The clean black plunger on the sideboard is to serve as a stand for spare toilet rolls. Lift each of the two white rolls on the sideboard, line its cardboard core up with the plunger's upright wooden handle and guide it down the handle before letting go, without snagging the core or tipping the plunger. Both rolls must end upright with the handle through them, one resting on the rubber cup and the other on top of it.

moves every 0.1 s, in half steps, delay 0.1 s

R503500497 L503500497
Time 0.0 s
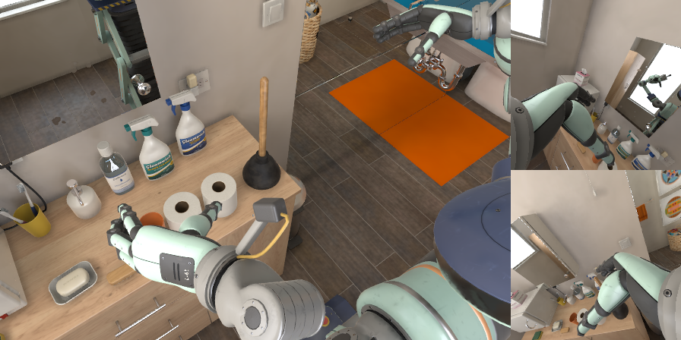C553 R570609410418547467465506594096t515488623i521606624m504606625r487607622e667651418 L474606312484557581599507514096t515512623i521394624m504394625r487393622e491637215

Rt500499499i500502499
Rt500492497i500509496m500505498r500503499
Rt498485492i500517491m500513492r500510495
Rt499481487i500521485m500518487r500513491
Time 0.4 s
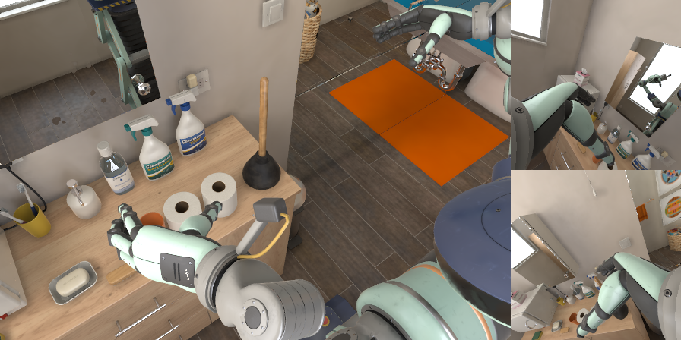C553 R570609410418547467465506594096t515483621i521609623m504610624r487609621e667651418 L474606312485557581599507514096t515512623i521394624m504394625r487393622e491637215

Rt499484488i500514489m500517487r500519485
Rt501491492i500510490m500512491r500514489
Ri500505494m500506495r500509493
Rt501498497i500503497
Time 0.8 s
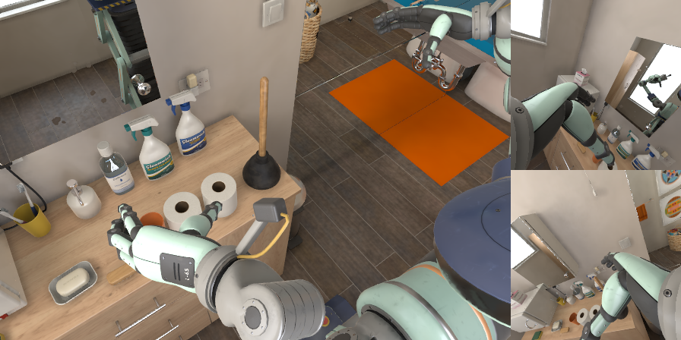C553 R570609410418547467465506594096t514465608i521628609m504629609r487629606e667651418 L474606312485557581599507514096t515512623i521394624m504394625r487393622e491637215

hold
R493510496501498498500r500501499
R477528496501496498500
R461548496503496497500
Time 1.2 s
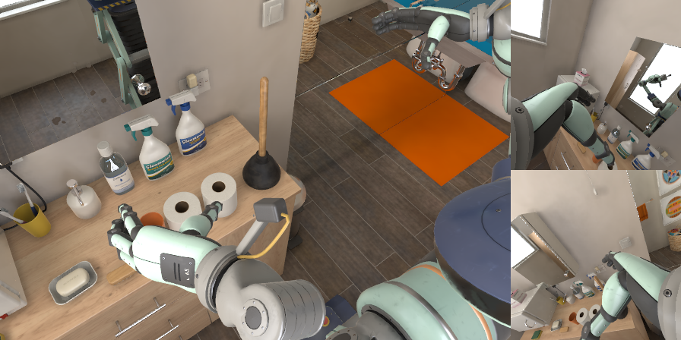C553 R569611410419547466464506593096t515463606i521630607m504631608r487631605e667651419 L474606312485557581599507514096t515512623i521394624m504394625r487393622e491637215

R450562498504496498500
R443572497504494498500
R439578496503494497500
R437578494501496498500
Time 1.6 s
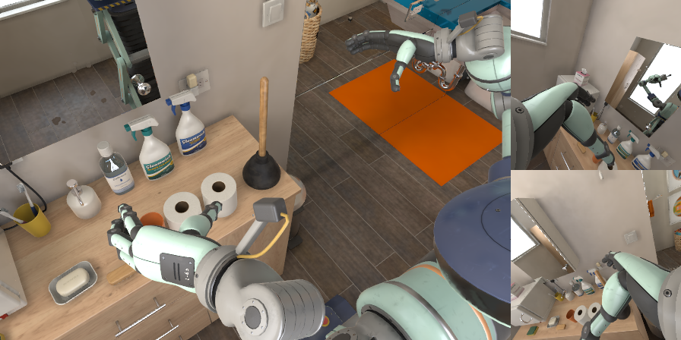C553 R557626410421550464461504592096t515463606i521630607m504631608r487631604e664657421 L474606312485557581599507514096t515512623i521394624m504394625r487393622e491637215

R437580494501496498500
R435580493503496497500
R435580493503496497500
R437580494504494498500
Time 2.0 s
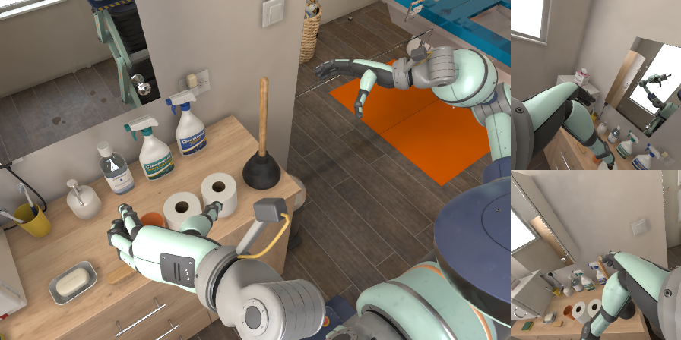C553 R541646409424552462457503590096t515463606i521630607m504631608r487631604e654667424 L474606312485557581599507514096t515512623i521394624m504394625r487393622e491637215

R437580494504494498500
R437580494501496498500
R439582496501496498500
R439582496503496497500
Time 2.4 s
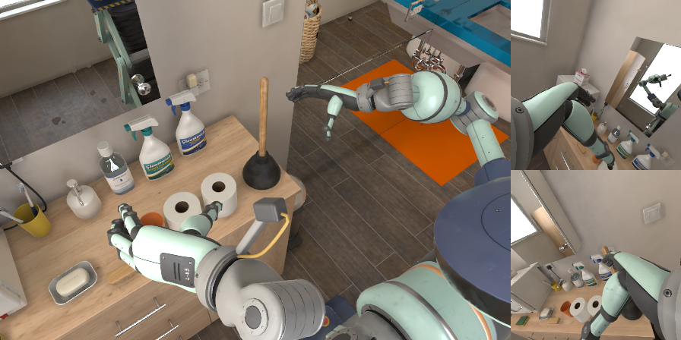C553 R526665409426554460454502589096t515463606i521630607m504631608r487631604e645676425 L474606312484557581599507514096t515512623i521394624m504394625r487393622e491637215

R437580497503496497500e449540499
R438580500504496498500
R439582501504496498500
R439582504501496498500
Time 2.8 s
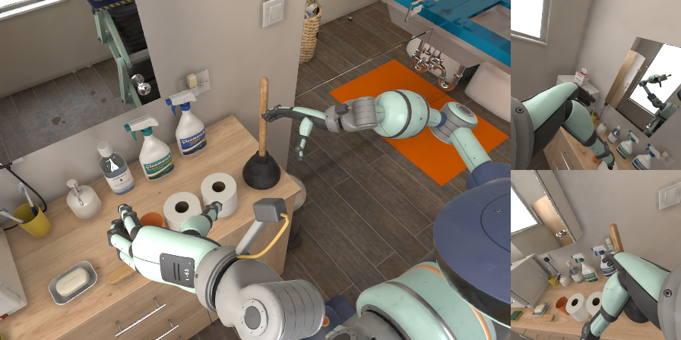C553 R512683409429557459450501587096t515463606i521630607m504631608r487631604e635685425 L474606312485557581599507514096t515512623i521394624m504394625r487393622e491637215

R440582507501496498500
R440580510503494497500
R440580513503494497500
R439580517504496498500
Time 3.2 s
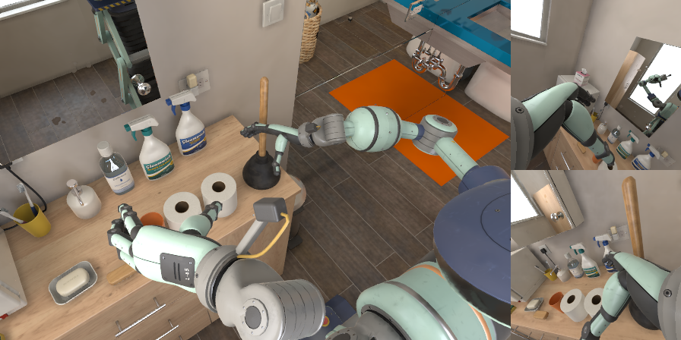C553 R498701412432559456446501584096t515463606i521630607m504631608r487631604e625693422 L474606312484557581599507514096t515512623i521394624m504394625r487393622e491637215

R439580520504496498500
R445574522
R452568520501498498500
R463556516503496500500
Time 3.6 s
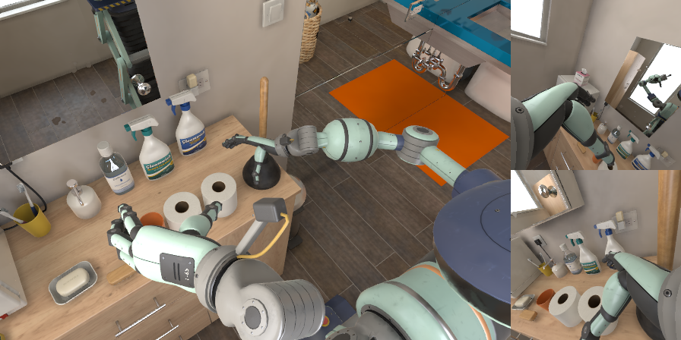C553 R485719417435561455444501583096t515463606i521630607m504631608r487631604e615699418 L474606312484557581599507514096t515512623i521394624m504394625r487393622e491637215

R474546510
R485528503
R497510497501500498500
hold
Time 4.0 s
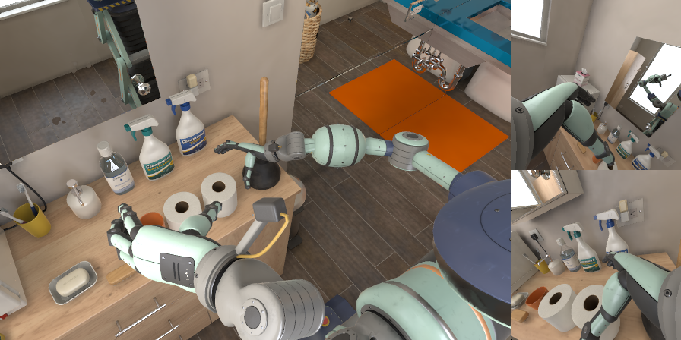C553 R481726419436562455442500582096t515463606i521630607m504631608r487631604e611701416 L474606312485557581599507514096t515512623i521394624m504394625r487393622e491637215

R504498495
hold
R495510491
R483528483
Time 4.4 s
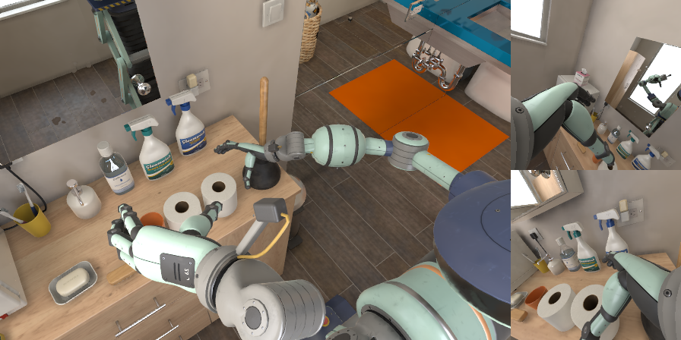C553 R481726419436562455443500582096t515463606i521630607m504631608r487631604e611701416 L474606312485557581599507514096t515512623i521394624m504394625r487393622e491637215

R475546477
R472554474
R475552477
R481546479
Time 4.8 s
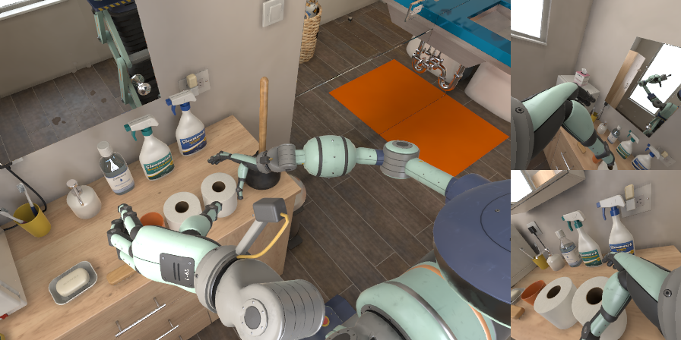C553 R475736415436562455442500582096t515463606i521630607m504631608r487631604e605705412 L474606312485557581599507514096t515512623i521394624m504394625r487393622e491637215

R488538483
R491528482
R496516486
R500504490
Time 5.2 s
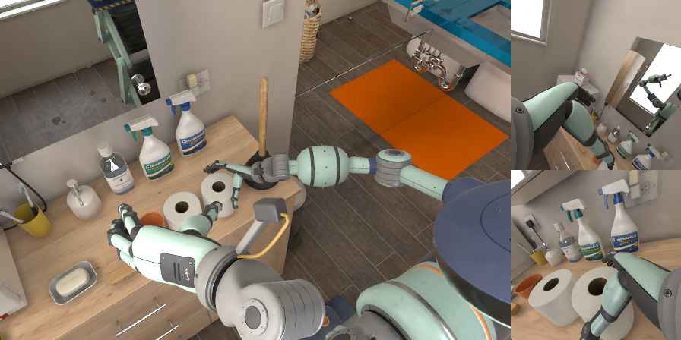C553 R471744413436562455442500582096t515463606i521630607m504631608r487631604e601709407 L474606312485557581599507514096t515512623i521394624m504394625r487393622e491637215

hold
hold
hold
hold
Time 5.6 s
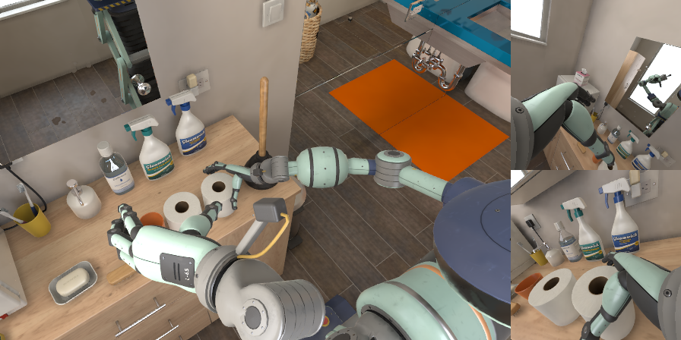C553 R471744413436562455443500582096t515463606i521630607m504631608r487631604e600710407 L474606312485557581599507514096t515512623i521394624m504394625r487393622e491637215

R505498491
hold
hold
Rt499501501i501499502m500499502r499499502
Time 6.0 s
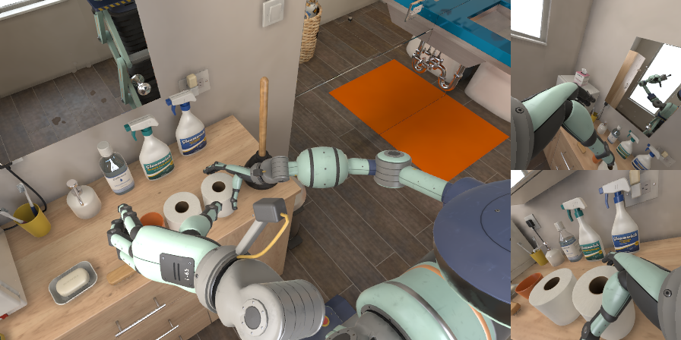C553 R471744413436562455443500582096t515463606i521630607m504631608r487631604e600710407 L474606312485557581599507514096t515512623i521394624m504394625r487393622e491637215

Rt491508508i502497504m500497505r498497504
Rt493516511i502495504m500495504r499491506
Rt491515509i501490505m499491504r499490506
Rt490516506i501490505m499490504r498490505
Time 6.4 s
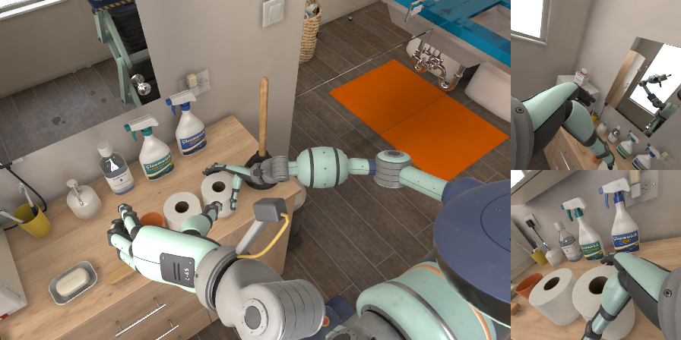C553 R471744413436562455443500582096t507474615i523626611m504626612r486625610e600710407 L474606312485557581599507514096t515512623i521394624m504394625r487393622e491637215

Rt493521507i500490505m499492504r499490504
Rt497525507i500491504m500493503r500490504
Rt501525506i499490504m500493503r501490503
Rt500524504i499490504m500492503r500490503
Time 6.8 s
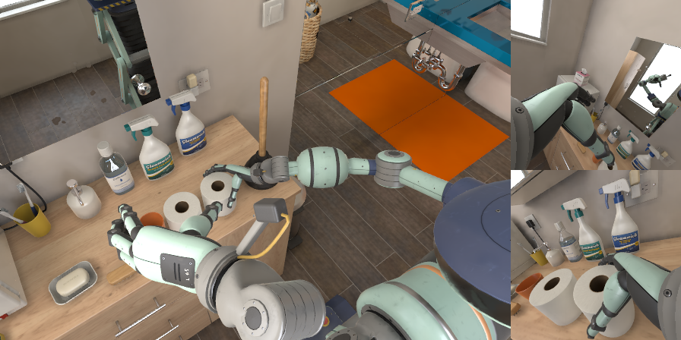C553 R471744413436562455443500582096t500492622i524617615m503619616r485615614e600710407 L474606312485557581599507514096t515512623i521394624m504394625r487393622e491637215

Rt497519502r500490503
Rt494513500m500494502
R504500493t493505498
Rt496504499i499495502
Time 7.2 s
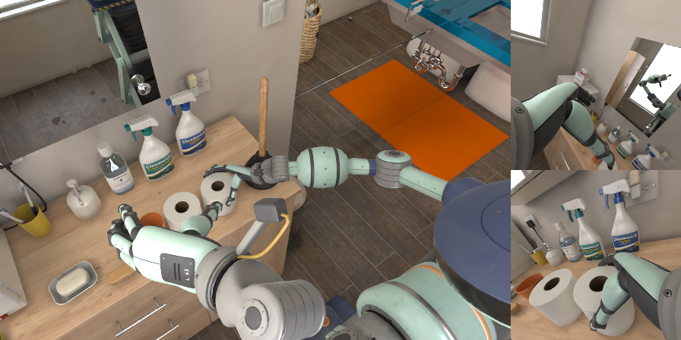C553 R471744413435562455443499582096t496499622i523612618m503614618r485611616e601710407 L474606312485557581599507514096t515512623i521394624m504394625r487393622e491637215

hold
R504494493i499497501
R505486494t497507499i499496501m500497501r500495501
R504470495i500495501m500496501r500494501
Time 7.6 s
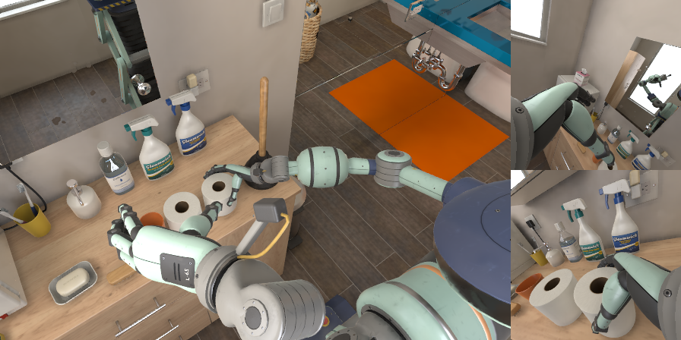C553 R471743413436562455443500582096t493497620i523610618m503612619r484609616e601709407 L474606312485557581599507514096t515512623i521394624m504394625r487393622e491637215

R504452495i500494502m500496502
R507430498t500508500m500496501
R510412503t500510500i499496501m500496501 L502498494
R512398507500500500500
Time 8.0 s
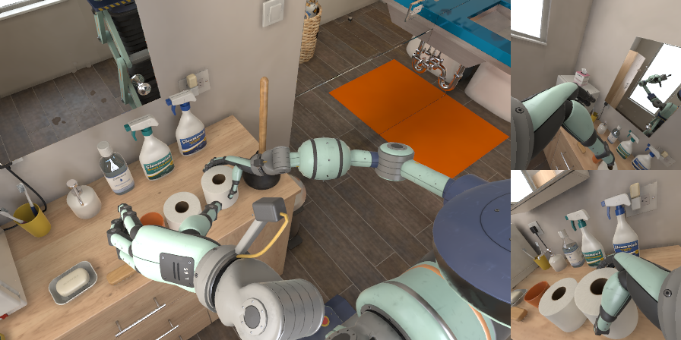C553 R472729414436562455443500582096t491497618i523607619m503610620r484608616e602702411 L474606312485557581599507514096t515512623i521394624m504394625r487393622e491637215

R515392510500502500500
R518392510500506500500
R519392511500508500500
R519392511500510500500
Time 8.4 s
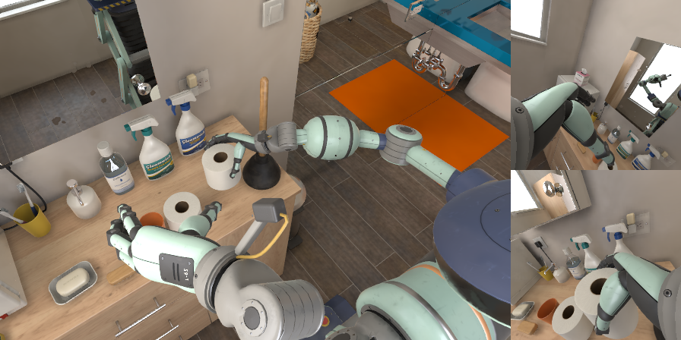C553 R475709417434562457446500584096t491497618i523606619m503610620r484607616e603694415 L474606312485557581599507514096t515512623i521394624m504394625r487393622e491637215

R519392511500510500500
R518390510500512500500
R518390510500512500500
R518390510500514500500
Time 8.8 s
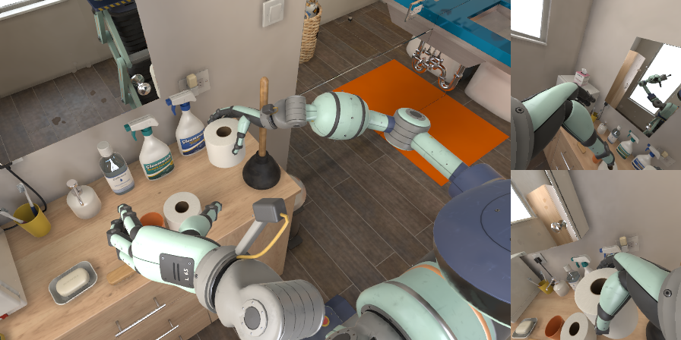C553 R478685420430561463453500588096t491497618i523606619m503610620r484607616e604681418 L474606312485557581599507514096t515512623i521394624m504394625r487393622e491637215

R516392508501514498500
R518392507501514498500
R519390508500516500500
R519392511500516500500
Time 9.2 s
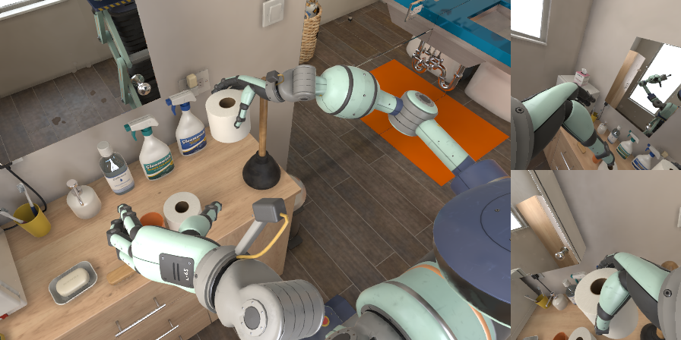C553 R482659424426562472465500594096t491497618i523606619m503610620r484607616e603663418 L474606312485557581599507514096t515512623i521394624m504394625r487393622e491637215

R523392514500516500500
R529396521502518501500
R537402528502520501500
R550418537500520500500
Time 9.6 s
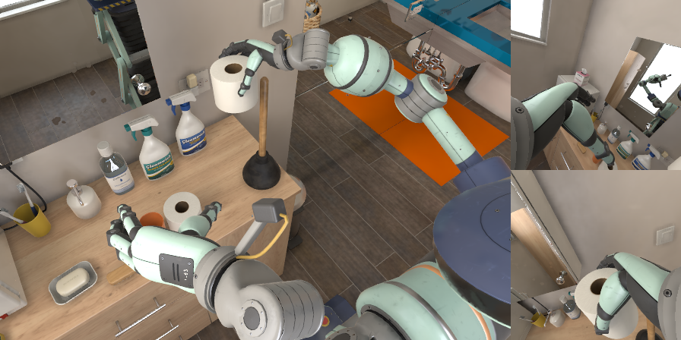C553 R486639428423561481476500597096t491497618i523606619m503610620r484607616e603652416 L474606312485557581599507514096t515512623i521394624m504394625r487393622e491637215

R565436544500518500500
R571468546501514498500
R569498539501512498500
R555512530500508500500
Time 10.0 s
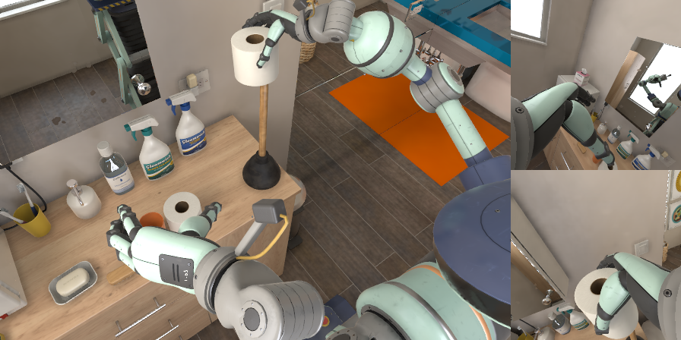C553 R502629440422562492489500599096t491497618i523606619m503610620r484607616e612645418 L474606312485557581599507514096t515512623i521394624m504394625r487393622e491637215

R537514521500504500500e513528513
R518506510
R506502499
hold
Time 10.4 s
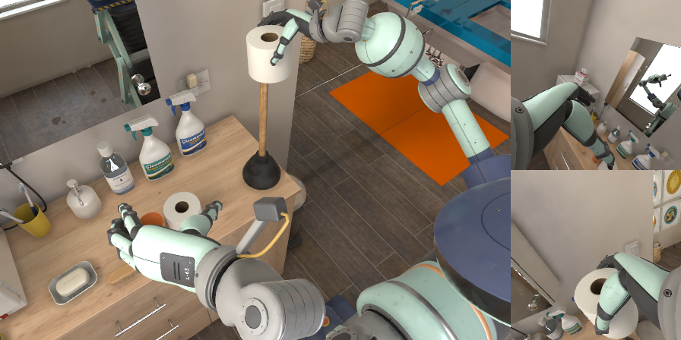C553 R506631443422562493491500600096t491497618i523606619m503610620r484607616e616648420 L474606312485557581599507514096t515512623i521394624m504394625r487393622e491637215

hold
hold
hold
hold
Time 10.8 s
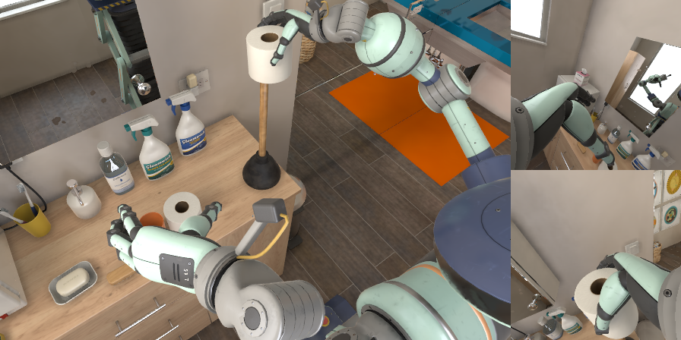C553 R506631443422562493491500600096t491497618i523606619m503610620r484607616e616648420 L474606312485557581599507514096t515512623i521394624m504394625r487393622e491637215

R502498494
hold
R504496495
hold
hold
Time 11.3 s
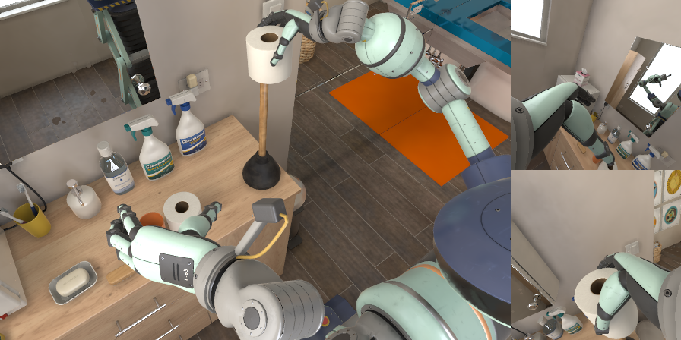C553 R506631443422562493491500600096t491497618i523606619m503610620r484607616e617648420 L474606312485557581599507514096t515512623i521394624m504394625r487393622e491637215

R495508496499500504500
R488518495498500506500
R490524497498500506500
R497526497499500504500
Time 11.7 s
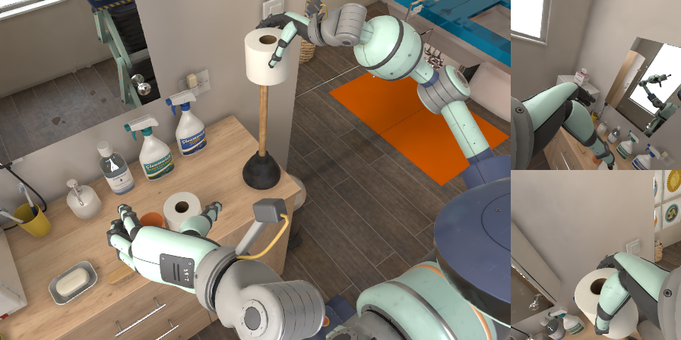C553 R505633443420559493491501600096t491497618i523606619m503610620r484607616e616651421 L474606312485557581599507514096t515512623i521394624m504394625r487393622e491637215

R503528497
R504530495
R504534495
R503544497
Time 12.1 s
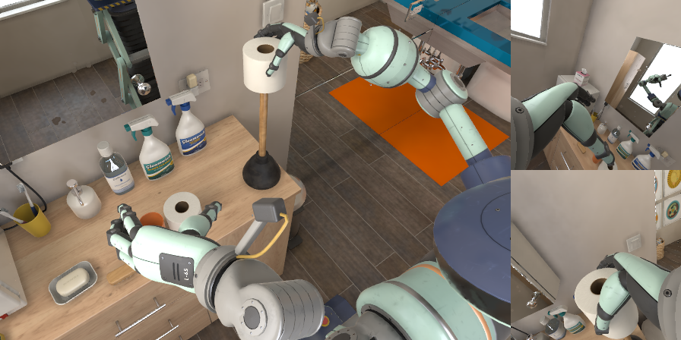C553 R504639443419558492491501600096t491497618i523606619m503610620r484607616e618654422 L474606312485557581599507514096t515512623i521394624m504394625r487393622e491637215

R503558497
R503574497
R503586497
R503594497
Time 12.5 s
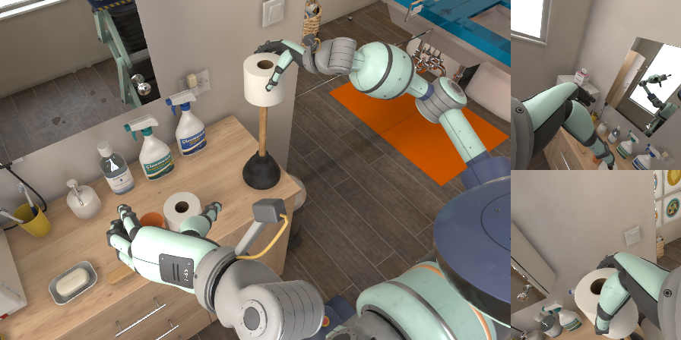C553 R504652443419558493491501600096t491497618i523606619m503610620r484607616e621662424 L474606312485557581599507514096t515512623i521394624m504394625r487393622e491637215

R504598495
R502596494
R503596497
R503596497
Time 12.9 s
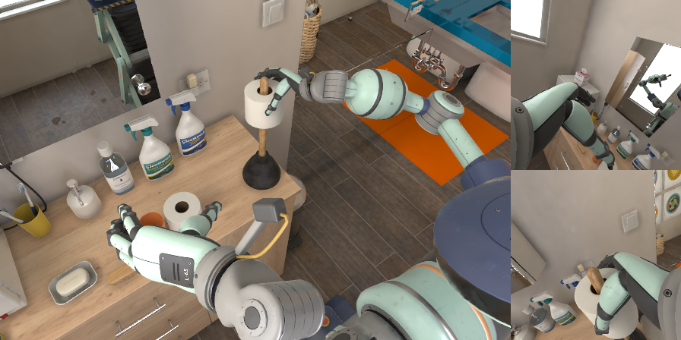C553 R504674443419558493491501600096t491497618i523606619m503610620r484607616e625674425 L474606312485557581599507514096t515512623i521394624m504394625r487393622e491637215

R503598497
R503596497
R504588495
R502578494
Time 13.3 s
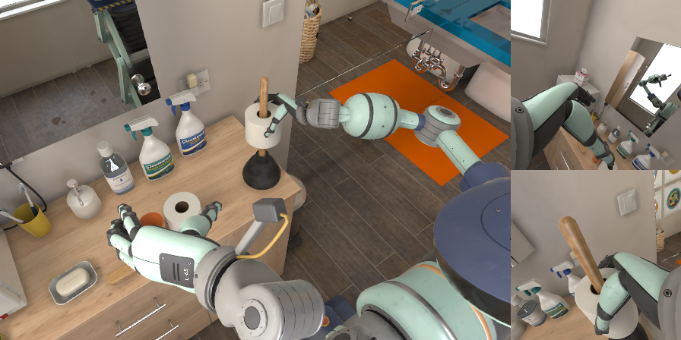C553 R504696443419558492491501600096t491497618i523606619m503610620r484607616e628686424 L474606312485557581599507514096t515512623i521394624m504394625r487393622e491637215

R501564496
R503552497
R503538497
R503526497
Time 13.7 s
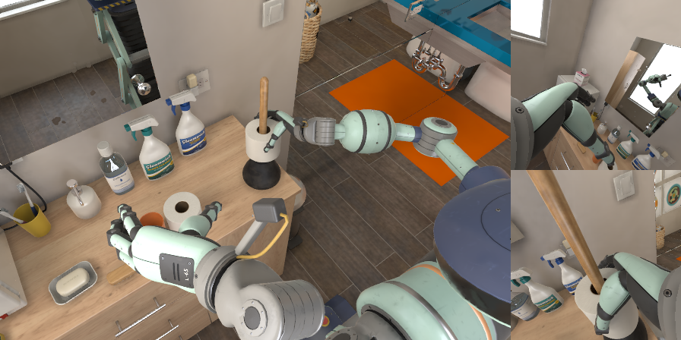C553 R504712443419558492491501600096t491497618i523606619m503610620r484607616e629695422 L474606312485557581599507514096t515512623i521394624m504394625r487393622e491637215

R501512496
hold
R503500497
hold
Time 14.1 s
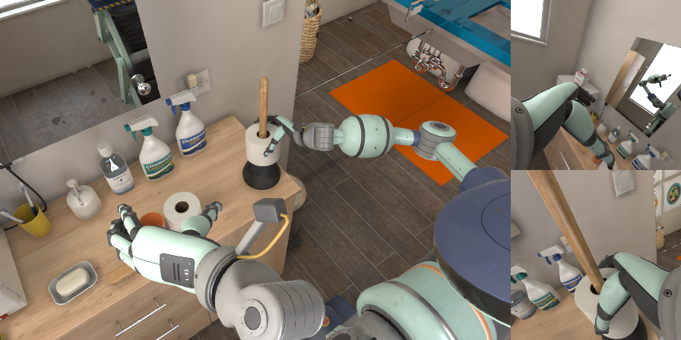C553 R504714443419558493491501600096t491497618i523606619m503609620r484607616e629696422 L474606312485557581599507514096t515512623i521394624m504394625r487393622e491637215

Rt500507501m500498500r500497501
Rt500502500i500499500m500499500r500499500
Rt500499500i500501500m500501500r500501500
hold
Rt500500499i500502499m500501499r500501500
Rt499500499m500502498r500501500
Rt505493500i499508496m500506497r501499502
Rt511485500i498514493m501511495r502507502
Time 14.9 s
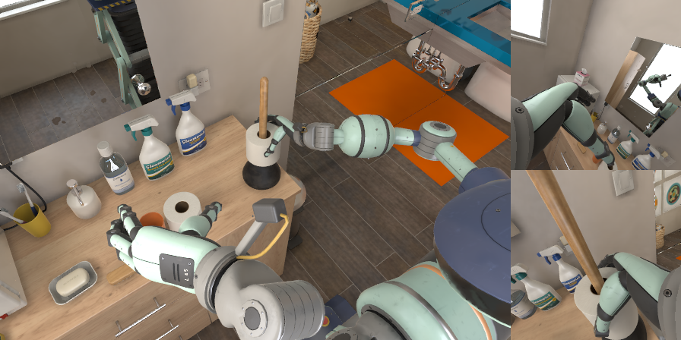C553 R504715443419558493491501600096t491494617i523609618m503611619r484609616e629696422 L474606312485557581599507514096t515512623i521394624m504394625r487393622e491637215

Rt527474491i498516491m501513493r502508499
R501498496t517477489i499512493m501512492r502510495
Rt513486492i500507496m500508495r501510492
R508494496t503494495m500504497r501507494
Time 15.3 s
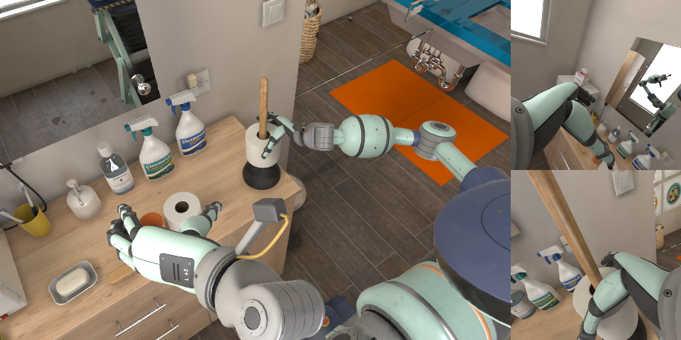C553 R504715443419558492491501600096t516470612i521626609m504626611r487618615e629696422 L474606312485557581599507514096t515512623i521394624m504394625r487393622e491637215

R525482495t503499499i500502499m500502499r500509493
R542468490t501500498r500507494
R554456475t496500499
R551448454t496500499
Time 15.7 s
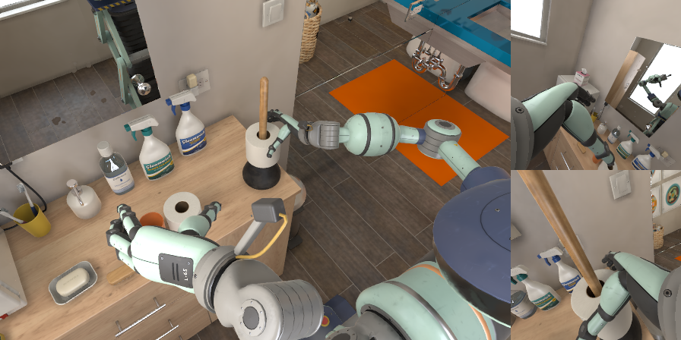C553 R509711442419558493491501600096t519464607i521629607m504630608r487629606e634695422 L474606312485557581599507514096t515512623i521394624m504394625r487393622e491637215

R535448430
R510454412
R484466406498502499500
R459476409500502497500
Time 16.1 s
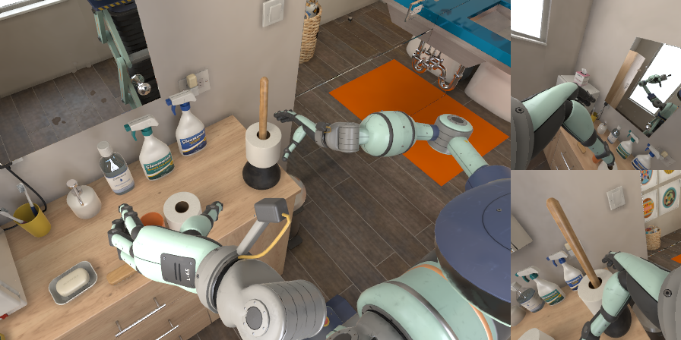C553 R517701429419558493492501600096t515464606i521630607m504630608r487631604e637691423 L474606312484557581599507514096t515512623i521394624m504394625r487393622e491637215

R436490421
R422504438501498498500
R413514454
R409522466501496498500
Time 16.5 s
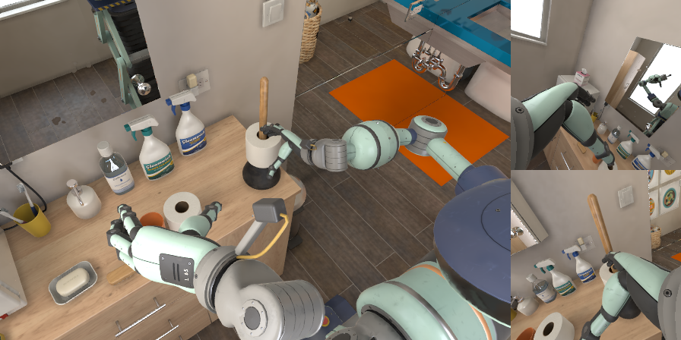C553 R501699411420559493492501600096t515464606i521630607m504630608r487631604e613692419 L474606312484557581599507514096t515512623i521394624m504394625r487393622e491637215

R407528475
R409534479500494500500e425490469
R410538480500492500500e429466472
R412538481501492498500e427470466
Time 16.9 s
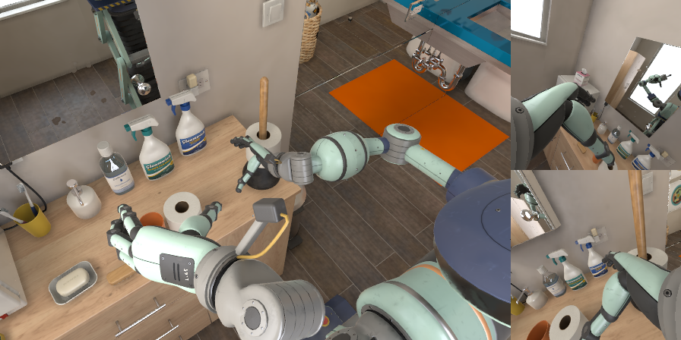C553 R480706406421560490488501599096t515464606i521630607m504630608r487631604e596689413 L474606312484557581599507514096t515512623i521394624m504394625r487393622e491637215

R414542478501492498500e429496454
R420544475500490500500
R431546474500490500500e443510450
R447548477500490500500e446500455
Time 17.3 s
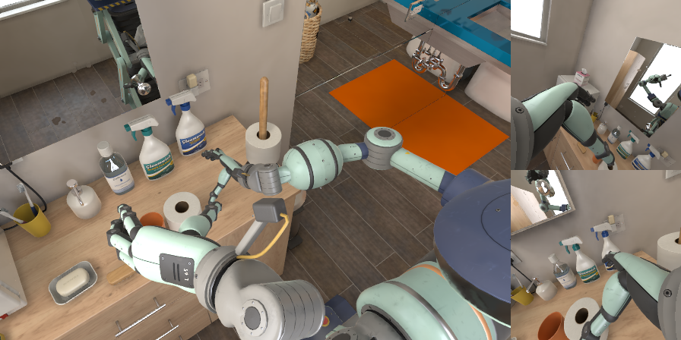C553 R461716401422561485481500598096t515464606i521630607m504630608r487631604e583688403 L474606312484557581599507514096t515512623i521394624m504394625r487393622e491637215

R464544483501490498500e464504465
R482532490500490500500
R495518493
hold
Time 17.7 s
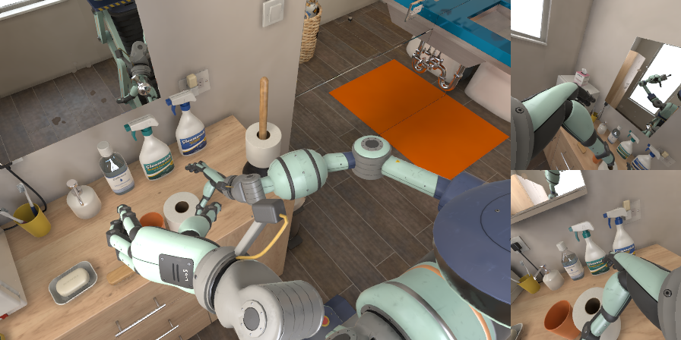C553 R454724397424562480474500597096t515464606i521630607m504630608r487631604e579689399 L474606312485557581599507514096t515512623i521394624m504394625r487393622e491637215

hold
hold
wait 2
R503500500
hold
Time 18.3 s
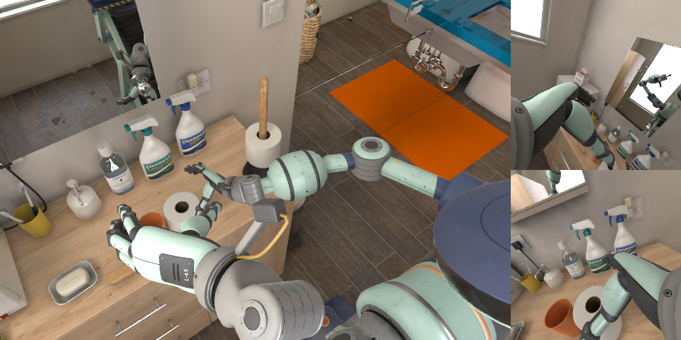C553 R454725397424561479474500597096t515464606i521630607m504630608r487631604e578689399 L474606312485557581599507514096t515512623i521394624m504394625r487393622e491637215

R504500498
hold
hold
R492518494
R479540491
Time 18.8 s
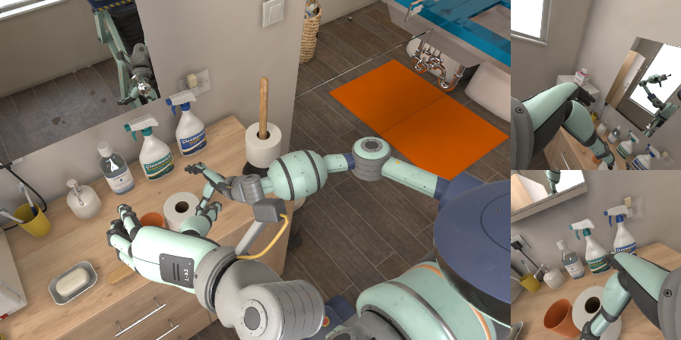C553 R454725398424561479474500597096t515464606i521630607m504630608r487631604e579689399 L474606312485557581599507514096t515512623i521394624m504394625r487393622e491637215

R473552485
R475556487
R481552489
R486542491
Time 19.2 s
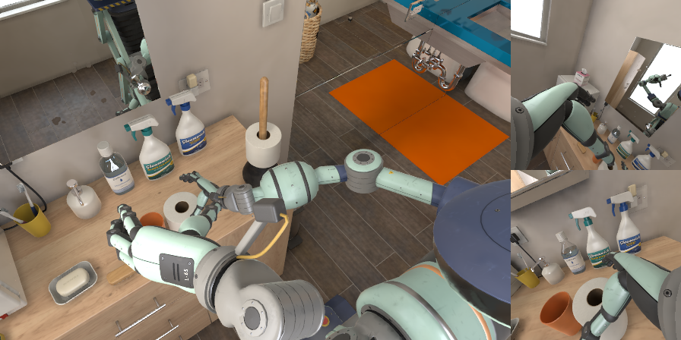C553 R448736396424561479474501596096t515464606i521630607m504630608r487631604e573695391 L474606312485557581599507514096t515512623i521394624m504394625r487393622e491637215

R491532492
R494524492
R498510493
hold
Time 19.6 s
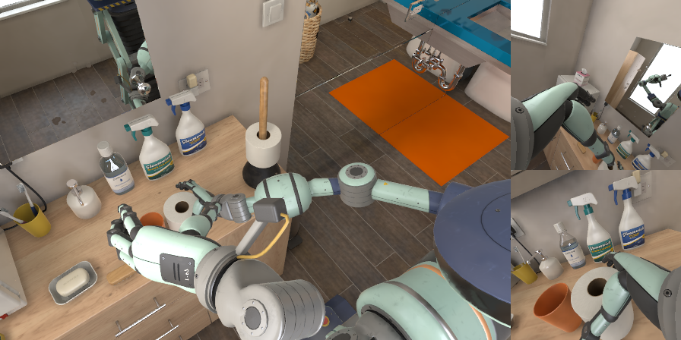C553 R444744395424561479474501597096t515464606i521630607m504630608r487631604e569698384 L474606312484557581599507514096t515512623i521394624m504394625r487393622e491637215

R507498495501500498500
hold
hold
Rt493504504i502497504m500497504r498497504
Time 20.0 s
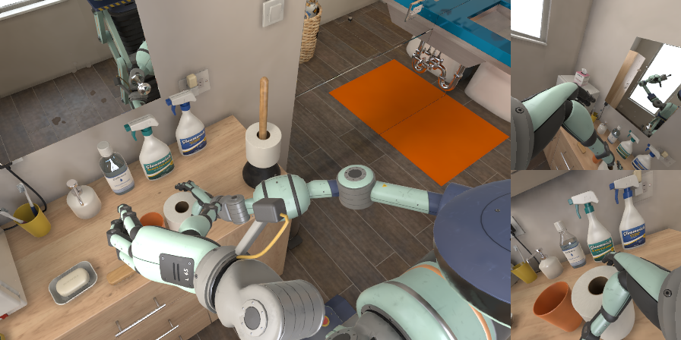C553 R444745395424562479474500597096t515464606i521630607m504630608r487631604e569698383 L474606312485557581599507514096t515512623i521394624m504394625r487393622e491637215

Rt493512510i501497504r499497504
Rt494519512i501491505m500493504r499490506
Rt492507504i501490505m499491504r498490505
Rt491505502i501490505m499491504r498490505
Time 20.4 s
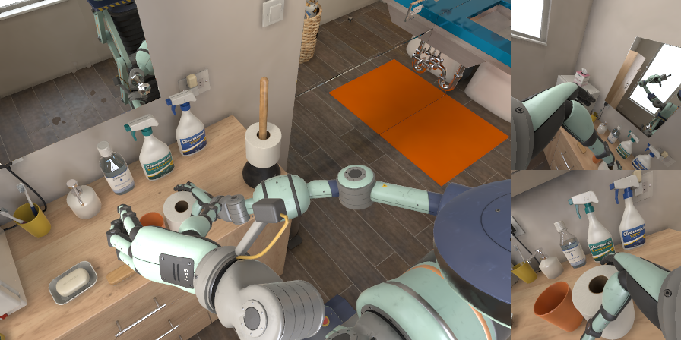C553 R444744395424562479474500597096t506478617i523621613m504623614r485621611e569698383 L474606312485557581599507514096t515512623i521394624m504394625r487393622e491637215

Rt493512504i500490504m499493504r499490504
Rt496513504i500490504m500493503r501490504
Rt500521506i498496503m500493503r501490503
Rt500526506i498496503m500492503r501490503
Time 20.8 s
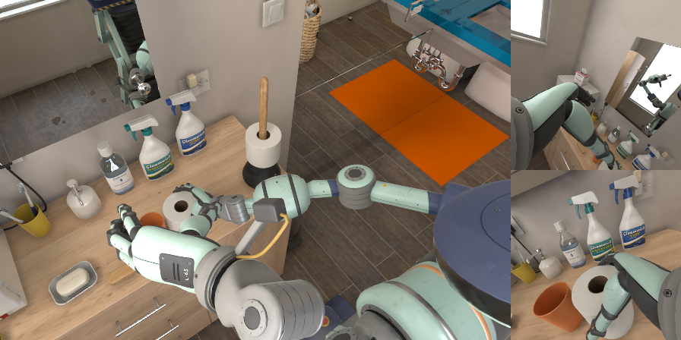C553 R444744395424562479474500597096t499485619i524614617m503615618r485613615e569698383 L474606312485557581599507514096t515512623i521394624m504394625r487393622e491637215

Rt498528504m500492503r501490503
Rt497524502m501491503
Rt497518501m501491502
R507498498t499512501m500491502
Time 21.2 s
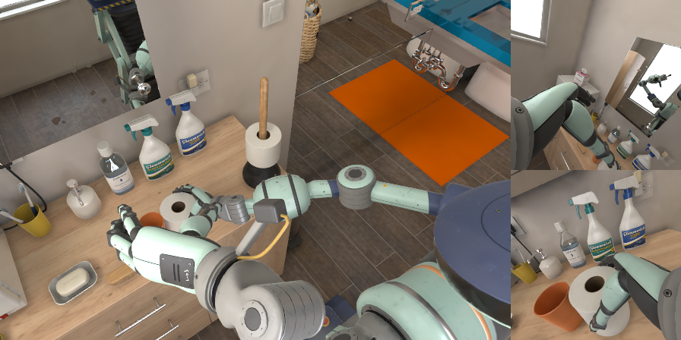C553 R444744395424562479474500597096t497499622i523614618m504612620r485609616e569698383 L474606312485557581599507514096t515512623i521394624m504394625r487393622e491637215

R507494498i499496502
R507484498
R508470496
R510454498
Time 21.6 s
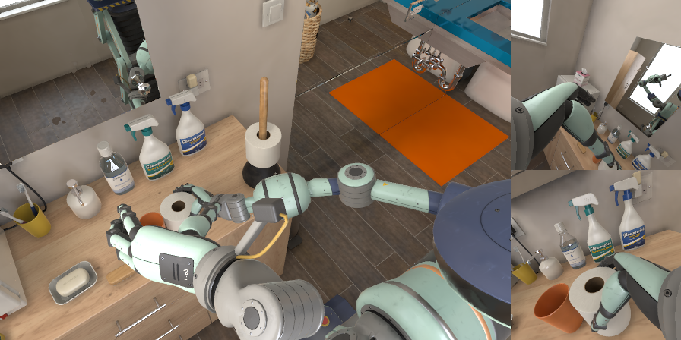C553 R444743395424562479474500597096t496499622i522611620m503610620r485607617e569698384 L474606312485557581599507514096t515512623i521394624m504394625r487393622e491637215

R515432504
R522414511
R533404517t500511501i499498501r501495501
R539404522500500500500t500512501i499497502r501494501
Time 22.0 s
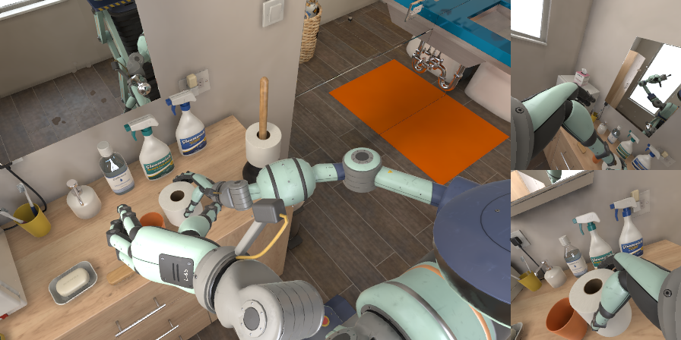C553 R447727397424562480474500597095t496500622i522611620m503610620r485606617e572691391 L474606312485557581599507514096t515512623i521394624m504394625r487393622e491637215

R544404526500502500500m500493501r500494501
R547404528500504500500t501512501i499496502r500494501
R547404531500504500500m501493501r500493501
R548406532
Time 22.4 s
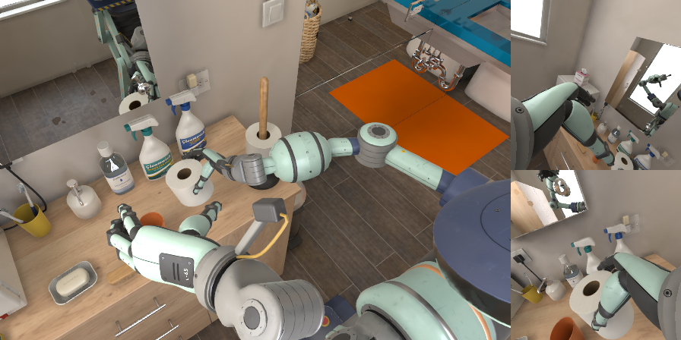C553 R457704405423562482477500597093t495501622i521610621m503607621r485603618e582677405 L474606312485557581599507514096t515512623i521394624m504394625r487393622e491637215

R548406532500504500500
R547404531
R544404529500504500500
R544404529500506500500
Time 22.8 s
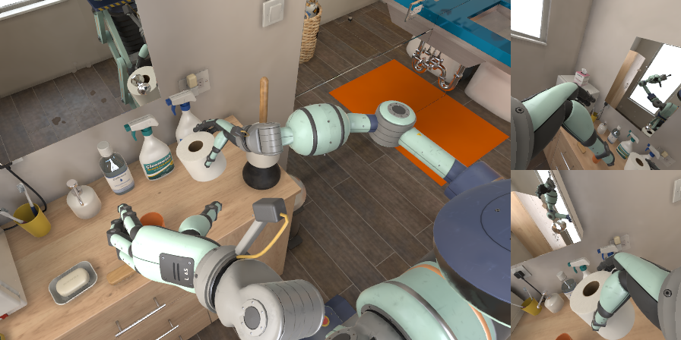C553 R467683413423561484480500598092t495500622i521609621m503607621r485602618e591665411 L474606312485557581599507514096t515512623i521394624m504394625r487393622e491637215

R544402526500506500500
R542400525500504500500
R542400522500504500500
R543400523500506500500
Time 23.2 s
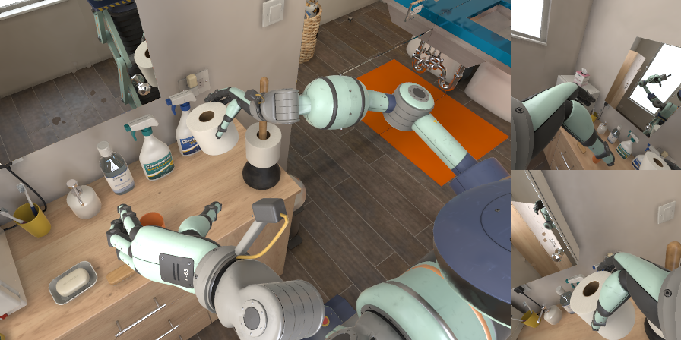C553 R475664418422561486483500599092t495500622i521609622m503606621r485602618e596657414 L474606312485557581599507514096t515512623i521394624m504394625r487393622e491637215

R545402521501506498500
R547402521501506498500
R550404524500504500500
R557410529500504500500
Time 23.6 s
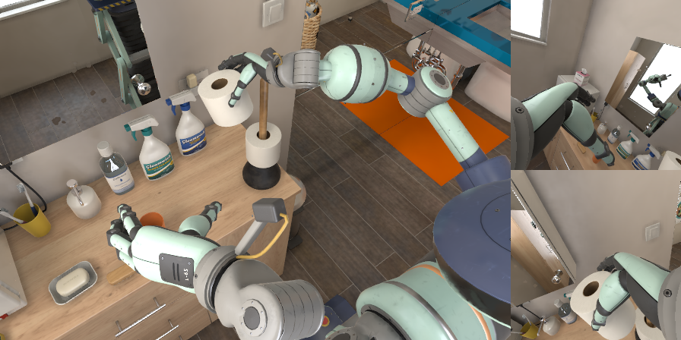C553 R484643424422562490487500599092t495501622i521609622m503606621r485602618e602645414 L474606312485557581599507514096t515512623i521394624m504394625r487393622e491637215

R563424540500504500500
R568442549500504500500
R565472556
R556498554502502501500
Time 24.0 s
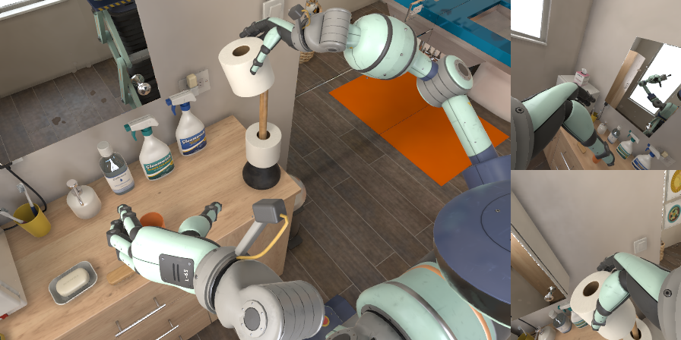C553 R498628434422562492490500600092t496501622i521609622m503606621r485602618e611639415 L474606312485557581599507514096t515512623i521394624m504394625r487393622e491637215

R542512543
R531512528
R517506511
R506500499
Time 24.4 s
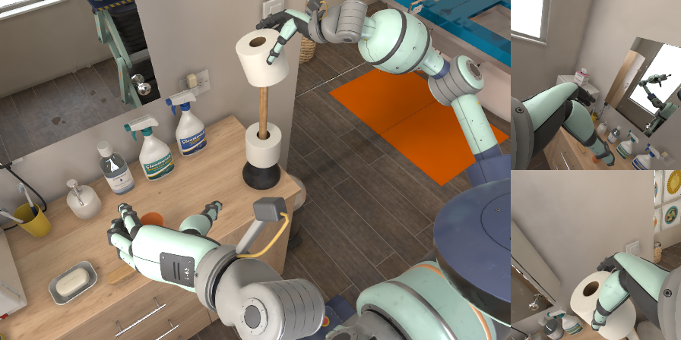C553 R506631443421562493491500600092t496501622i521609622m503606621r485602618e621642419 L474606312485557581599507514096t515512623i521394624m504394625r487393622e491637215

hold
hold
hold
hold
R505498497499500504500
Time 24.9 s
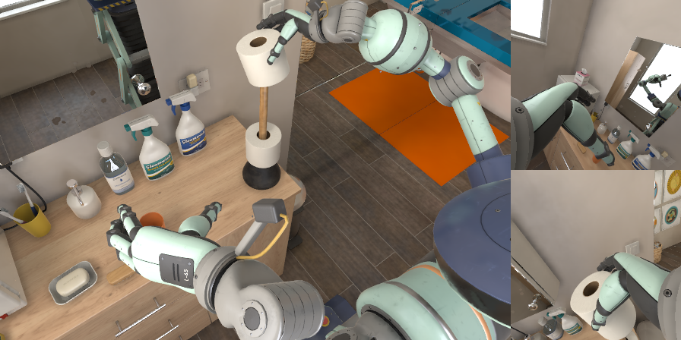C553 R506631443421562493491499600092t496501622i521609622m503606621r485602618e621642419 L474606312485557581599507514096t515512623i521394624m504394625r487393622e491637215

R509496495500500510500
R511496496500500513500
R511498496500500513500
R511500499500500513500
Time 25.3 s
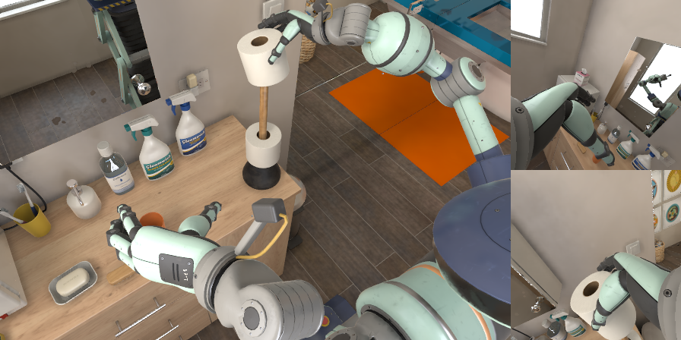C553 R507630443418557493491499600092t496501622i521609622m503606621r485602618e623644420 L474606312485557581599507514096t515512623i521394624m504394625r487393622e491637215

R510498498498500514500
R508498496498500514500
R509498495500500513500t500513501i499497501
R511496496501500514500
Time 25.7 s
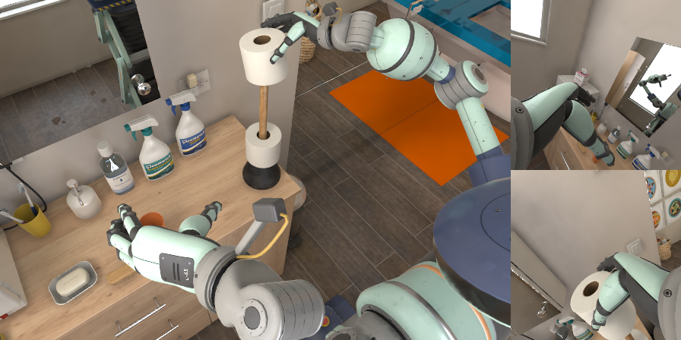C553 R509630444413548493491499600092t496501622i521609622m503606621r485602618e627648422 L474606312485557581599507514096t515512623i521394624m504394625r487393622e491637215

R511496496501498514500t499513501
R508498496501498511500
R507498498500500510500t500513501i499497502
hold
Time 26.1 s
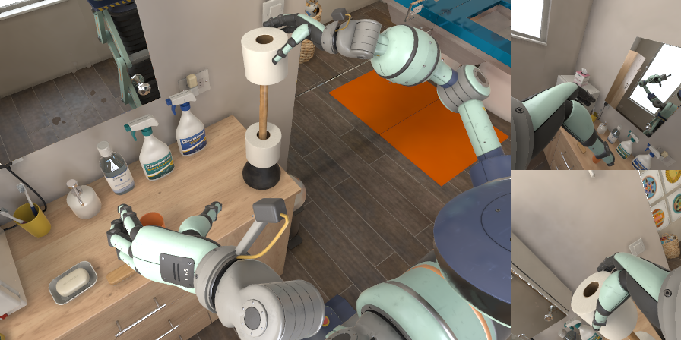C553 R510630444408538493491497600091t494501621i521608622m503606621r485602618e631652424 L474606312485557581599507514096t515512623i521394624m504394625r487393622e491637215

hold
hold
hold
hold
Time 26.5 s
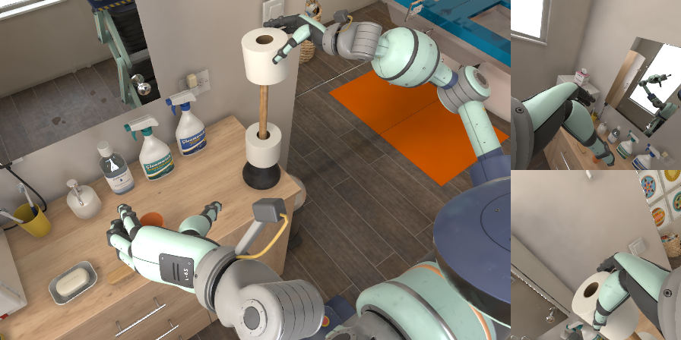C553 R510630444407537493491498600090t494501621i520607623m503606621r485602618e631652424 L474606312485557581599507514096t515512623i521394624m504394625r487393622e491637215

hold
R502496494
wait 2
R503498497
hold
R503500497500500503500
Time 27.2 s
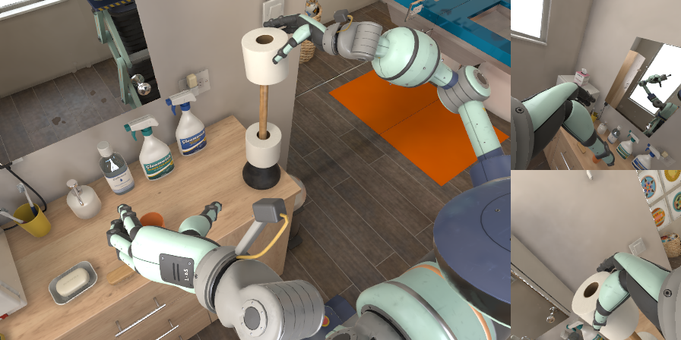C553 R510629443407537493491498600090t494501621i520607623m503606621r485602618e631652424 L474606312485557581599507514096t515512623i521394624m504394625r487393622e491637215

R505504497499500507500
R508506496500500510500
R508508496500500510500
R505510497498500509500
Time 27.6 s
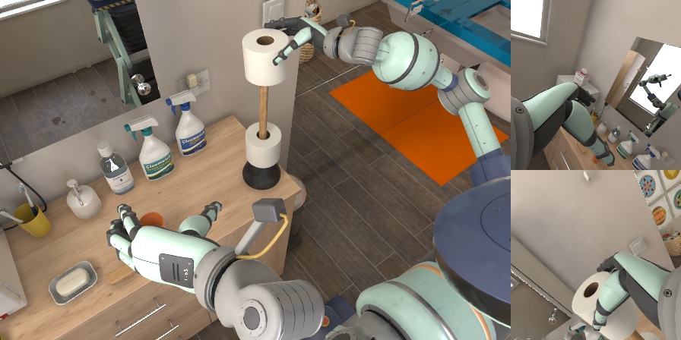C553 R511631444406532493491497600090t494501621i520607623m503606621r485602618e632655424 L474606312485557581599507514096t515512623i521394624m504394625r487393622e491637215

R504514495499500507500
R503520497501500506500
R503524497
R503530497
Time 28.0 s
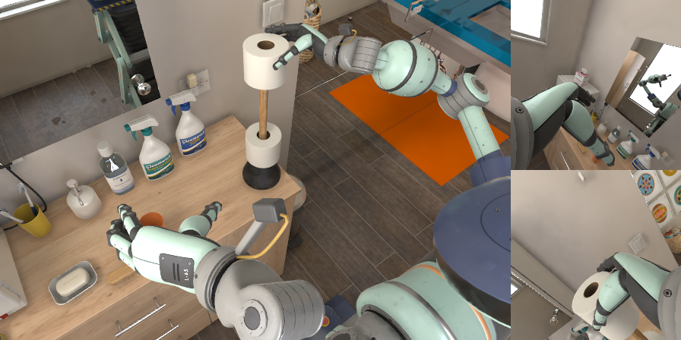C553 R511635444404527492491497600090t494501621i520607623m503606621r485602618e634660425 L474606312485557581599507514096t515512623i521394624m504394625r487393622e491637215

R503536497
R503546497
R502560494
R502574494
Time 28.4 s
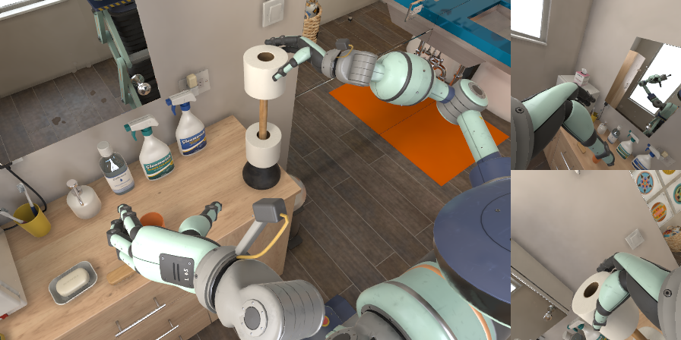C553 R511644444404528493492497600090t494501621i520607623m503606621r485602618e636664426 L474606312485557581599507514096t515512623i521394624m504394625r487393622e491637215

R503586497
R503594497
R501596496
R503590497
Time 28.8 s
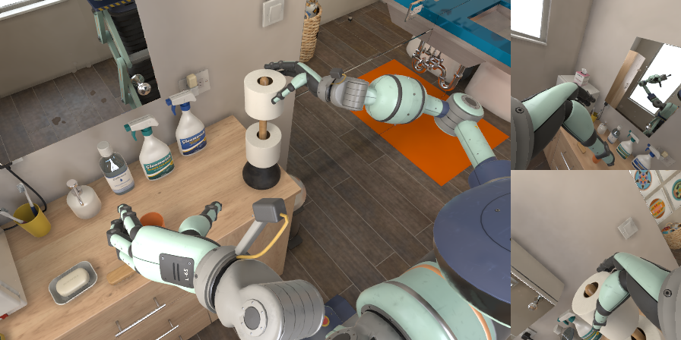C553 R511664444404528493491497600090t494501621i520607623m503606621r485602618e639675426 L474606312485557581599507514096t515512623i521394624m504394625r487393622e491637215

R503582497
R503570497
R502558494
R503544497
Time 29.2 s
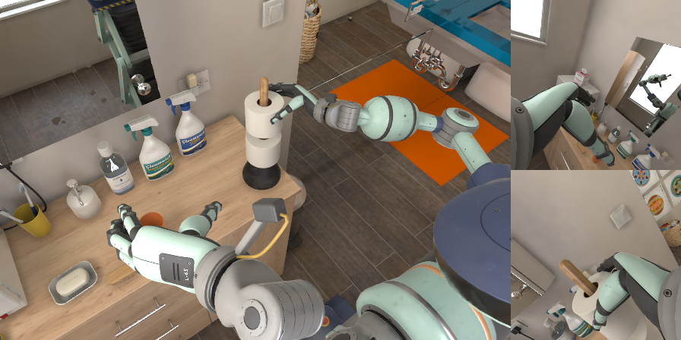C553 R511681444404528492491497600090t494501621i520607623m503606621r485602618e641687424 L474606312485557581599507514096t515512623i521394624m504394625r487393622e491637215

R503530497
R503518497
hold
hold
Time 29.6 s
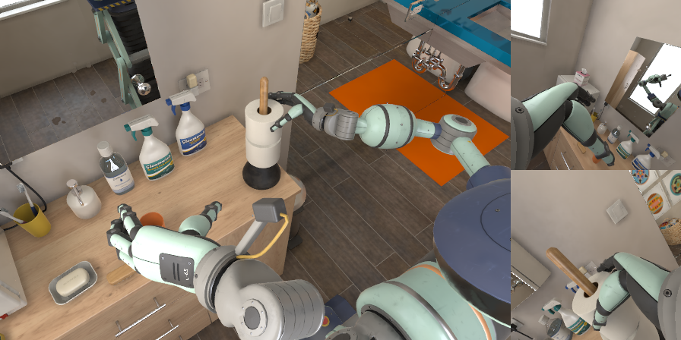C553 R511688444404528492491497600090t494501621i520607623m503606621r485602618e641692423 L474606312485557581599507514096t515512623i521394624m504394625r487393622e491637215

hold
Rt500506501i500499500m500497500r500497500
Rt499500500i500499500m500500501r500500501
Rt500499500i500501500m500501500r500501500
Ri500502499m500501499
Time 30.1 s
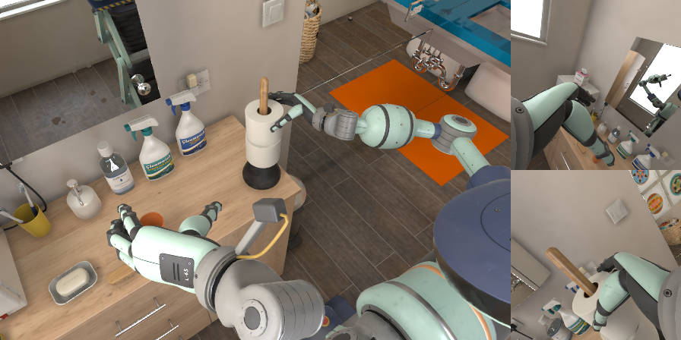C553 R511687444404528492491497600092t493499621i520607623m503607622r485603618e641692423 L474606312485557581599507514096t515512623i521394624m504394625r487393622e491637215

Rt501500500m500501498r500501500
Rt502499500i500502498m500502498
Rt507490500i500506497m500508497r501503501
Rt515480497i500509495m501511496r502505501
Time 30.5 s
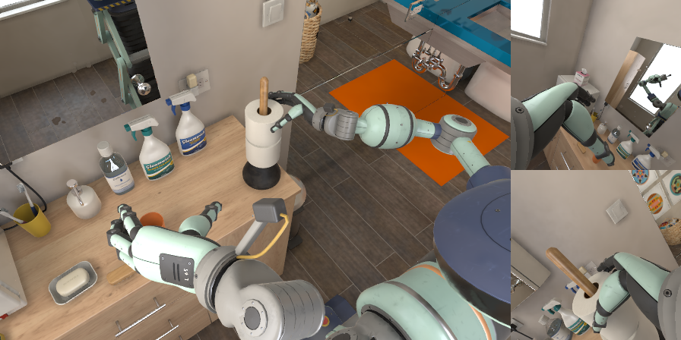C553 R511687444404527492491497600095t494498620i521609622m503608620r485605618e641692423 L474606312485557581599507514096t515512623i521394624m504394625r487393622e491637215

Rt514480496i500509495m501515493r502511497
Rt515483493i500507494m501510494r501514493
Rt507487492i500508494m500509494r501515490
R517490498t507488491i500510491m500506495r501514489
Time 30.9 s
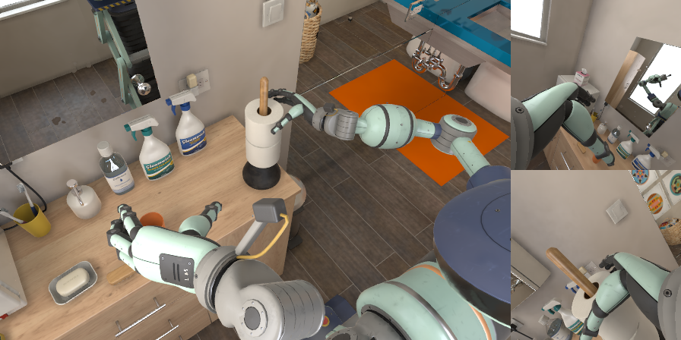C553 R511687444404527492491497600096t511476617i521619616m504624613r487617615e641692423 L474606312485557581599507514096t515512623i521394624m504394625r487393622e491637215

R540476499t502492493i500509493
R563464503t500496496r500505496
R578456503t499499497m500501500
R587450505t496500498
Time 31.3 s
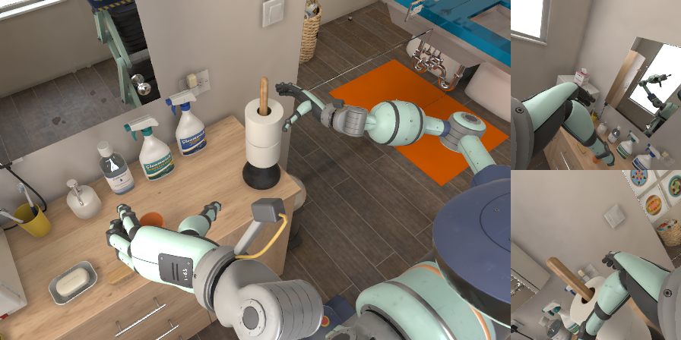C553 R519683444404528493492497600096t516464608i521630607m504630608r488630605e649689423 L474606312485557581599507514096t515512623i521394624m504394625r487393622e491637215

R591448506t499500499
R587452505
R578458503
R563468503
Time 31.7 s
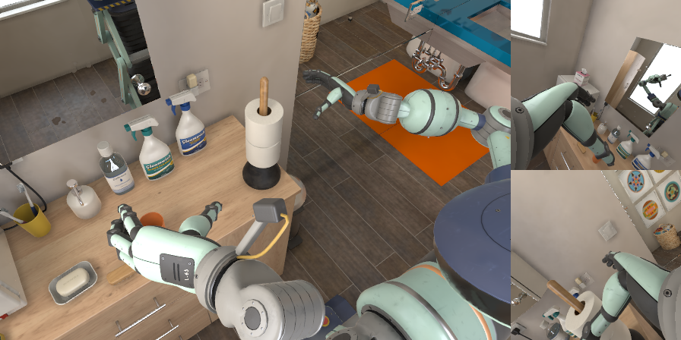C553 R538673446404527493492497600096t515464606i521630607m504630608r488631604e667681420 L474606312485557581599507514096t515512623i521394624m504394625r487393622e491637215

R548474501
R528484500
hold
hold
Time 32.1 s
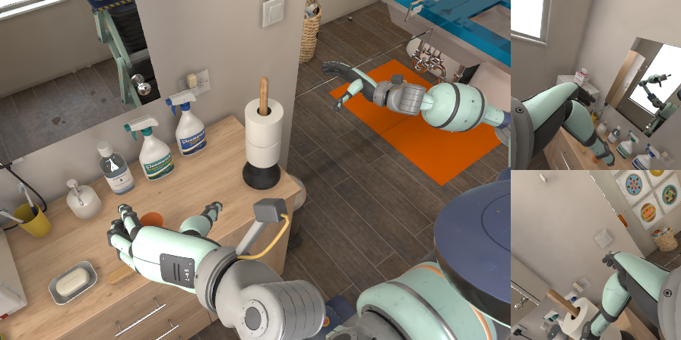C553 R549668447404528493492497600096t515464606i521630607m504630608r488631604e677677416 L474606312485557581599507514096t515512623i521394624m504394625r487393622e491637215

hold
hold
hold
hold
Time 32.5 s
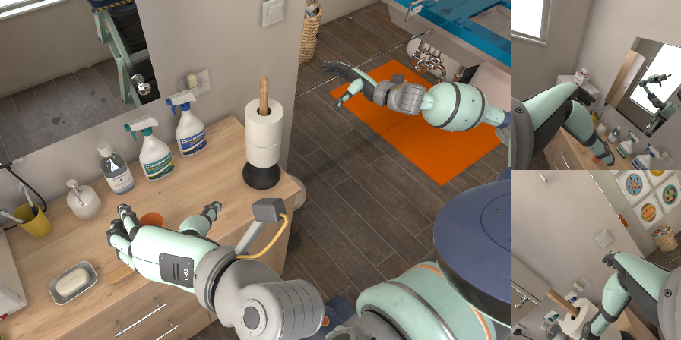C553 R548668447404528492491497600096t515464606i521630607m504630608r488631604e677677416 L474606312485557581599507514096t515512623i521394624m504394625r487393622e491637215

R503498497
hold
hold
hold
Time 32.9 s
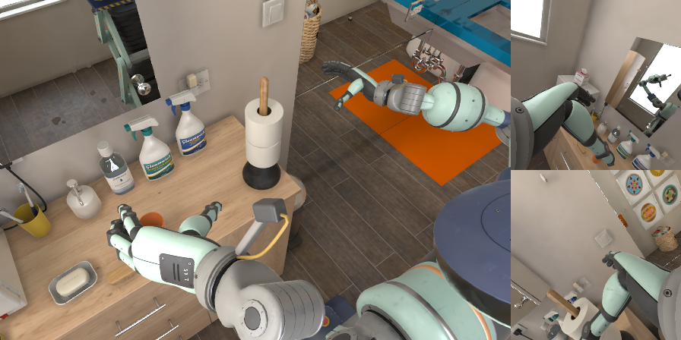C553 R549667447404528492491497600096t515464606i521630607m504630608r488631604e677677416 L474606312485557581599507514096t515512623i521394624m504394625r487393622e491637215

hold
hold
hold
hold
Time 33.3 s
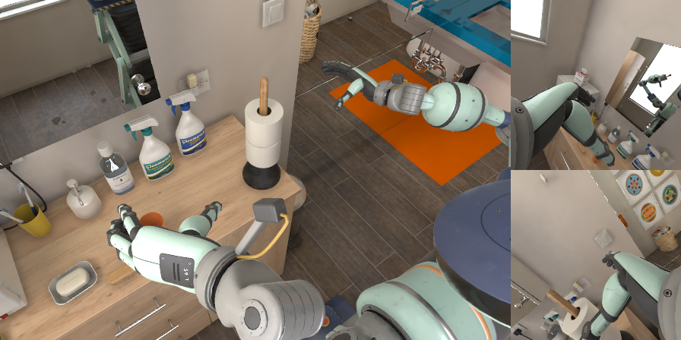C553 R549667447404528492491497600096t515464606i521630607m504630608r488631604e677677416 L474606312485557581599507514096t515512623i521394624m504394625r487393622e491637215

done
